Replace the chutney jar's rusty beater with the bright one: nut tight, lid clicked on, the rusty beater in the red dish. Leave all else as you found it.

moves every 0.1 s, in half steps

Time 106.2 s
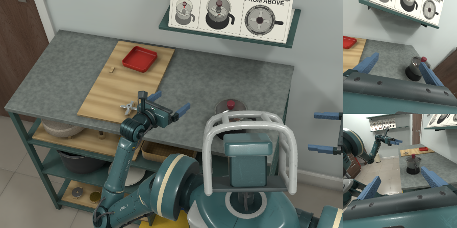C549 R584809496407518533531489594110e628849421 L477810538557525578581494442110e422852449

hold
R500496500 L500496500
R500484500e500484500 L500484500e500484500
R500470500e500468500 L500470500e500470498
R500458500e500458500 L500458500e500458500
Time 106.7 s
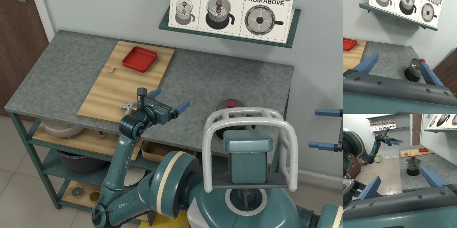C549 R584805496407518533531489594110e628845421 L477807538557525578581494442110e422848449

R500450500e501454504 L500450500e496454507
R500448500e501454504 L500448500e496454507
R500454500e502456500 L500454500e500456502
R500458500e500458500 L500458500e500458500
R500460500e500460500 L500460500e500458500
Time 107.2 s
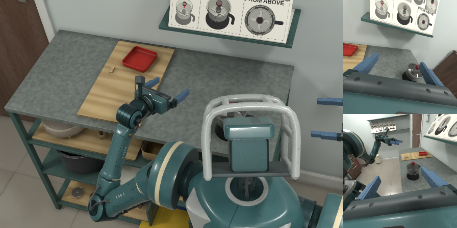C549 R584791496407518532531489594110e628833422 L477793538557525578581494442110e421836451

R500462500e500460500 L500462500e500460498
R500462500e500460498 L500462500e500460498
R500460500e500460500 L500460500e500460498
R500460500e500460500 L500460500e500460500
R500466500e498462498 L500466500e503464495
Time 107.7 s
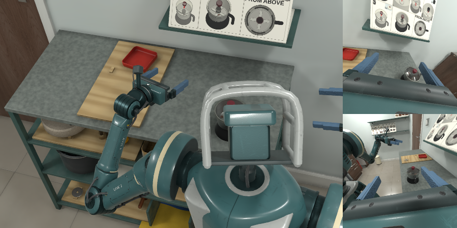C549 R584781496407518532531489594110e628822422 L477782538557525578581494442110e421825450

R500478500e497472495 L500478500e506472489
hold
hold
hold
hold
hold
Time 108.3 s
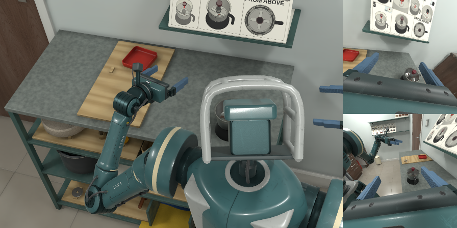C549 R584779496407518533531489594110e628819421 L477780538557525578581494442110e422822449

hold
B500502499
B499505498
B499509497
B499512496
B499515495
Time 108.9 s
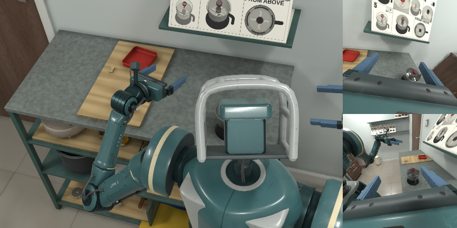C549 R582779496407518533532489594110e624819421 L474780539558525578581494442110e419822451

B498517494
B498520493
B498523492
B498525491
B498527491
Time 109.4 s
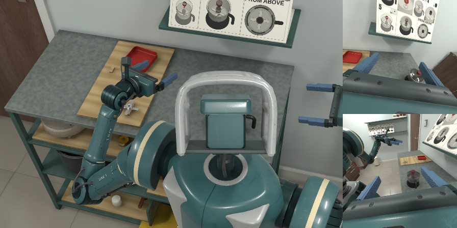C549 R574779499408518536534489593110e614819423 L468780545560525576579494439110e410822458

B497530490
B497532489
B497534488
B497535488
B497536487
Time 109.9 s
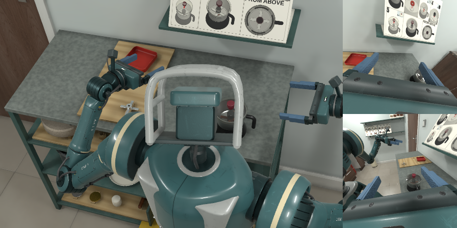C549 R561779503410518540538489592110e599819425 L457780553563525574577494436110e396822469

B497537487
B497538487
B496539487
B496540486
B497540486
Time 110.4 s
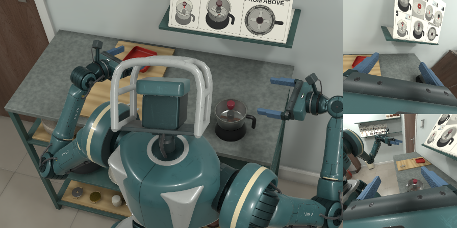C549 R547779508412518544543489590110e580819429 L445780564567525570573494432110e379822483

B497540486
B497539486
B496539487
B496538487
B497537487
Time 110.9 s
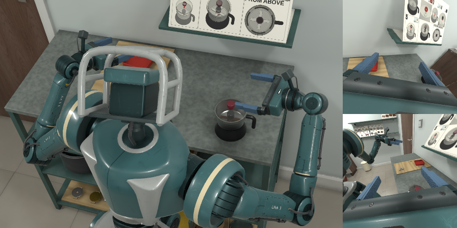C549 R532779515414518549547489587110e561819434 L433780576570525567570494429110e364822498

B497536487
B497535488
B497533489
B497531490
B498528490
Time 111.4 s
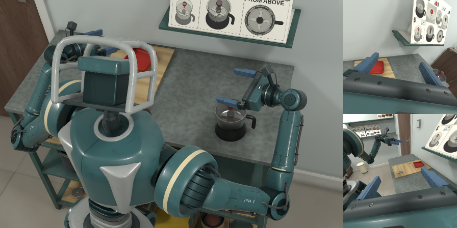C549 R519779521417518552551489585110e545819439 L424780586573525564567494426110e351822512

B498526491
B498524491
B498522492
B498519493
B498516495
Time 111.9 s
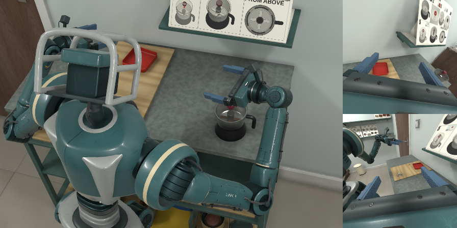C549 R511779526418518555554489584110e534819443 L418780594575525561564494424110e342822522

B499513496
B499510497
B499507497
B500504498
hold
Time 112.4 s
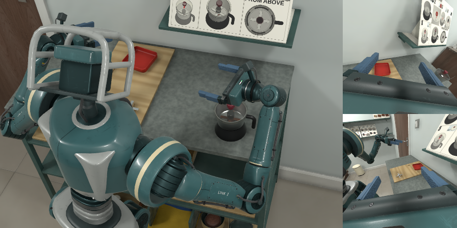C549 R508779528419518556555489583110e530819444 L415780597576525560563494423110e339822526

hold
hold
hold
hold
R514518501496502497460 L523512497500506502460
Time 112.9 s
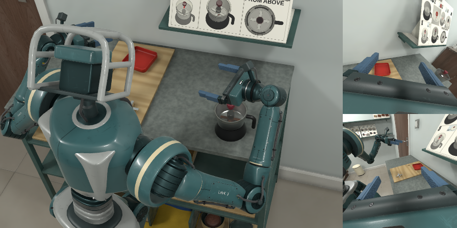C549 R508779528419518556555489583110e530819445 L415780597576525560563494423110e339822526

R529538500495504495460 L549524492499510504460
R545558501491504494460 L572536488501516506460
R555570501487506491460 L587542483500520508460
R559578502487506491460 L595548483498522510466
R561580500488506489460 L598548479498524510500
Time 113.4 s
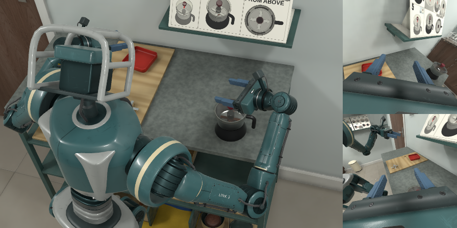C549 R520794528423528557558493581071e531818440 L435790594582530548551497414070e341820534

R563584501486508489500 L599546473500524510500
R563582501486508489500 L597542467500524510500
R564582499486506489500 L594540458498524510500
R563580501486506489500 L594538452498524510500
R563582501486508489500 L593534445500524510500
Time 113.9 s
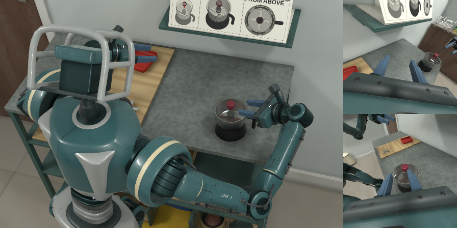C549 R535814528429540558562496579040e534816438 L459801586587538531533500406054e352819548

R563580501488508489500 L590532441500524510500
R559576500487506491500 L589528434498524510500
R553568499489506492500 L587526432498526510500
R541550500491506492500 L584522429500524510500
R527532499493504494500 L580522427500524510500
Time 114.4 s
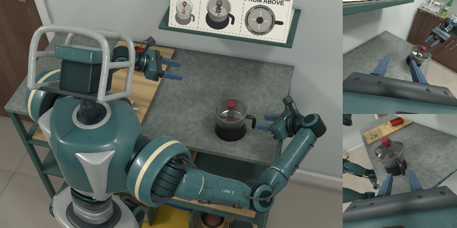C549 R551836528436553556566500575040e535813442 L486809568588547509510501400054e374823555

R514516501 L583520425498524510500
R504506501 L580520428498522508500
L576520430498522508500
L570518437500520508500
L555514452501516506500
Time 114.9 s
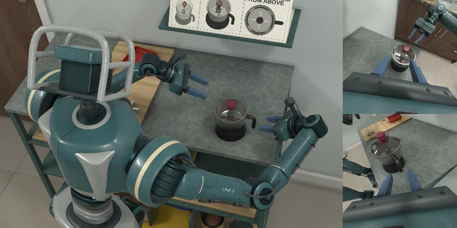C549 R553838528437554556567500574040e536813443 L507815549583555491489501401054e397825556

L535510466499510504500
R500500500 L516504483500506502500
L505500495
hold
hold
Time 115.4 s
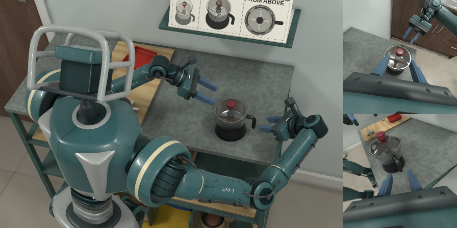C549 R553838528437554556567501574040e536813443 L512816544581556487483500401054e403824555

R487510512500498500500 L519514498
R477522524 L538528495
R472528527500498500500 L546532493
R474526525 L546532493
R475522521 L540528494
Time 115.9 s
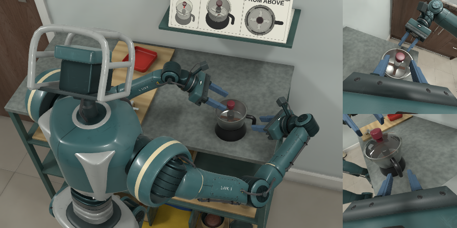C549 R547843534437554555566500575040e533815446 L522824543581556486484500401054e409825552

R478520520 L534524495
R478518518 L529520496
R483516515 L526516495
R490508510 L515510497
R497502504
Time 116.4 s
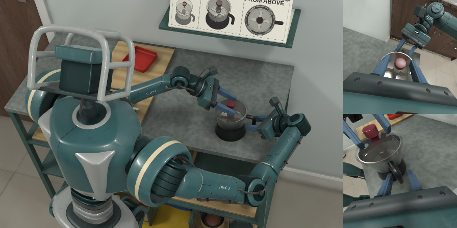C549 R543847538437554555566501575040e531817448 L529828542581556487484500401054e414825550

hold
R500500498500500500460 L500500500500500500460
L500500500500500500460
L500500500500500500460
L500500500500500500460
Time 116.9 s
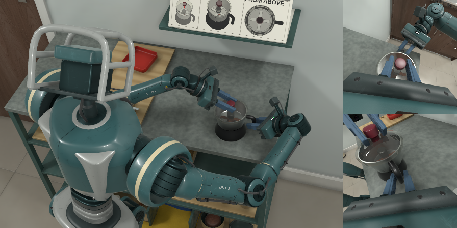C549 R543847538437554555566501575017e531817448 L529828542582556487484500401028e414825549

hold
hold
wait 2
L500494502
L500486502
L500474502
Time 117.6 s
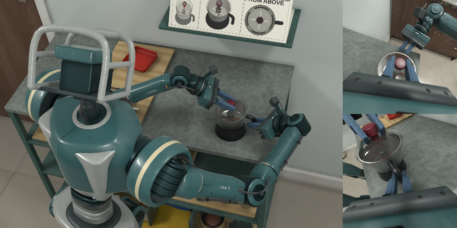C549 R543847538437554555566501575013e531817448 L529826542582556487484500401026e414825550

L498468500
R500500500502498498500 L498474498
L500478500
L502486500
hold
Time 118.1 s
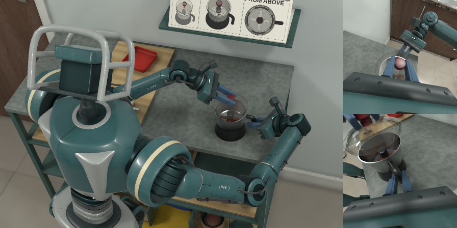C549 R543847538436554555566501575013e531817448 L528820542582556487484500401026e416823551

L500500500
hold
L496500501
L479500502500496500500
L458500504500494500500
L435500507500492500500
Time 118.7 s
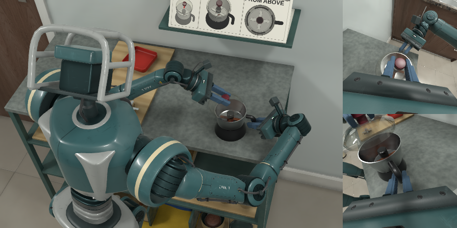C549 R543847538436554555566501576013e531817448 L524820542582556489486500401026e412824552

L416500511498490500500e429524500
L408502512498488500500e417524495
L406508511500488502500
L412526511500488502500
L425548509500490500500
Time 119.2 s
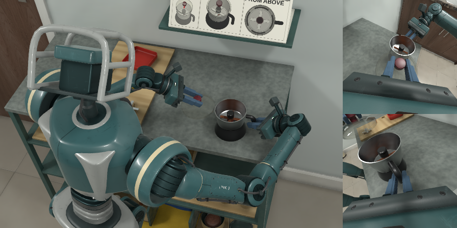C549 R543847538436554555566501576013e531817448 L498824546583556498498500400026e389829551

L452570505
L475586501500498500500
L492590500
L498582500
L500564500
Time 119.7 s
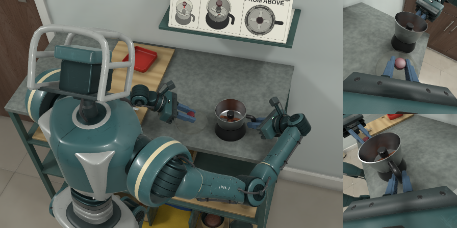C549 R543847538436554555566501575013e531817448 L493846546582557499499500400026e375832543

L498546500
L500530500
L500522500
L500512500
L500506498500500500520
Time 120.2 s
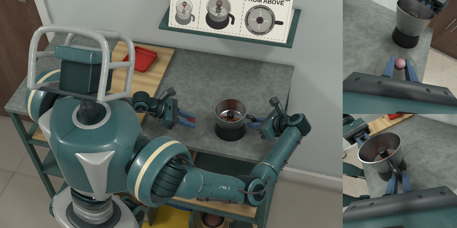C549 R543847538436554555566501575013e531817448 L493853546583556500500500400026e373833541

hold
L500500500
hold
hold
hold
L500478500500500502500
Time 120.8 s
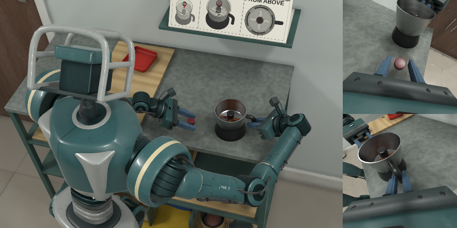C549 R543847538436554555566501575013e531817448 L493853546583556500500500400046e373833541

L502456500501500506500
L504440499501502516500
L506436499503504527500
L508436500503504533500
L511442498503504535500
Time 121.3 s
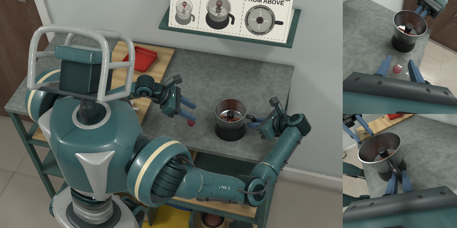C549 R543847538436554555566501575013e531817448 L494838546571570499497501400046e386830549

L519452498503504535500
L529466498503504537500
L539478498505506538500
L546484495505506536500e604440519
L550494494503504535500e596426522
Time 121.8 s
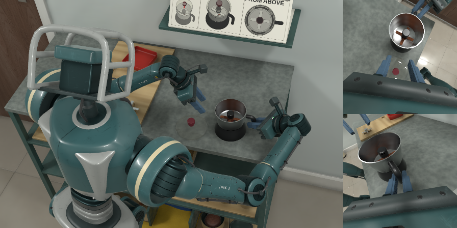C549 R543847538436554555566501576013e531817448 L503829545544590498492502400046e415818557

L556500495503504535500e595418515
L562504496503504535500e597424493
L564504495503504533500
L560506494504504531500
L557506493502504529500
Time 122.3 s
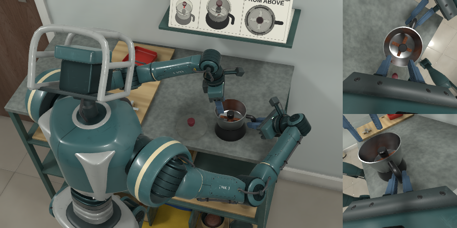C549 R543847538436554555566501575013e531817448 L519829543512599499488500401046e441797554

L542504496501504523500e564438458
L529502498501502515500e543450470
L514502501
L504502499502500500500
hold
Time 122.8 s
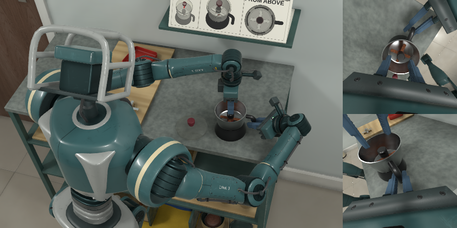C549 R543847538436554555566501576013e531817448 L526830542500600500486500401046e452787547

hold
L498516498500500500492
L497530495
L497536495
L496534497
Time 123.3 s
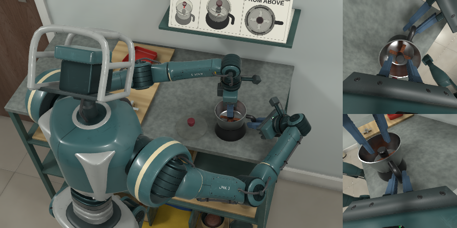C549 R543847538436554555566501576013e531817448 L525835542500600500486500401038e451790546

L498530500
L500524500
L500514500
hold
L500500500
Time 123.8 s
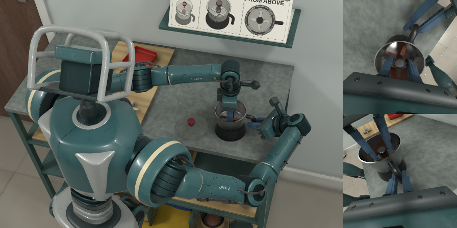C549 R543847538436554555566501576013e531817448 L525840542500600500486500401038e450792546

L500500500498500500462
hold
L500500500500500500500
hold
hold
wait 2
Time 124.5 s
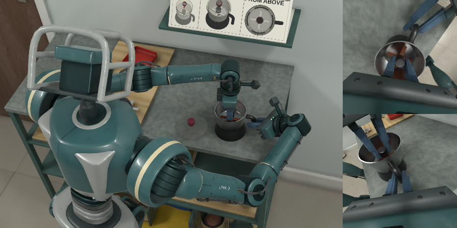C549 R543847538436554555565500576013e531817448 L525840542500600500486500401024e450792546

hold
L502500500500460500500
L502500500500418500500
L502500500500400498500
R500500500500500498500 L500500500500400498500
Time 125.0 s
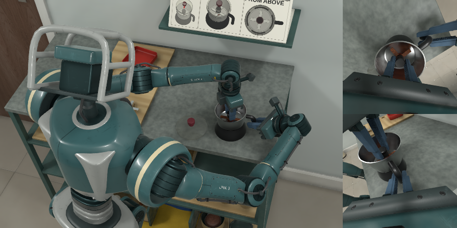C549 R543847538436554555566501575013e531817448 L525840541500600499541500409024e450793545

L500500500500400498500e500502500
L502500500500400500500
L500500500500402500500e502496500
L500500502500400500500
L500500502500402500500e500498502
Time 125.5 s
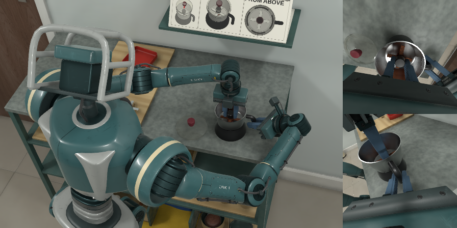C549 R543847538436554555566501575013e531817448 L525840541500600499595499469024e450794545

L500500502502400500500
L500500502502400500500
L498500502500400500500e499496504
L498500502500402500500
L498500502500402500500
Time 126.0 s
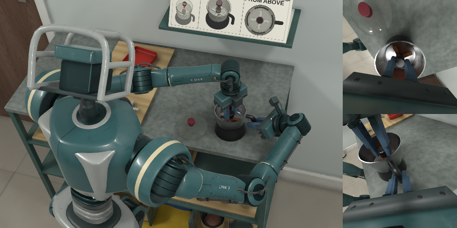C549 R543847538436555555565500576013e531817448 L525840541500600500576500565024e450794545

L498500502500402500500
L498500502500406500500
L498500500500442500500
L498500500500478500500
hold
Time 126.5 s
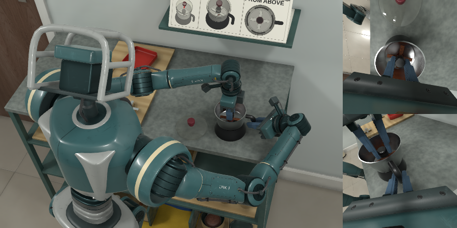C549 R542847538436554555565500576013e531817448 L525840542500600500532500595024e450795543

hold
L498500500500506500514
L498500500500520500510
L500500500500556500500
L500500500500592500500
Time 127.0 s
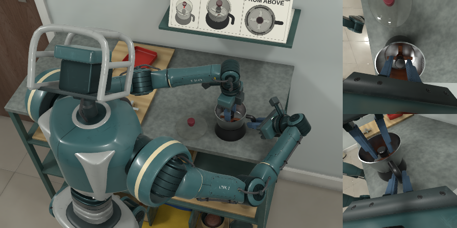C549 R543847538436554555566501575013e531817448 L525840542500600500557500582034e450795544

L500500500500608502500
L500500500500610502500
L500500498500610500500
L500500500500610500500
L500500500500612500500
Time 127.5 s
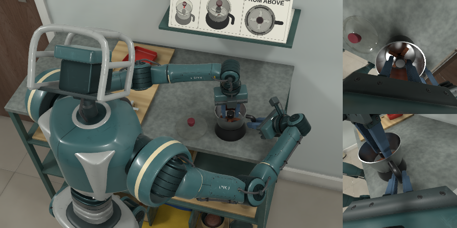C549 R543847538436554555566501575013e531817448 L525840542500600500600500494034e450791547

L500500500500612500500e499494506
L500500500500610500500
L500500500500610502500
L500500500502610500500
L500500500500610500500
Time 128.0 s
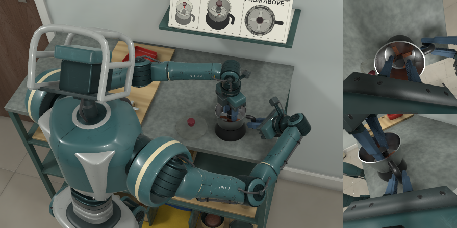C549 R543847538436554555566501575013e531817448 L525840541500600500546500411034e450788548

L500500500500610502500
L500500500500610502500
L500500500500612500500
L500500500500612500500e497498504
L500502500500610500500
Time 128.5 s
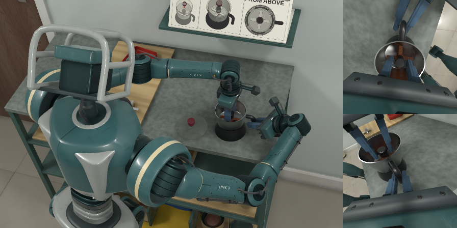C549 R543847538436554555566501575013e531817448 L525840542500600500447500415034e450785550

L500502498500610502500
L500500500500612502500
L500500500500612500500
L500498500500610500500
L498500500500610502500
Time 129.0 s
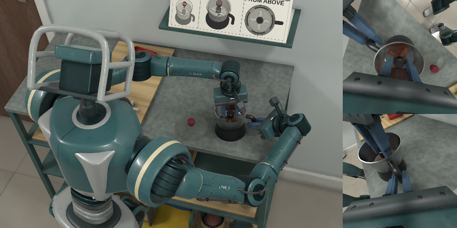C549 R543847538436554555566501575013e531817448 L525840542500600500400500492034e450783551

L500500500500610502500
L500500500500610502500
L500500500500610502500
L500500500500610500500e502502500
L500500500498610500500
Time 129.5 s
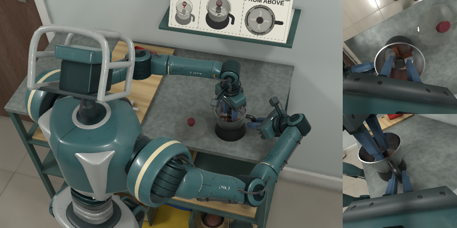C549 R543847538436554555566501575013e531817448 L525840542500600500450500587034e450781551

L498502500500602502465
L500500502500560500500
L502500500500506500500
L502498500500450500500
L500498500500410500500
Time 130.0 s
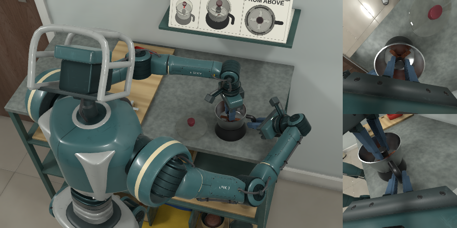C549 R543847538436554555566501575013e531817448 L525840542500600500469500595024e450781551

L500498500500392498500
R500500500 L500498500500390500500
L500498502500388500500
L500498502500388500500
L500498502500388500500
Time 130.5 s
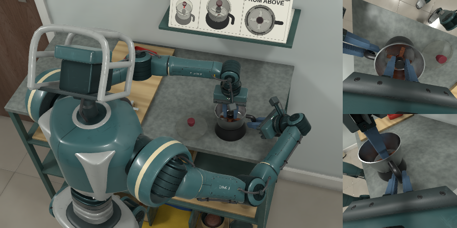C549 R543847538436555555565501576013e531817448 L525840541500600499401500513024e450782551

L500498502502390500500e499510496
L497498504502390500500
L498498502500388500500
L498498502500388500500
L498498502502388500500
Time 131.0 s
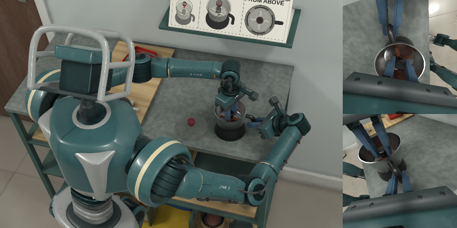C549 R542847538436554555565500576013e531817448 L525840541500600499438500422024e450785550

L496498501502390500500
L496498501500390500500e498514498
L496498501500388500500
L498498500500388500500
L498498500500390502500
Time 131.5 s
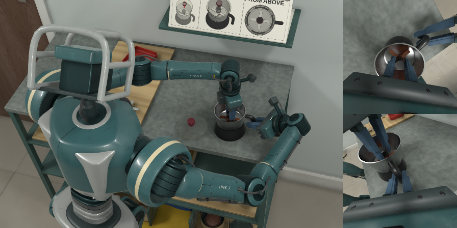C549 R542847538436554555565500576013e531817448 L525840542501600500535500406024e450787549

L498498498500390502500
L496498497500388500500
L496498497500388500500
L498498498500390500500
L499498496498390500500e504516489
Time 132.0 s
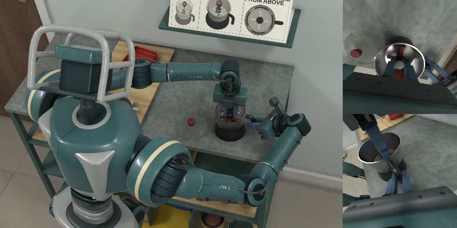C549 R542847538436554555565501576013e531817448 L525840542500600500598500482024e450790548

L501498496498388500500
L500498498498390500500
L500496498498390500500
L500496498500390500500
L501496496500388500500
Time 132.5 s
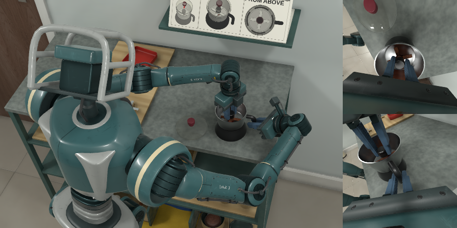C549 R543847538436554555565501576013e531817448 L525840542500600501566499575024e450793546

L500496498498398500500
L500496498498434500500
hold
hold
hold
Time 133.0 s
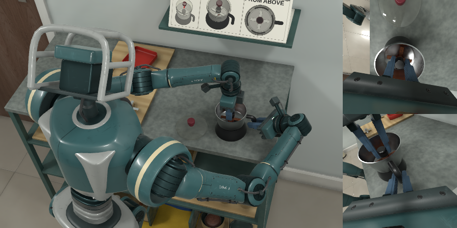C549 R543847538436554555566501575013e531817448 L525840542500600500532500595024e450795544

L500496498498506500514
L500496498498518500510
L500498500500554500500
L500502502500590502500
L500502502500608502500e501492504
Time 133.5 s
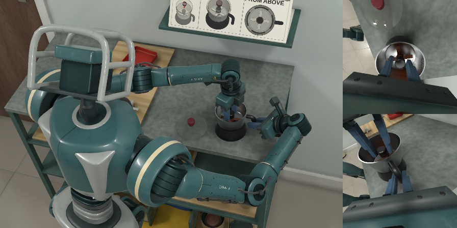C549 R543847538436555555566501575013e531817448 L525840541500600500565500576034e450793545

L500500502500612500500
L498500500500612500500
L498500500500610500500
L500500500500610502500
L500500500500610502500
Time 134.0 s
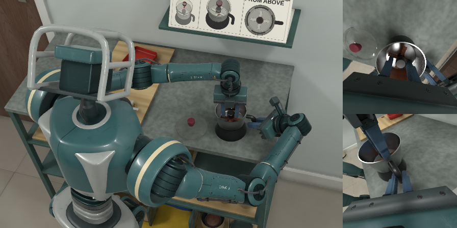C549 R543847538436555555566501576013e531817448 L525840542500600500596500473034e450790547

L500500500500610500500
L498502502500610500500
L500500500500610500500
L500498500500612500500e499494504
L500500500500610500500
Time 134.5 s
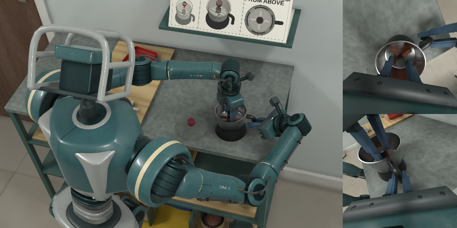C549 R543847538436555555566501576013e531817448 L525840542500600500536500407034e450787549

L500502500500610500500
L500500500500612500500
L500498500500610502500
L500500500500610502500
L500500498500610500500
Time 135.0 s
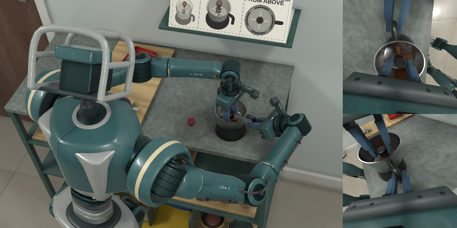C549 R543847538436555555566501576013e531817448 L525840542500600500431500428034e450784550

L500500500500610500500
L500500502500610500500e500498502
L498500500500610502500
L498500500500610502500
L500500500500612500500
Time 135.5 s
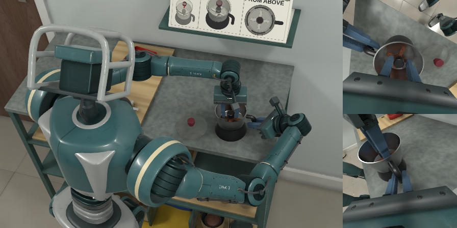C549 R543847538436555555566501575013e531817448 L525840541500600500401500512034e450783551

L500500500500612500500
L500500500500610502500
L500500500500610502500
L500500500500612502500
L500500502500602500466
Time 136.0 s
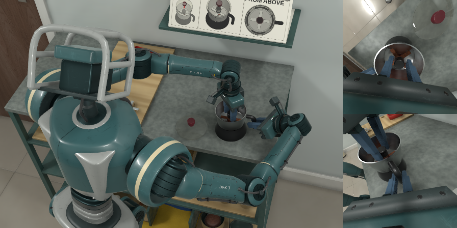C549 R543847538436555555566501576013e531817448 L525840542500600500469500595034e451780551

L500500500500558500500
L500500500500506500500
L500498500500450500500e498510498
L500498500500410500500
L500498502500392498500
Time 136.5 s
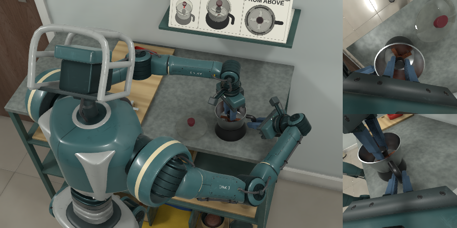C549 R543847538436554555566501576013e531817448 L525840541500600500443500582024e450782551

L500498502500390498500
L500498502500388500500
L500498502500388500500
L500498502500388500500
L499498504502388500500
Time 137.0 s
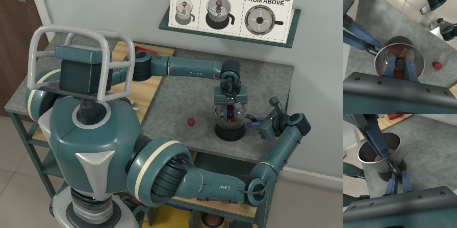C549 R542847538436554555566501575013e531817448 L525840541500600499400500493024e450783550

L499498504502388500500
L497498504502388500500
L498498502500388500500e498514498
L498498502500388500500
L498498502500388500500
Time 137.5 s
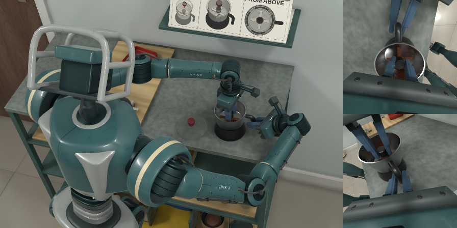C549 R542847538436554555565500576013e531817448 L525840542501600499455500411024e450785550

L498498502502390500500
L496498499500390500500
L496498499500390500500
L496498499500390500500
L498498500500390500500
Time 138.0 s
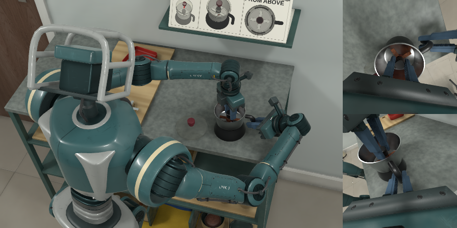C549 R542847538436554555565500576013e531817448 L525840542501600500544500410024e450787549

L498498498500388500500
L498498498498390500500e502514492
L499498496498390500500
L501496496498390500500
L501496496498390500500
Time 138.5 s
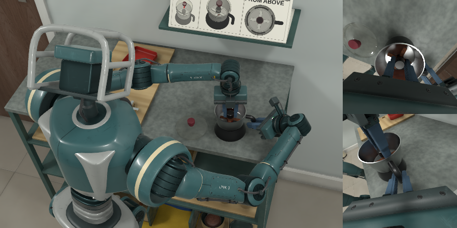C549 R543847538436554554565501576013e531817448 L525840542500600500600500502024e450790547

L500496498498390500500
L500496498498388500500
L500496498500388500500e503516484
L500496498500390500500
L500496498498398500500
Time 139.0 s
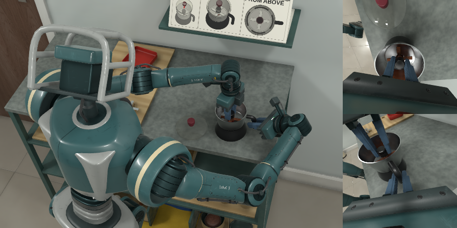C549 R543847538436554555566501576013e531817448 L525840542500600500550500587024e450794545

L500496498498434500500
hold
L500496498500496500500
hold
hold
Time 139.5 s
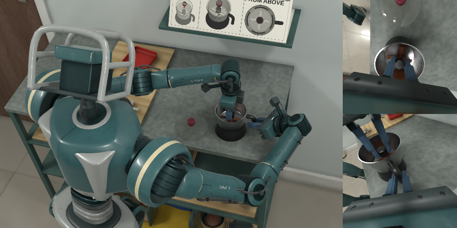C549 R543847538436554555566501576013e531817448 L525840542500600500532500595024e450795544

L502496500498506500514
L502496500498520500510
L498500500500556500500
L498502500500590502500
L500500502500606502500
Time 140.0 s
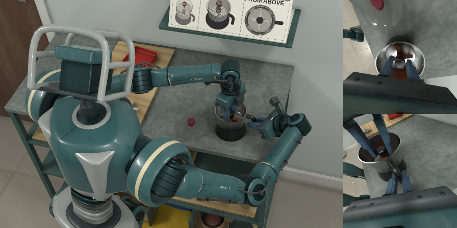C549 R543847538436555555566501575013e531817448 L525840541500600500566500576034e450793545

L500500500500610500500
L498502502500610500500
L498500500500610500500
L500500500500612500500
L500500500500612500500
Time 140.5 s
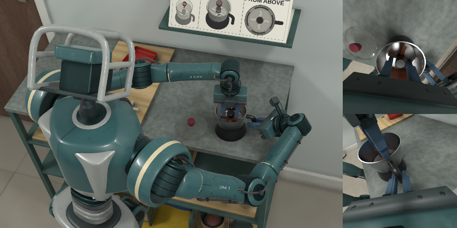C549 R543847538436555555566501576013e531817448 L525839541500600500599500483034e450790548

L500500500502610502500
L500500500500610502500e500494500
L500500500500610500500
L498502500500610500500
L500500500500612500500
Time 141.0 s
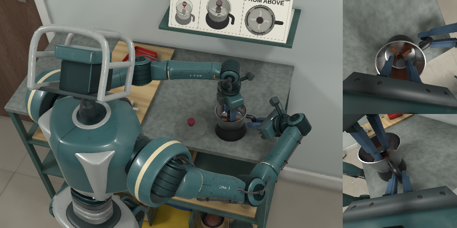C549 R543847538436555555566501576013e531817448 L525840542500600500537500407034e450787549

L500500500500612502500
L500500500500610500500
L500500500500610500500
L500500500500610502500
L500498500500610502500
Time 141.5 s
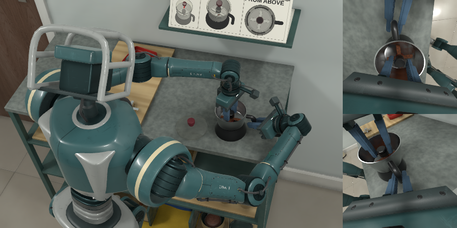C549 R543847538436555555566501576013e531817448 L525840542500600500439500421034e450784550

L500498500500610500500e500498502
L498500502500612500500
L498502500500612502500
L500500500500610502500
L500500500500610502500
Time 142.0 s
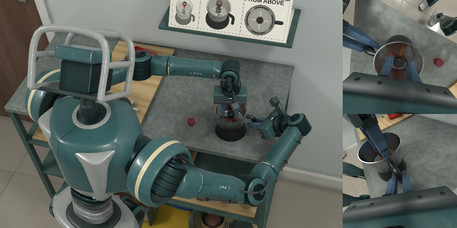C549 R543847538436554555566501575013e531817448 L525840542500600500402500522034e450782551

L500500500500610500500
L500500500498610500500
L500500500500612502500
L500500500500610502500
L500500500500602500465
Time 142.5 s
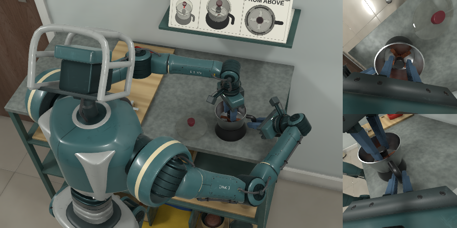C549 R543847538436554555566501576013e531817448 L525840541500600500468500595034e450780551

L500500502500560500500
L500500500500506500500
L500498500500450500500e500510498
L500498500500410500500
L500498502500392500500
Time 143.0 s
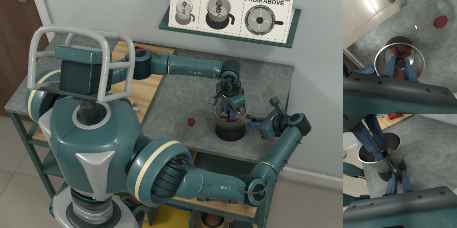C549 R543847538436554555566501575013e531817448 L525840541500600500443500582025e450781551

L500498502500390498500
L500498502500388500500
L500498502500388500500
L500498502502390500500
L500498502502390500500
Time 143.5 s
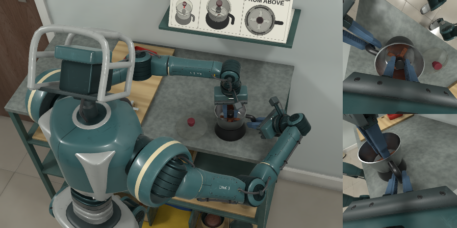C549 R543847538436554555566500575013e531817448 L525840541500600500400500493025e450782551

L497498504500388500500
L497498504500388500500e498512498
L498498502502388500500
L498498502502390500500
L498498502500390500500
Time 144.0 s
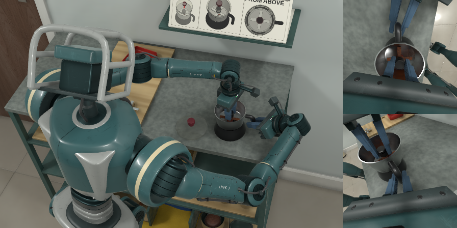C549 R542847538436554555565500576013e531817448 L525840542501600500454500411025e450785550

L498498502500388500500
L496498499500388502500
L496498499500388502500
L496498499500388500500
L498498500500390500500e499514494
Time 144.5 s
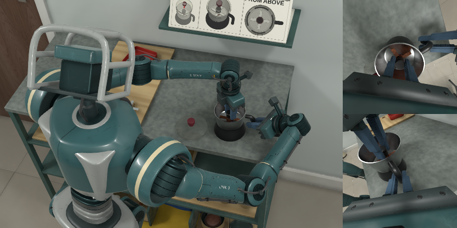C549 R542847538436554554565500576013e531817448 L525840542501600500554500416025e450787549

L498498498500390500500
L498498498500390500500
L499498496498390500500
L501498496498390500500
L501498496498390500500
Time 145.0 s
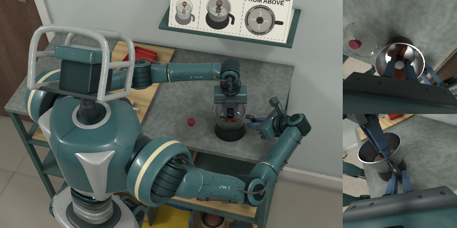C549 R542847537436554554565501576013e531817448 L525840542500600500600500502025e450790548

L500496498498388500500
L500496498498390500500
L500496498500390500500e501516486
L500496498500390500500
L500496498498396498500
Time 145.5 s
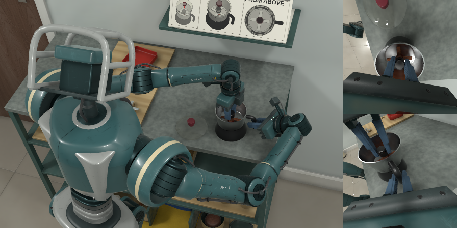C549 R543847538436554555565501576013e531817448 L525840542500600500550500587025e450794545

L500496498498434498500
hold
L502496498500496500500
hold
hold
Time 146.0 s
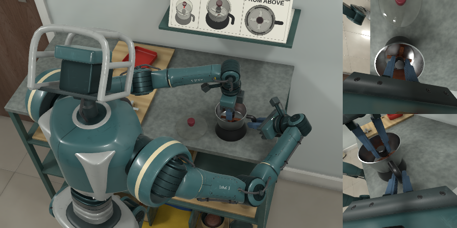C549 R543847538436554555566500575013e531817448 L525840542500600500532500595025e450795544

L500496500498508500515
L500496500498520500510
L500500500500554500500
L500502502502590500500
L498502502502608502500
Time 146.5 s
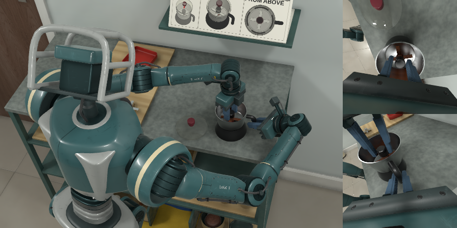C549 R543847538437554555566501575013e531817448 L525839542500600500573500569035e450793546

L498502500500610502500
L500500500500610502500
L500500500500610500500
L500500500500610500500
L500500500500612500500
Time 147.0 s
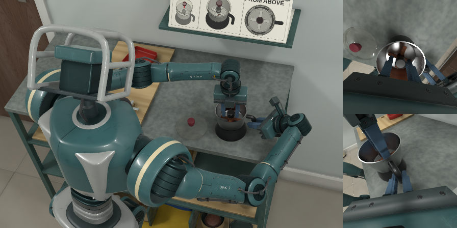C549 R543847538437555555566501575013e531817448 L525839542500600500596500473035e450789548

L498500500500610502500e500494502
L498500500500610502500
L500500500500610500500
L500500502500612500500
L500500500500612500500
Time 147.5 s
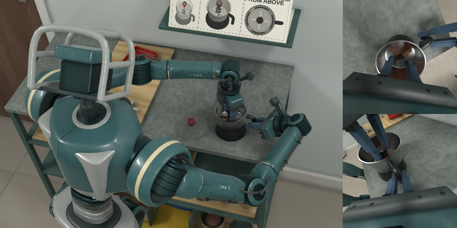C549 R543847538436554555566501575013e531817448 L525839542500600500526500403035e450787549

L500500500500610500500
L500500500500610500500
L500500500500612502500
L500500500500610502500
L500498500500610500500e500498502
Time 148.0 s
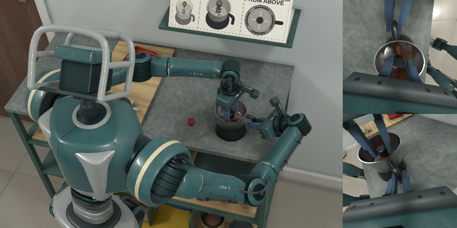C549 R543847538436554555566501575013e531817448 L525839542500600500431500428035e450784550

L500500500500612500500
L498502500500612502500
L500500500500610502500
L500500500500610500500
L500498500500610500500
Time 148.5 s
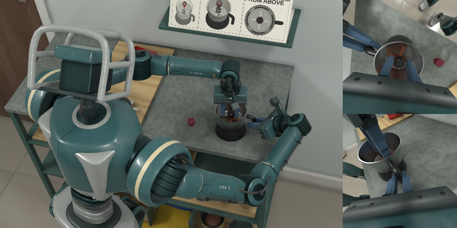C549 R543847538436554555566501575013e531817448 L525839542500600500403500523035e450782551

L500500500500610502500
L500500500500610502500
L498500500500610502500
L500500502500610500500
L500500500498602500465e500502502
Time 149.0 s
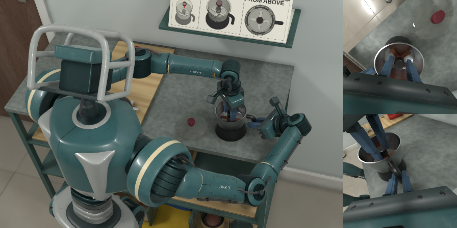C549 R543847538436554555566501575013e531817448 L525839542500600500460500591035e450780551

L500500500500558500500
L500500500500506500500
L500500500500450500500
L500500502500410500500
L500498502500394500500
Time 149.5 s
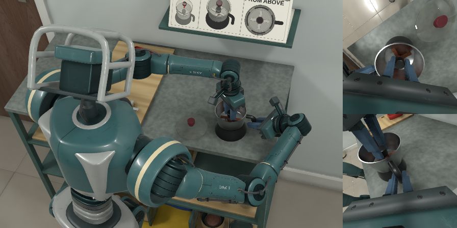C549 R543847538436555555566501575013e531817448 L525839541500600499443501582025e450781551

L500498502500388500500
L500498502502388500500
L500498502502390500500
L500498502500388500500
L497498504500388500500e500512498
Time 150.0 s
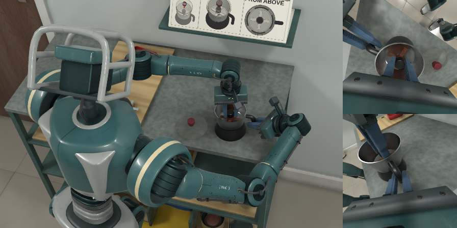C549 R542847538436554555566501575013e531817448 L525839541500600499400500493025e450782551

L497498504502388500500
L498498502502388500500
L498498502500390500500
L498498502500388500500
L498498502500390500500
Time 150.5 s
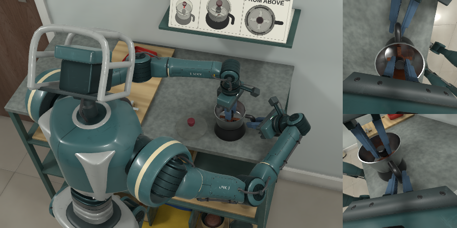C549 R542847538436554555565500576013e531817448 L525839542501600500455500411025e450784550

L498498502500388500500
L496498499500388502500
L496498499500390502500e499512494
L496498499500390500500
L498498498500390500500
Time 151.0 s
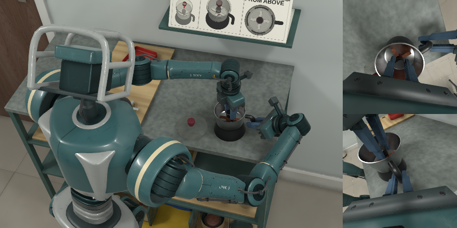C549 R542847538436554554565500576013e531817448 L525839542501600500554500416025e450787549

L498498498498390500500
L498498498498390500500
L499498496498390500500
L501498496500390500500
L501498496498390500500e502516488
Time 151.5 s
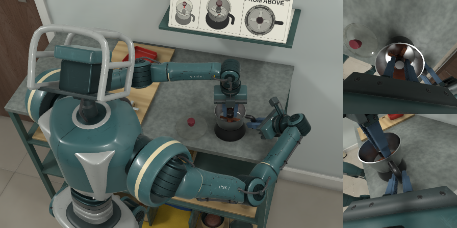C549 R542847538436554555565501576013e531817448 L525839542500600500600500502025e450789548

L501498496498390500500
L500496498500390500500
L501496496500390498500
L500498498500388498500
L500500498498396498500
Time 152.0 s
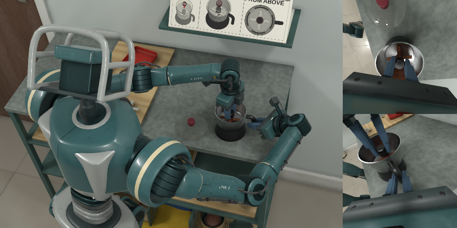C549 R543847537436554555565501576013e531817448 L525839542500600500549500587025e450793546

L502496498498434500500
L502494500
L500494500
hold
hold
hold
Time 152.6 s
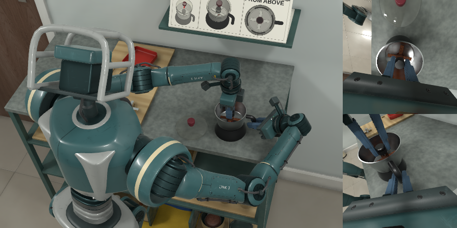C549 R543847538436554554565501576013e531817448 L525838541500600500532500595025e450793545

L499478504
L494458509
L479458531500504500500
L465472554500510500500
L450486574500514500500
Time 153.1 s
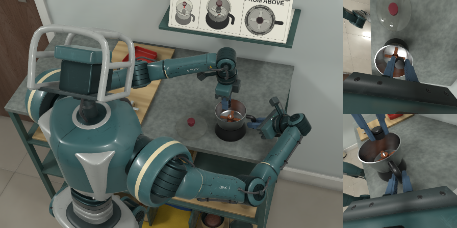C549 R543847538436554554565501576013e531817448 L521830548500600500536500593025e447791551

L444498583500514502500
L444514583500514502500e446518544
L450530577500514500500
L462554558500510500500
L476572536500506502500
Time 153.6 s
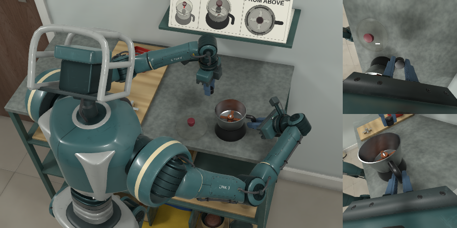C549 R543847538436555554565501576013e531817448 L507836568500600499547500588025e433796562

L489582516
L497582505
L500570500
L500552498
L500536500
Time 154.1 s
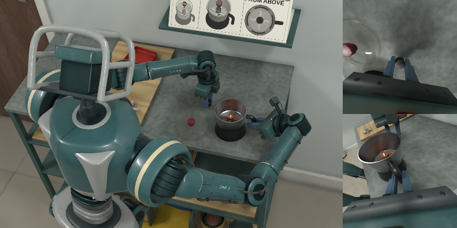C549 R543847538436554554565501576013e531817448 L506855570499600499548501588025e431802560

L500526500
L500516500
L502506498500502498514
L500502500500502498513
L500500500500500500500
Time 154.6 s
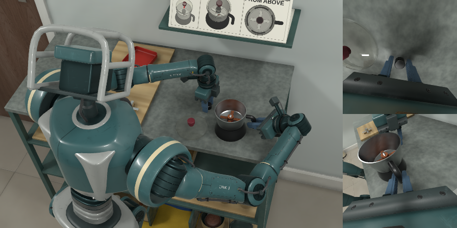C549 R543847538436554554565501576013e531817448 L506859570500600500548500587038e431804559

L500500500
hold
hold
L500478500
L500452500
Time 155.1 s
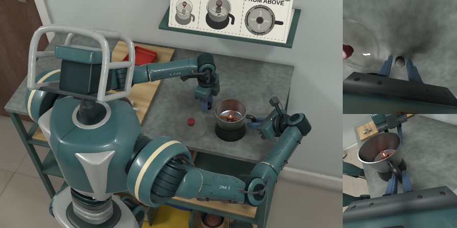C549 R543847538436554554565501576013e531817448 L506856570500600500548500588038e431803559

L500430502
L500418498
L508412489
L517416475
L532436451
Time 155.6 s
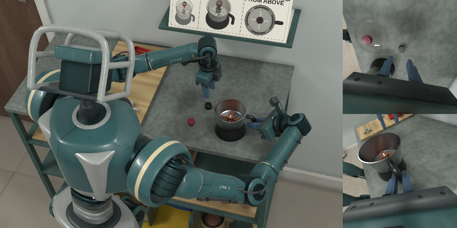C549 R543847538436554554565501576013e531817448 L508834566500600500548500588038e433795562

L544456433
L553478421
L555494419
L555510421
L547522430
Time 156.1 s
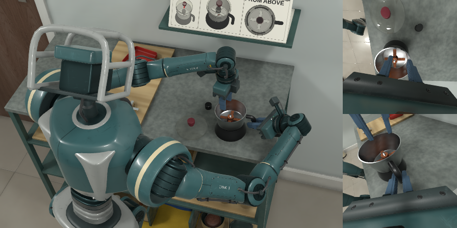C549 R543847538436554554565501576013e531817448 L521831547500600499548501588038e448790551

L529540457
L512554482
L503550496
L500536500
L500518500
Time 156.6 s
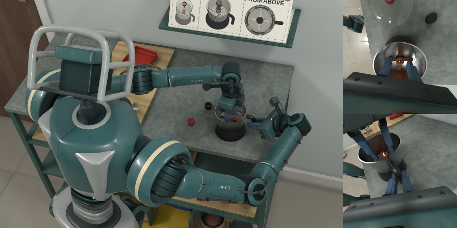C549 R543847538436554554565501576013e531817448 L525843541500600500548501588038e450794545

L500506500
hold
L500500500500500500462
hold
hold
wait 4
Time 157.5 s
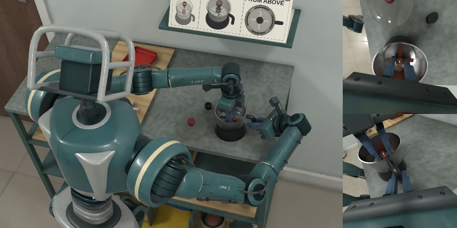C549 R543847538436554554565501576013e531817448 L525843541500600500548500588024e450794545

hold
hold
hold
L500476500
L498452500
L491438504e498486512
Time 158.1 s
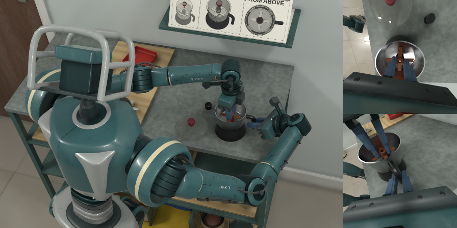C549 R543847538436554554565501576013e531817448 L525838541500600500548500588020e450792546

L480438510
L452454523
L428476534
L410492543
L403498544
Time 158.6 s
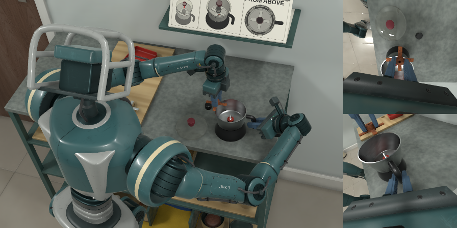C549 R543847538436554554565501576013e531817448 L511828548501600500548500588020e439796557

L403502544e413514564
L403504544e406488571
L403504546e402472568
L403502548e399476557
L404502550e399474547
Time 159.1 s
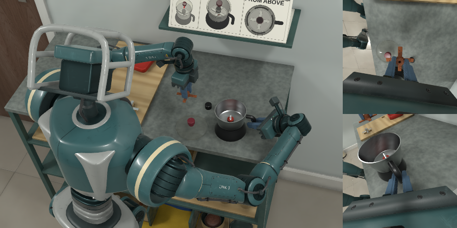C549 R543847538436554555565501576013e531817448 L485828560501600500548499588020e413794574

L408502553e401478535
L412500560e405484524
L417502565
L422500572
L429500577500500502500
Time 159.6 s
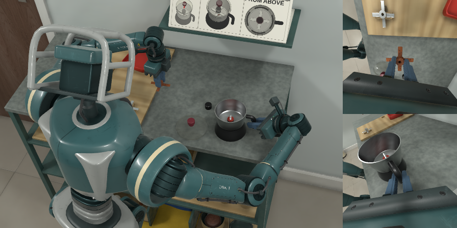C549 R543847538436555554565501576013e531817448 L461828577501600500548500588020e388789580

L436500583
L443500588
L453502592
L460500596
L467500601
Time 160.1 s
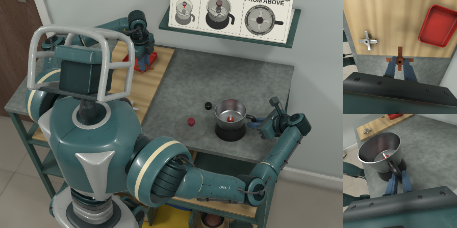C549 R543847538436554555565501576013e531817448 L448828598500600499548500588020e376785580

L475500603
L477502603
L477504602
L478516598
L480530586
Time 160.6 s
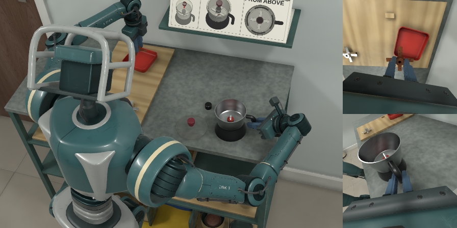C549 R543847538436554555565501576013e531817448 L439830628501600499548501588020e381783581

L488552559
L496566532
L500564510
L500546502
L502522498
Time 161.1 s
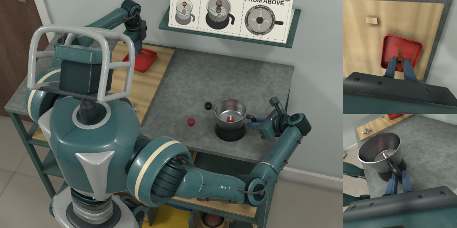C549 R543847538436554554565501576013e531817448 L437844636500600500548500588020e387787580

L500508498
hold
hold
L502514500
L504530501
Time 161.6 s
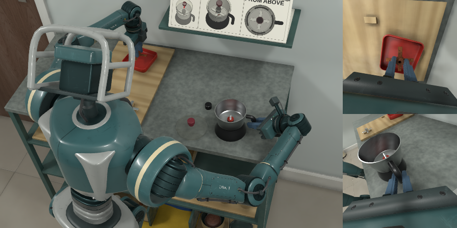C549 R543847538436554555565501576013e531817448 L437845636500600500548500588020e387787580

L504536501
L502530500
L500524500
L500518502
L500512500
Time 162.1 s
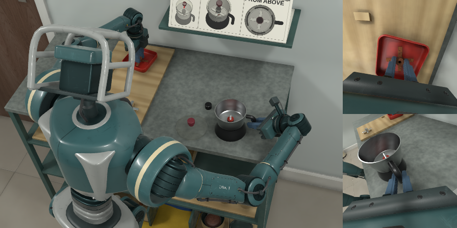C549 R543847538436554555565501576013e531817448 L438854636500600500548500588020e389790579

L500506500500500500517
hold
hold
hold
hold
hold
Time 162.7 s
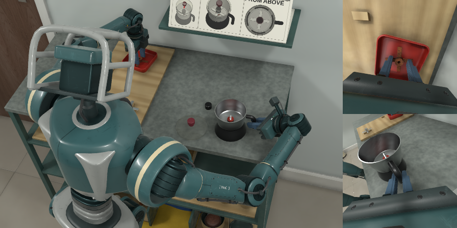C549 R543847538436554555565501576013e531817448 L438854636501600500548500588037e390790579

L500480498500500502504
L499458494
L497450467
L491460433
L487476412
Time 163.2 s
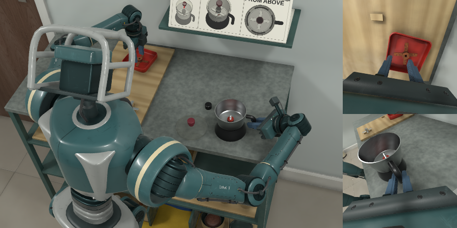C549 R543847538436554555565501576013e531817448 L437845629500600500548500588041e381788580

L488488400
L487496393498502500500
L487500395
L487502395
L489500396
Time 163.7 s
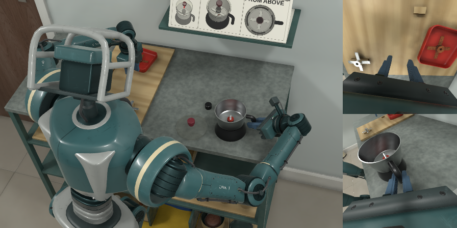C549 R543847538436554555565501576013e531817448 L434844602500600501549499587041e364788576

L489500394
L489500396
L487500402498502500500
L488500410
L492500431
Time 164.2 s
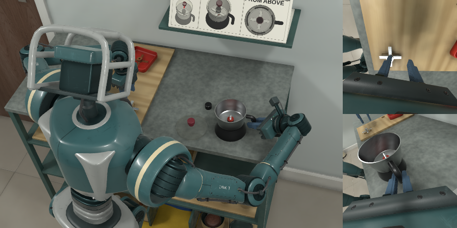C549 R543847538436554555565501576013e531817448 L431843576500600501550499587041e356787573

L495500454498500500500
L499500477e500496500
L500502492e500492502
hold
hold
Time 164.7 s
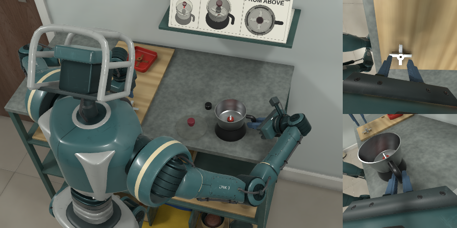C549 R543847538436554555565501576013e531817448 L431844569500600500550500587041e355787572

L504512501
L506526501
L504532501
L502530500
L500526500
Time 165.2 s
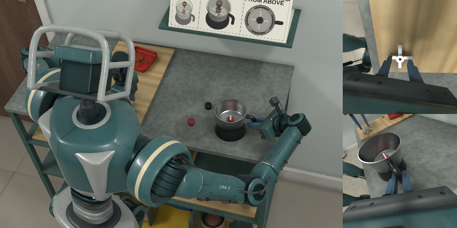C549 R543847538436554555565501576013e531817448 L431850570500600500550500587041e356789572

L500522498
L500512500
L500504500
hold
L500500500500500500460
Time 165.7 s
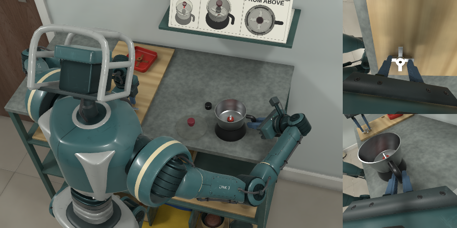C549 R543847538436554555565501576013e531817448 L431853570500600500550500587041e357790572

L500500500500500500460
L500500500500500500464
hold
hold
hold
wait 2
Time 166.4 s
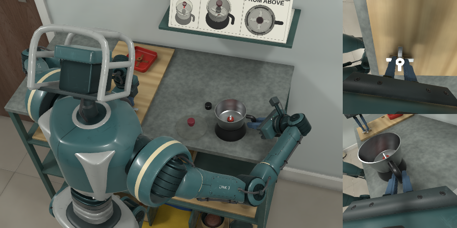C549 R543847538436554555565501576013e531817448 L431853570500600500550500587020e357790572

L500476500
L500452500
L502434500
L504428501
L515432497
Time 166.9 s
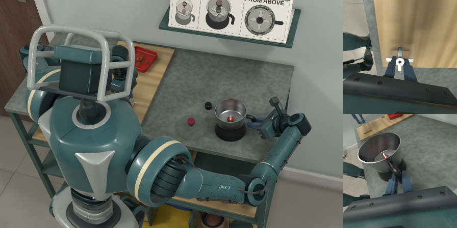C549 R543847538436554555565501576013e531817448 L432840569500600500550500587020e357787573

L533438490
L559452481
L580468478
L595484472500498500500
L600496469
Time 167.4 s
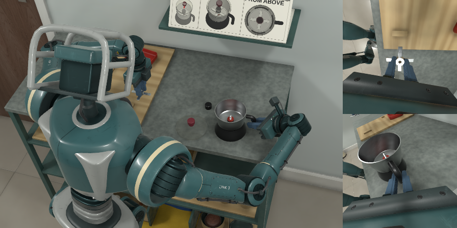C549 R543847538436554555565501576013e531817448 L449828564500600500549501587020e377790578

L601500467e612512502
L602500468
L602500470
L602500468
L602500470
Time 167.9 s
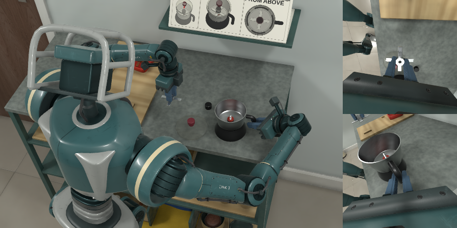C549 R543847538436554555565501576013e531817448 L477828556499600499549501587020e407793576

L602500470
L604500470
L604500468500498498500
L602500468
L602500470
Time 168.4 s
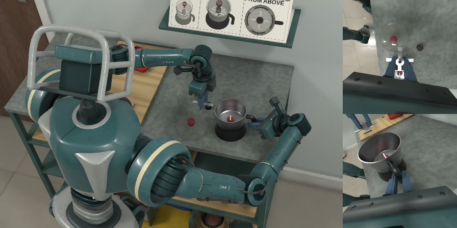C549 R543847538436554555565501576013e531817448 L504828547499600499548501588020e433789565

L600500471
L591502476
L567504483503500496500
L541506488
L519506496500500498500
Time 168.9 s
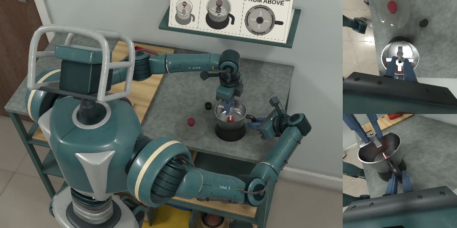C549 R543847538436554555565501576013e531817448 L524829541500600500548500588020e450783550

hold
hold
L500500502
L500502502
L500520500
L500538500
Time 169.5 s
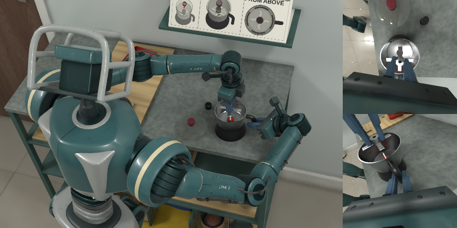C549 R543847538436554555565501576013e531817448 L525831541500600500548500588020e451784550

L500542500
L502534500
L500528500
L500524500
L500524500
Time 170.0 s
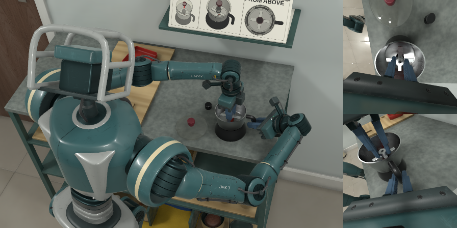C549 R543847538436554555565501576013e531817448 L525840541500600500548500588020e450788548

L500522500
L500512500
hold
hold
L500504500500500500519
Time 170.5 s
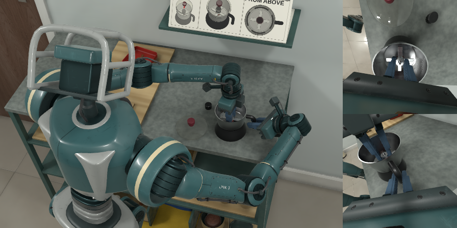C549 R543847538436554555566501576013e531817448 L525843541500600500548500588021e450789548

hold
hold
hold
hold
hold
L498490500
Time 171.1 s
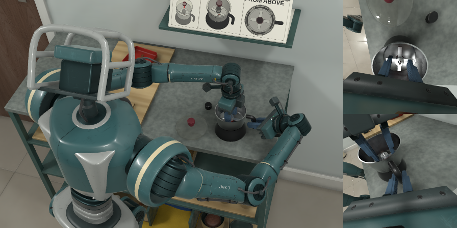C549 R543847538436554555565501576013e531817448 L525843541500600500548500588039e450789548

L498470500
L494450511
L484440527
L470448549
L455468568
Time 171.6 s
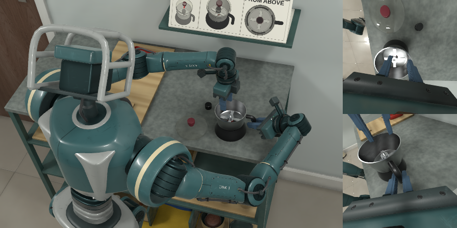C549 R543847538436554555565501576013e531817448 L520831549500600500548500588039e447784554

L447492579
L446506583
L452524574
L461542559
L474560540
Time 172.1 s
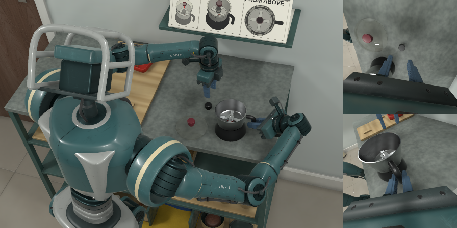C549 R543847538436554555565501576013e531817448 L508836568501600500548500587039e433787566

L488570520
L495568505
L500550498
L500530498
hold
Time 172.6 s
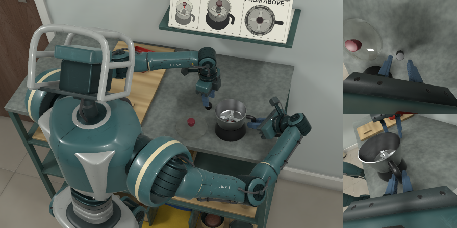C549 R543847538436554555565501576013e531817448 L507849569500600500548500588039e432793565

hold
L500500502
hold
L500508500
L500520500
L500530500
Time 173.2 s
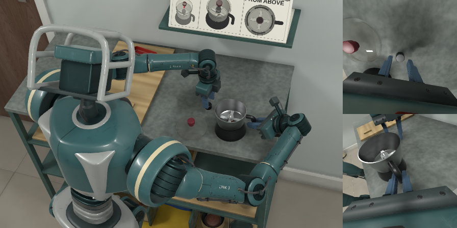C549 R543847538436554555565501576013e531817448 L507852569500600500548500588039e432794564

L500532500
L500530500
L500524500
L500516500
hold
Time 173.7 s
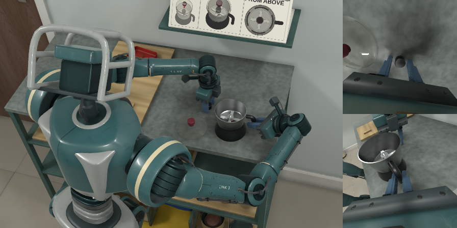C549 R543847538436554555565501576013e531817448 L507859570500600500548500588039e432797562

hold
L500502500500500500460
hold
hold
hold
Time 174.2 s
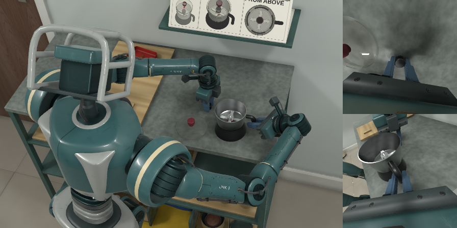C549 R543847538436554555565501576013e531817448 L507859569500600500548500588025e432797562

hold
hold
L500480500
L500458500
L502440500
L502434500
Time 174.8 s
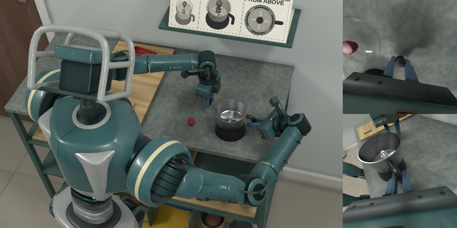C549 R543847538436554555565501576013e531817448 L507853569500600500548500588025e432794564

L502430498
L503430495
L509434484
L518442471500502502500
L532456451500504502500
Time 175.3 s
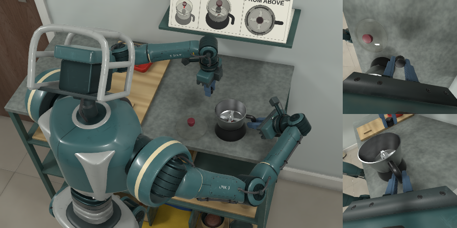C549 R543847538436554555565501576013e531817448 L509834566500600500549500587025e434786566

L544466435500504500500
L549482422500504500500
L551496421500504500500
L550508424500506498500
L544518435500506498500
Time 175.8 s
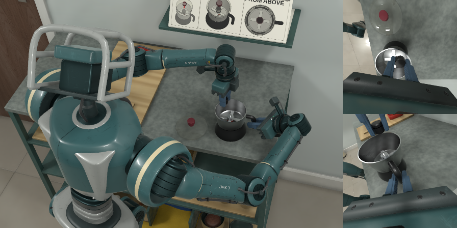C549 R543847538436554555565501576013e531817448 L522830546500600500553500585025e448783554

L524526460
L509528486
L500520500
hold
L500500500
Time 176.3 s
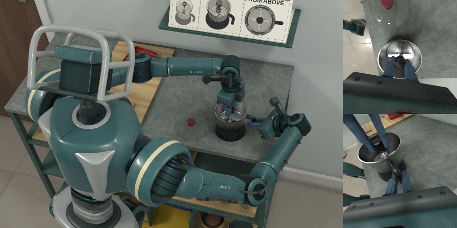C549 R543847538436554555565501576013e531817448 L525835541500600500554500584025e450784550

hold
hold
L502508498
L502514498
L500518498
L500516500
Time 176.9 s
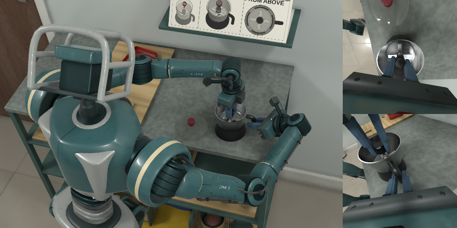C549 R543847538436554555565501576013e531817448 L526838541500600500554500584025e451785549

L500516500
L500514500500508500500
L500508500500544500500
L500504500500584500500
L500504500500606502500
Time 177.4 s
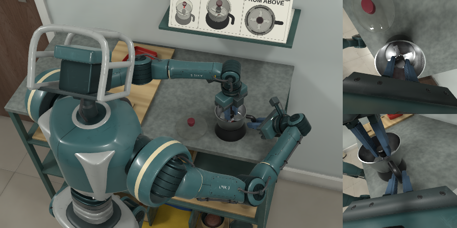C549 R543847538436555555566501575013e531817448 L526840541500600500583500555025e451786549

L500502500500610502500e500498500
L500504502500610500500
L502504502500608500500
L502504502500610500500
L502504500500610500500
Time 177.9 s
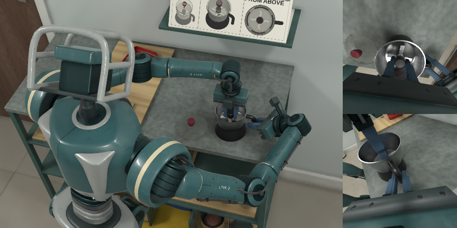C549 R543847538437554555566501575013e531817448 L525840541500600500591500458025e450784550

L502504500500610500500
L504504501500610502500
L504504501502610502500
L504504499500610500500
L502504498500612500500
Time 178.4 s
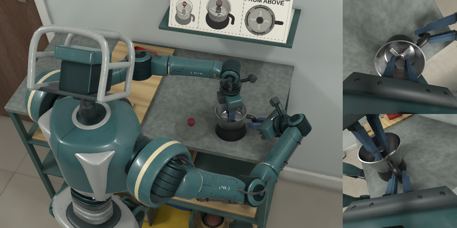C549 R543847538437554555566501575013e531817448 L525840542500600500523500403025e451782550

L503504496500612500500
L503504496500610500500
L503504495500610500500
L503504495500612500500
L503504495500610502500
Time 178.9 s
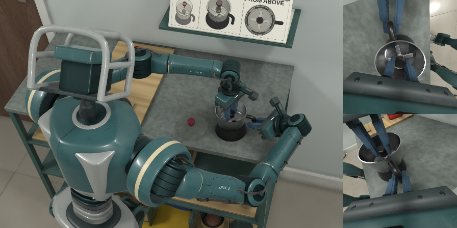C549 R543847538437554555566501575013e531817448 L525840542500600500423500436025e451780551

L503504495500610502500
L502504492498612502500
L502504492498612502500
L500504492498610502500
L500504492500612502500
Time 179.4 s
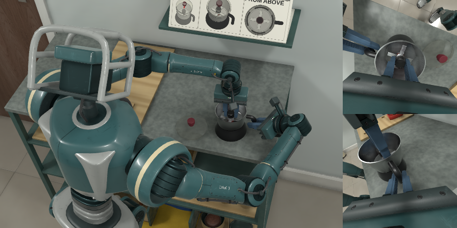C549 R543847538436554555566501576013e531817448 L526840542501600500402501522025e451779551

L499504494500610502500
L499506494499610504500e499506494
L497506493499610504500
L497504495499610504500
L497506495499602504500
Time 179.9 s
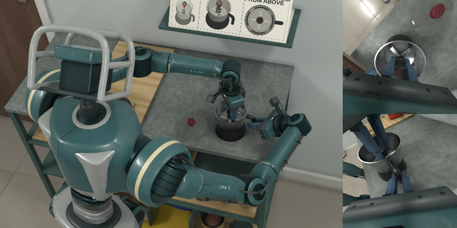C549 R543847538436554555565501576013e531817448 L526840542501600500476500597025e451778551

L497504495500566502500
L496504497500526502500
hold
hold
L496504497500494502515
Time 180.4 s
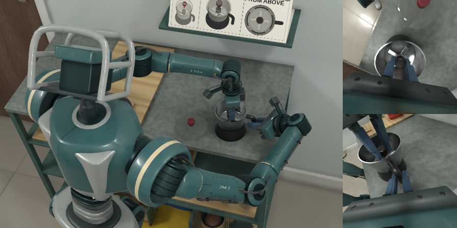C549 R543847538436554554565501576013e531817448 L526840541501600500495500600025e451778551

L496504497500482502510
L498502500502446502500
L500500500502410500500
L500500498500392498500
L500500500500390498500
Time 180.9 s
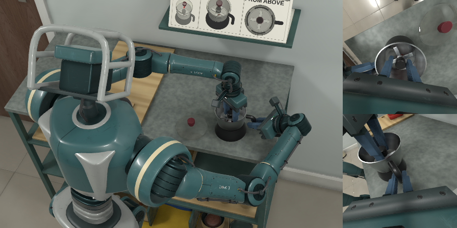C549 R543847538436555554565501576013e531817448 L526840541500600500433500574035e451779551

L500500500500388500500
L500500500500388500500
L500500500500390498500
L500500500500390498500
L500500500500388500500
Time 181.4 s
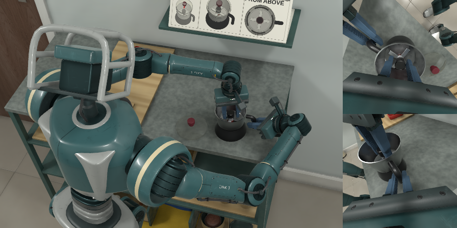C549 R543847538436555554565501576013e531817448 L526840541500600500402500480035e451779550

L500500500500388500500
L500500500500388498500e498512500
L500500500500388498500
L500500500500388498500
L500500500500388500500
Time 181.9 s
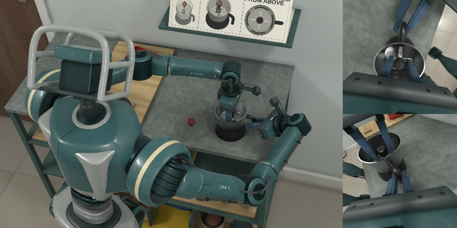C549 R543847538436554554565501576013e531817448 L526840541500600500467500405035e451781550

L500500500500390500500
L500500500500388500500
L500500500500388498500
L500500500500390498500
L500500500500388500500
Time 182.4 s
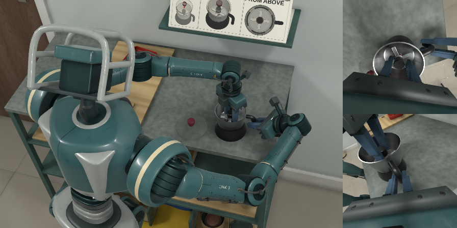C549 R543847538436555554565501576013e531817448 L526840541500600500565500424035e451783550

L500500500500388500500
L500500500500388500500
L500500500500388500500
L500500500500388500500
L500500500500388500500e499514496
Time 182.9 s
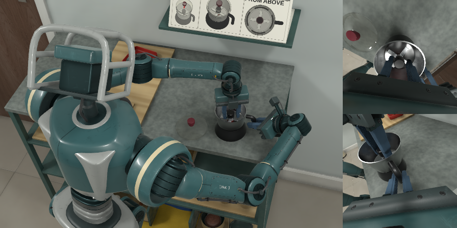C549 R543847538436554554565501576013e531817448 L526840541500600500598500518035e451784549

L500498500500390500500
L500500500502390500500
L500500500502388500500
L500500500500396498465
L500500500500442498500
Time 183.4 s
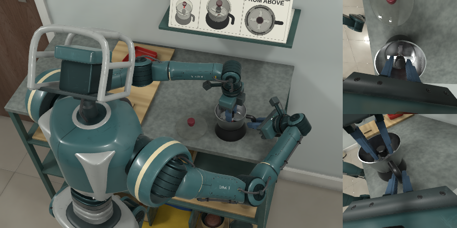C549 R543847538436554554565501576013e531817448 L526840541500600500547500588032e451787548

L500500500500494500500
L500500500500550502500
L498500500500590502500
L498500500500608500500
L500500500500612500500
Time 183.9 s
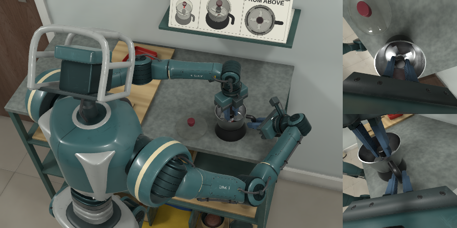C549 R543847538436554554565501576013e531817448 L526840541500600500582500557025e451786549

L500500500500612502500
L500500500500612502500
L500500500500612502500
L502500500500612502500
L502500500500610502500
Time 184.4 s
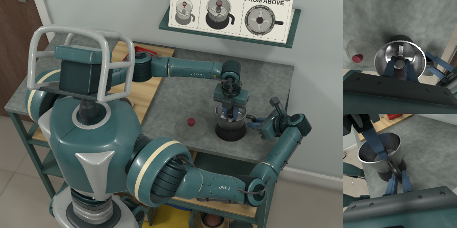C549 R543847538437554555566501575013e531817448 L525840541500600499586500448025e451783550

L502500500500610500500
L502500498500612500500
L502500498500612500500e503500496
L502500498500612500500
L503502496500612500500
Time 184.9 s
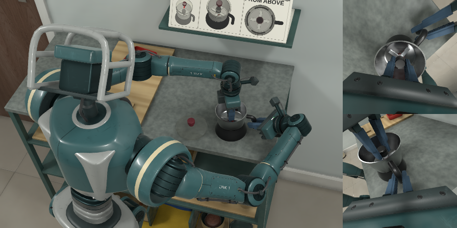C549 R543847538437554555566501575013e531817448 L525840542500600500510500401025e451782550

L503502496500612500500
L503502496500612500500
L503502495500612500500
L503502495500612502500
L501502494500612502500
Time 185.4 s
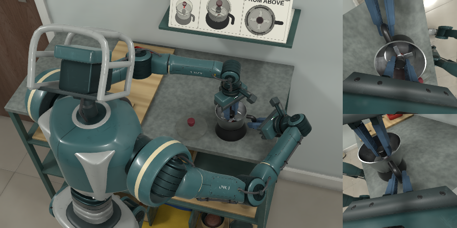C549 R543847538436554555566500575013e531817448 L525840542500600500414500449025e451780551

L501502494500614502500
L502502492498612502500
L500502492498612502500
L499502494500612502500
L499502494500612502500
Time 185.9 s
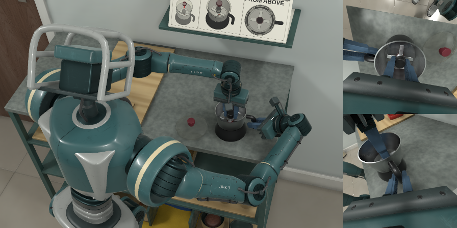C549 R543847537436554555565500576013e531817448 L526840542501600500413500549025e451779551

L499502494500612502500
L499502496500612502500
L499502496499614504500
L499502496499604504500
L496502497500566502500
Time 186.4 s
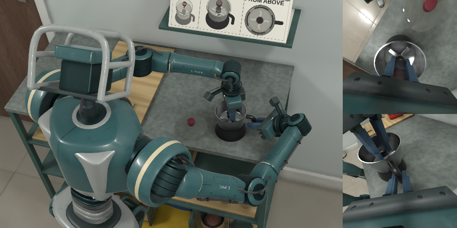C549 R543847538436554554565501576013e531817449 L526840541501600500485500599025e451778551

hold
L498502498500504502500
L498502498
hold
L498502498500498502515
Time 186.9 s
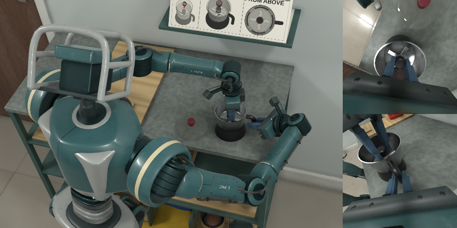C549 R543847538436554554565501576013e531817449 L526840541501600500496500600025e451777551

L498502498500494502510
L498502500500482500500
L500500502500446500500e496508501
L500500500500410500500
L500500498500392500500
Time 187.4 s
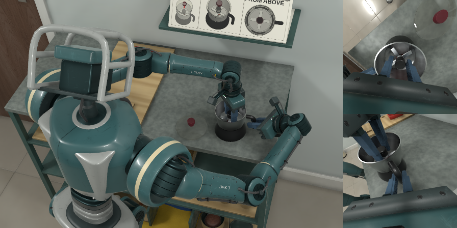C549 R543847538436555554565501576013e531817448 L526841541500600499450500587035e451779551

L500498500502388500500
L500500500500388500500
L500500500500388498500
L500500502500388498500
L500500500500388500500
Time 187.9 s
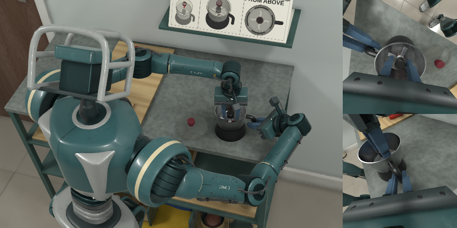C549 R543847538436555554565501576013e531817448 L526840541500600500401500510035e451779551

L500500500500390500500
L500500498500390500500
L500500500500388500500
L500500500500388498500e498514500
L500500500502390498500
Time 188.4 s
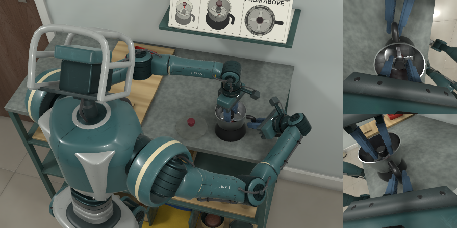C549 R543847538436555554565501576013e531817448 L525840541500600500448500414035e451781550

L500500500500388500500
L502500500500388500500
L500500500500388500500
L500500500500388498500
L500500502500388498500
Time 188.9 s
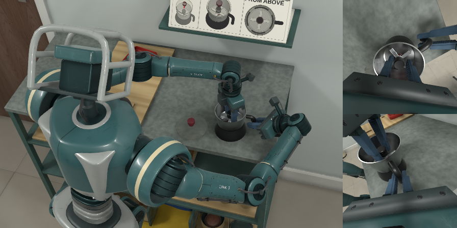C549 R543847538436555554565501576013e531817449 L526840541501600500548500412035e451783550

L500500500500388500500
L500500500500388500500
L500500498500390500500
L500500500500390500500
L500500500500388500500
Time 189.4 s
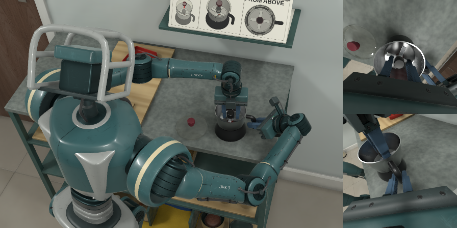C549 R543847538436555554565501576013e531817449 L526841541500600500599500486035e451784549

L500500500500388500500
L500500500500388500500
L500500500500390500500
L500500500500390498500
L500500500500396498465
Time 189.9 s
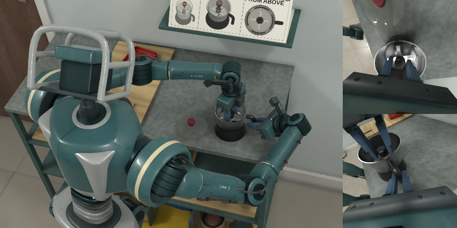C549 R543847538436555554565501576013e531817449 L526841541501600500555500584035e451786548

L500500500500438500500
L500500500500494502500
L500500500500552502500
L500500500500590500500
L500500500500608500500
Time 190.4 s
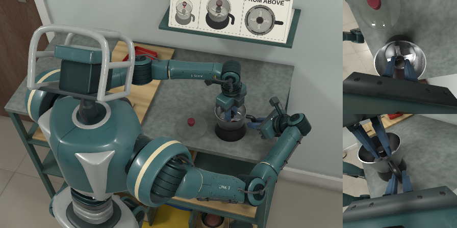C549 R543847538436555554565501576013e531817448 L526840541500600500576500565024e451786549

L500500500500612502500e498498500
L500500502500610502500
L500500500500612500500
L500500500500612500500
L500500500502612502500
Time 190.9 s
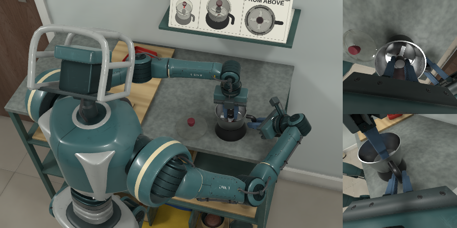C549 R543847538437555555566501575013e531817448 L525840541500600499597499477024e450785550

L502500500502610502500
L502502500500612502500
L502502500500612500500
L502502498500614500500
L502502498502612500500
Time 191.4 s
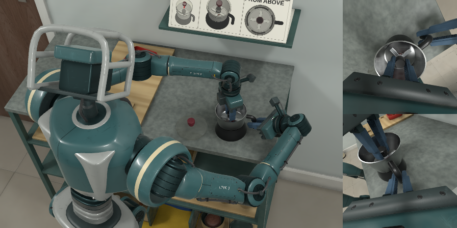C549 R543847538437554555566501575013e531817448 L525840542500600499520499402024e450782550

L503502496502612500500
L503502496500612500500
L503502496500614500500
L503502495500612502500
L503502495500612502500
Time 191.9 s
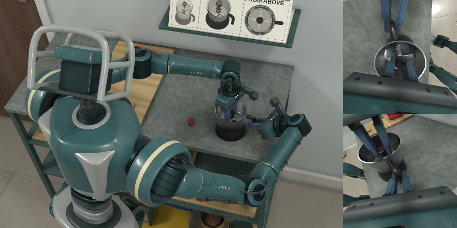C549 R543847538437554555566500575013e531817448 L525840542500600500433500425024e451780551

L503502495500612500500
L501502494498612500500
L502502492498614502500
L502502492500614502500
L502502492500612502500
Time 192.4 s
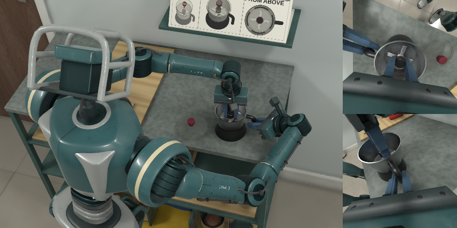C549 R543847538436554555565500576013e531817448 L526840542500600501404500530024e451779551

L499502494500612502500
L499504494498612502500e500504498
L499504494500610502500
L499502496500610502500
L497502495500606502500
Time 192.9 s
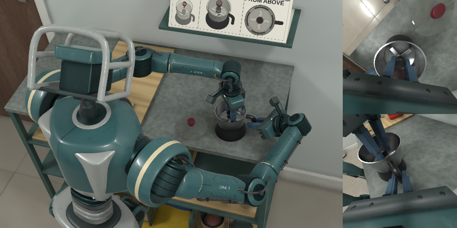C549 R543847538436554555565500576013e531817448 L526840542501600500476500597024e451778551

L497502495500566502500
L496502497500524502500
hold
hold
L498502498500494502514
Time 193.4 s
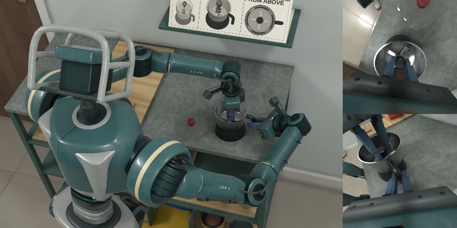C549 R543847538436555554565501576013e531817448 L526840541501600500496500600024e451778551

L498502498500480502510
L498502498500444502500
L498500500500408500500
L500500500500392500500
L500500500500388500500
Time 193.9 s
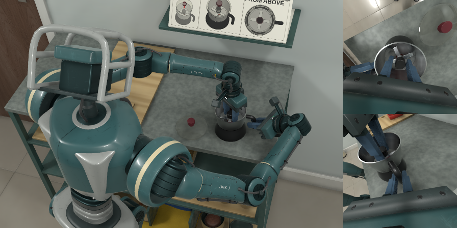C549 R543847538436555554565501576013e531817448 L526841541500600500441500581034e451778550

L500500500500388498500
L500500500500390498500
L500500500500390500500e498510498
L500500500500388500500
L500500500500388500500
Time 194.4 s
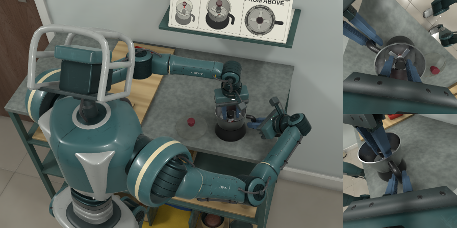C549 R543847538436555554565501576013e531817448 L526841541500600500402500480034e451780550

L500500500500388500500
L500500500500388498500
L500500500502388498500
L500500500500390500500
L500500498500390500500
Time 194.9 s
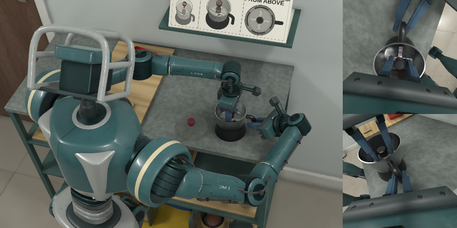C549 R543847538436555554565501576013e531817448 L526841541500600500458500409034e451781550

L500500500500388500500
L500500500500388498500
L500500500500388498500
L500500500500388500500e499512496
L500500500500390500500
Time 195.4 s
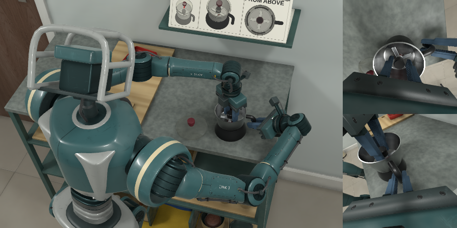C549 R543847538436555554565501576013e531817448 L526841541500600499565500424034e451783550

L500500500500390500500
L500500500500388500500
L500500500500388500500
L500500500502390500500
L500500500500388500500
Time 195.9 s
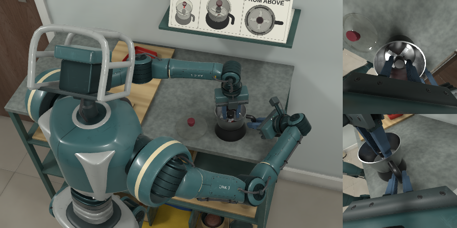C549 R543847538436555554565501576013e531817448 L526841541500600500599500517034e451785549

L500500500500388498500
L500500502500390498500
L500500500500388500500
L500500500500396500465
L500500500500440500500
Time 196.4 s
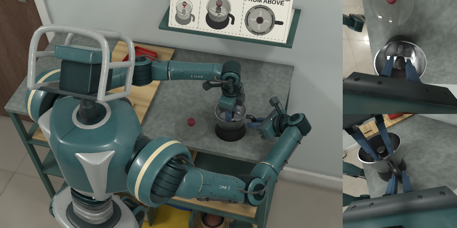C549 R543847538436555554565501576013e531817448 L526841541500600500547500588032e451787548

L500500500500494500500
L500500500500550500500
L500500500500590500500
L500500500500610502500
L500500500500612502500
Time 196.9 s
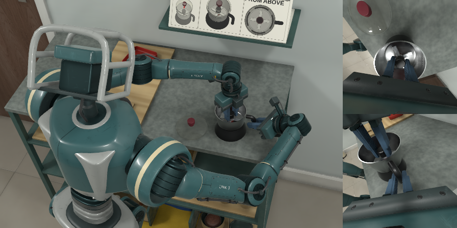C549 R543847538436554555566501575013e531817448 L526841541500600500588500548025e451785549

L500500500500612500500
L500500500500612500500e500498502
L500500500500612500500
L502500500500612500500
L502500500502612500500
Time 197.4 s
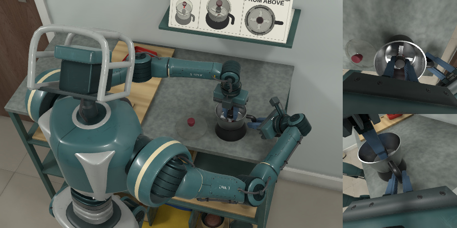C549 R543847538437554555566501575013e531817448 L525841541500600500586499449025e450784550

L502500500502612502500
L502502500500612502500
L502502498500612500500
L502502498500612500500
L503502496500614500500
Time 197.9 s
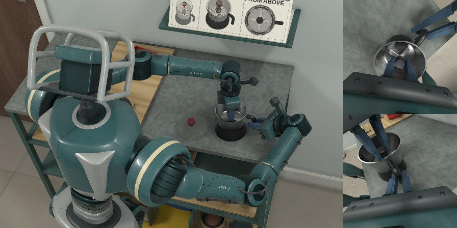C549 R543847538437554555566501575013e531817448 L525841542500600500510500401025e451782550

L503502496500612500500
L503502495500612500500
L503502495500612500500
L503502495500612502500
L503502495500612502500
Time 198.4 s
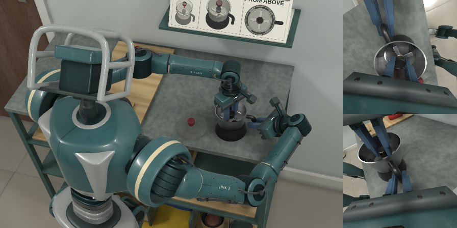C549 R543847538437554555566500575013e531817448 L525841542500600501414500449025e451780551

L502502492498612502500
L502502492498612502500
L501502494498612502500
L499502494498614502500
L499502494500612502500e503504496
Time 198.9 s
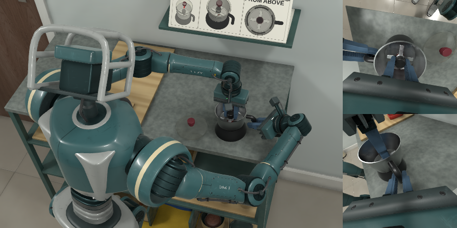C549 R543847537436554554565501576013e531817448 L526841542501600500408501540025e451778551

L499502494500612502500
L499502496500612502500
L499502496499610504500
L497502495499604504500
L496502497500566502500
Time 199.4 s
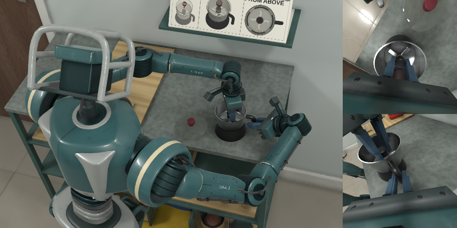C549 R543847538436554554565501576013e531817448 L526841541501600500485500599025e451778551

L496502497500524502500
hold
hold
L498502498500494502514
L498502498500480502510
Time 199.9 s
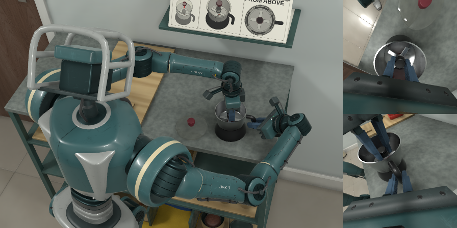C549 R543847538436555554565501576013e531817449 L526841541500600500493500600030e451778551

L498502498500444500500
L500500500500410500500
L500500502500392500500
L500500500500388500500
L500500500500388500500
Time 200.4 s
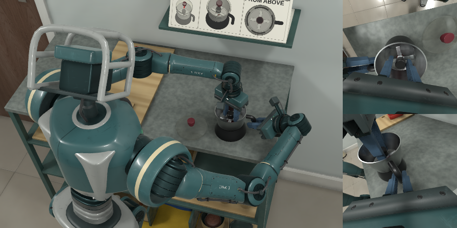C549 R543847538436555554565501576013e531817448 L526841541500600499419500559034e451779550

L500500500500388500500
L500500500502388500500
L500500500502388498500e498510500
L500500500500390498500
L500500502500390498500
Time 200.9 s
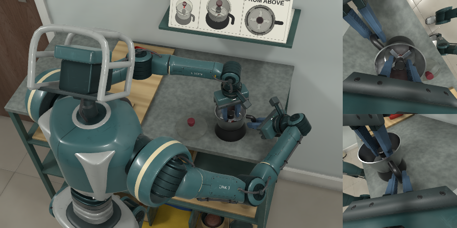C549 R543847538436555554565501576013e531817449 L526841541500600500408500460034e451780550

L500500500500388500500
L500500498500390500500
L500500500500390500500
L500500500500388498500
L500500500500388498500
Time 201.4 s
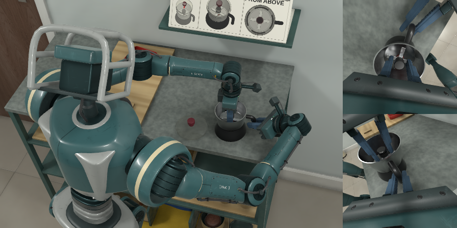C549 R543847538436555554565501576013e531817449 L526841541500600500488500401034e451781550

L500500500500388500500
L500500500500390500500
L500500500500390500500
L500500500500388498500
L500500500502388498500
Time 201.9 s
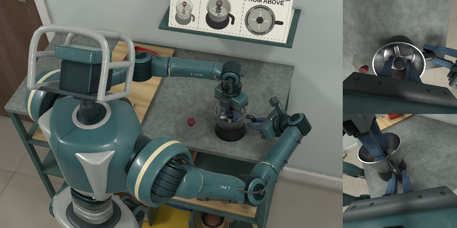C549 R543847538436555554565501576013e531817449 L526841541501600500579500439034e451783550

L500500500500388500500
L500500500500390500500e501512494
L500500500500388500500
L500500498500388500500
L500500500500390500500
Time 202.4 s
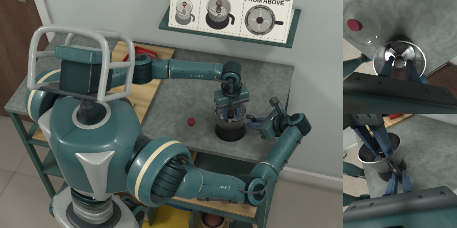C549 R543847538436555554565501576013e531817449 L526841541500600500593500537034e451785549

L500500500500388498500
L500500500500388498500
L500500502500398500465
L500500500500442500500
L500500500500494500500
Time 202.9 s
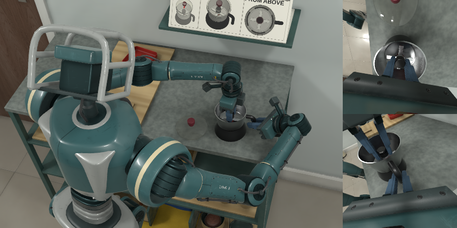C549 R543847538436554554565501576013e531817448 L526841541500600500541500591025e451787548

L500500500500548500500
L500500500500588500500
L500500500500606500500
L500500500500610500500
L500500500500608500500
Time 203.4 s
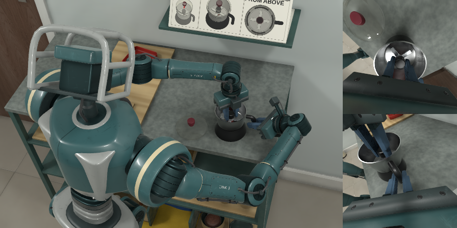C549 R543847538436555554565501576013e531817448 L525841541500600500595500530025e451785549

L502500500500608500500
L502500500500610502500
L502500500500610502500
L500500500500610500500
L500500500500608500500e500502500
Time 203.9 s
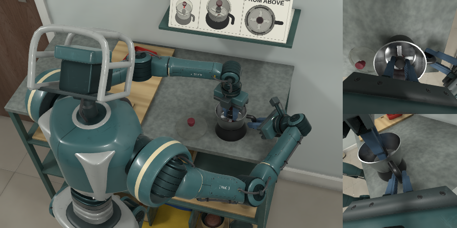C549 R543847538437555555566501575013e531817448 L525841541500600500576499435025e451783550

L502500498500610502500
L502500498500612502500
L503500496500610500500
L501502496500610500500
L499502496500612500500
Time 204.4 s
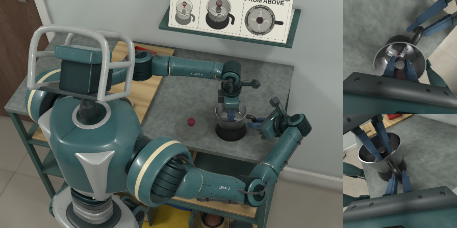C549 R543847537437554555566501575013e531817448 L526841542500600500487500401025e451782550

L499502496500614500500
L501502496500614502500
L501502496500604502500
L499500496500566500500
L499500496498528500500
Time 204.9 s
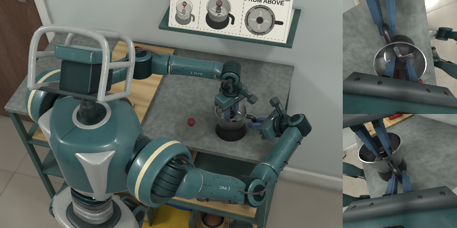C549 R543847537437554555566501575013e531817448 L526841542500600500421501438025e451780550

hold
hold
L499500494500504500514
hold
hold
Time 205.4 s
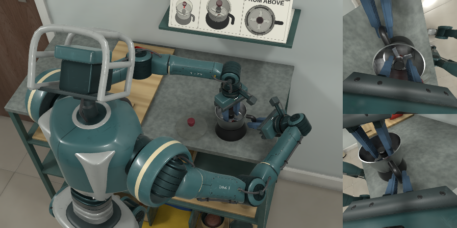C549 R543847538436554555565500576013e531817448 L526841541501600500419500442036e451780550

hold
L500496502
L500478502
L498458502500498500516
L484448501495492493500
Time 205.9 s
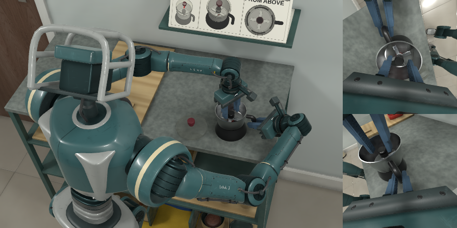C549 R543847538436554555565501576013e531817448 L525835541501600500419501441045e451778551

L467450501491486486500
L452468505489480482500
L446488503488478477500
L444498503486476477500e410532563
L444498503484476476500e412534551
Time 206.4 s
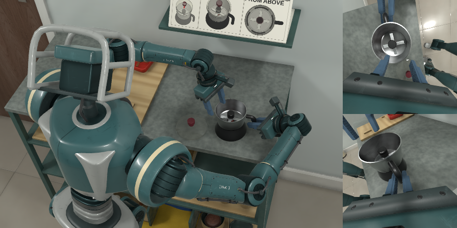C549 R543847538436554555565501576013e531817448 L514829542520598493431508428054e431780569

L444498505486478477500e407532544
L444498505486478477500
L444498505486476477500
L446498505486478479500
L448498506486478477500
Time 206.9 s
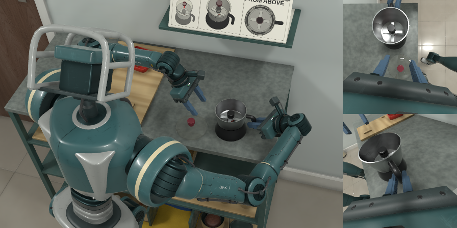C549 R543847538436554555565501576013e531817448 L497828544545589488453512413054e406788578

L448500506486476477500
L450502504486476477500
L456506505486478477500
L460510506486478477500
L466516505486478477500
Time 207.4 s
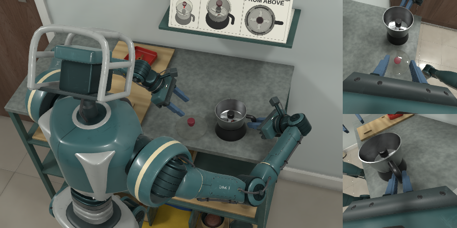C549 R543847538436554555565501576013e531817448 L485830545566575491476509403054e381794578

L475526503486478477500
L485532503488478477500
L493540503488478477500
L500544502490480480500
L502536502491484484500
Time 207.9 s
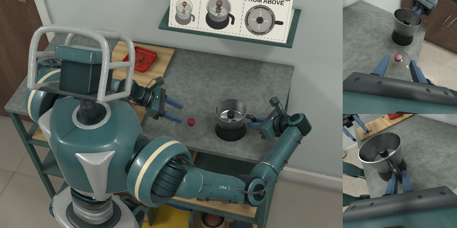C549 R543847538436554555565501576013e531817448 L482840546580559498496502400054e367803570

L502524500494490489500
L500512500
L500504500
hold
hold
L516516501e518508500
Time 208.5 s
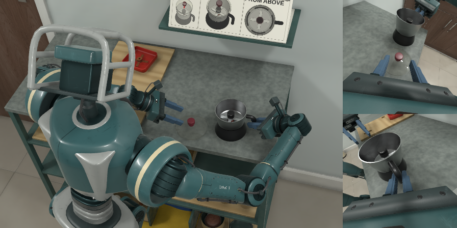C549 R543847538436554555565501576013e531817448 L483843546583556499499500400054e365807567

L533534501e533522497
L539538500e538528493
L535536501e535526491
L531530500e530520492
L525524499e526516493
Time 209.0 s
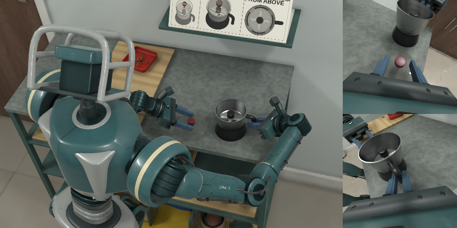C549 R543847538436554555565501576013e531817448 L492852546583556499499500400054e373813565

L516512499e515510497
Le504504499
L500500500
L498500500500498500460
L500500500500498500460
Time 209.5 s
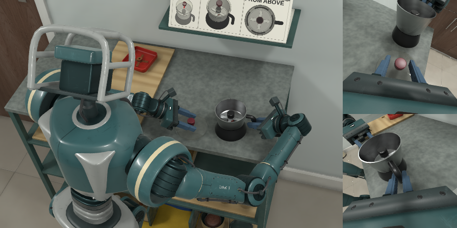C549 R543847538436554555565501576013e531817448 L493853547583556500500500400046e375814565

L500500500500500500460
L500500500500500500460
hold
hold
hold
hold
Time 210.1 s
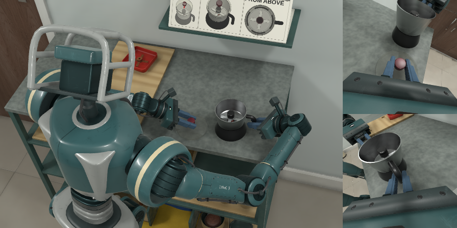C549 R543847538436554555565501576013e531817448 L493853547583556500500500400026e375815565

L500478500
L500452500
L500426502e505466526
L500414502
L504412501500502500500
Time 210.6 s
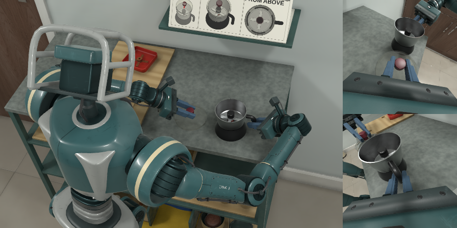C549 R543847538436554555565501576013e531817448 L493836547583556500500500400026e376809569

L515414499
L538426495500506500500
L563440490500508500500
L586466489500510500500e592486511
L601488486500512500500e600488502
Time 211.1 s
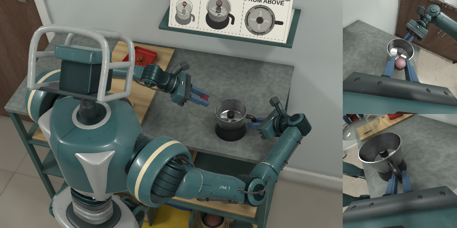C549 R543847538436554555565501576013e531817448 L509821545582557494493500400026e392803574

L603502486500514500500
L595506487500512498500
L571506490500510498500
L546506495
L523502499500502500500
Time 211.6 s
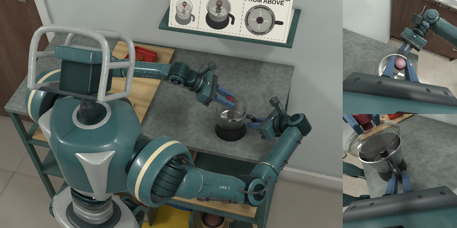C549 R543847538436554555565501576013e531817448 L528822542582556487484499401026e412801571

hold
hold
hold
hold
L502514502
L503528505
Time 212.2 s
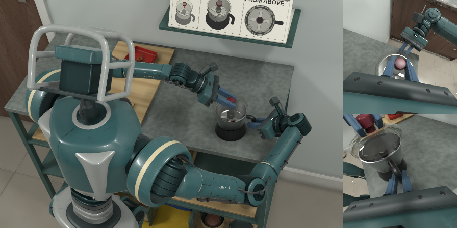C549 R543847538436554555565501576013e531817448 L529824542581557487484500401026e412801571

L502530502
L500524500
L500520500
L500522502
L500524502
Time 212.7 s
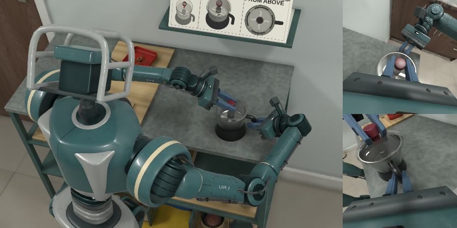C549 R543847538436554555566501575013e531817448 L529827542582555486484500401026e412804569

hold
L500522502501500504500
hold
L500520502
L500510502
L500498502
L500496502
hold
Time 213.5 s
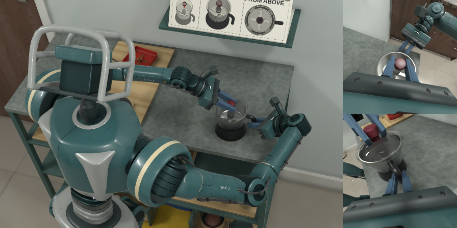C549 R543847538436554555566501575013e531817448 L529827542581557487484500401026e412804570

hold
R500500500500500498527 L502496502500500500529
hold
hold
L498502498
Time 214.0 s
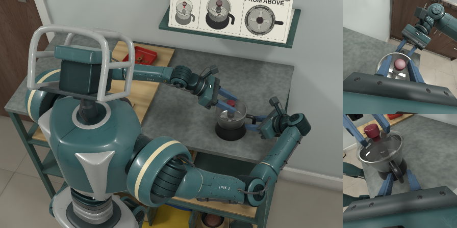C549 R543847538437555555566500575041e531817448 L529827543581556487484500401048e412803570

hold
hold
R507494493 L489494502
R522482482 L473482505
R535468470 L455468509
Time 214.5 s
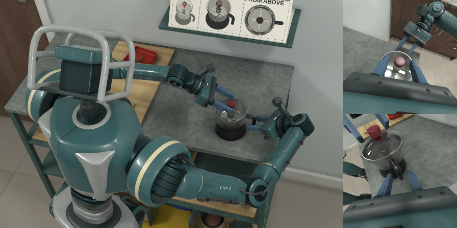C549 R545845536437555555566500575040e532816447 L527825543581557487484500401055e410803571

R540460463 L447456510
R542454462 L443448509e452470527
R545446460 L441440510
R542448464 L449444510
R530462473 L462458507
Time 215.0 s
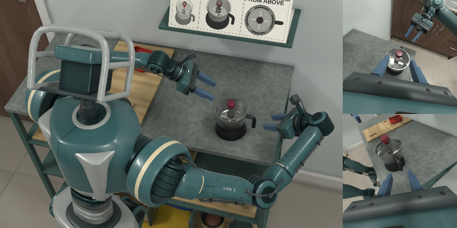C549 R557832525437555555566500575040e538810443 L511810545582556487484500401055e397796577

R517478485 L479476504
R507492493 L491490502
hold
L500500500
hold
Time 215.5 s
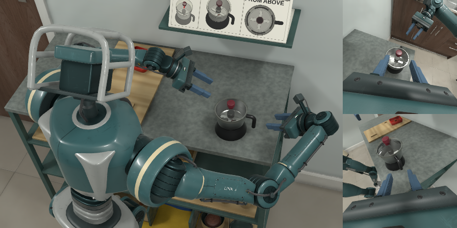C549 R559830524437554555566500575040e539809442 L509808546581556487484500401055e395794578

hold
hold
hold
hold
hold
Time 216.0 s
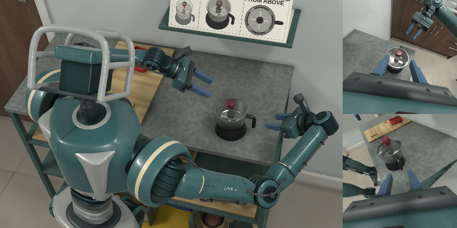C549 R559830524437554555566500575040e539809442 L509808546581556487484500401055e395794578

done
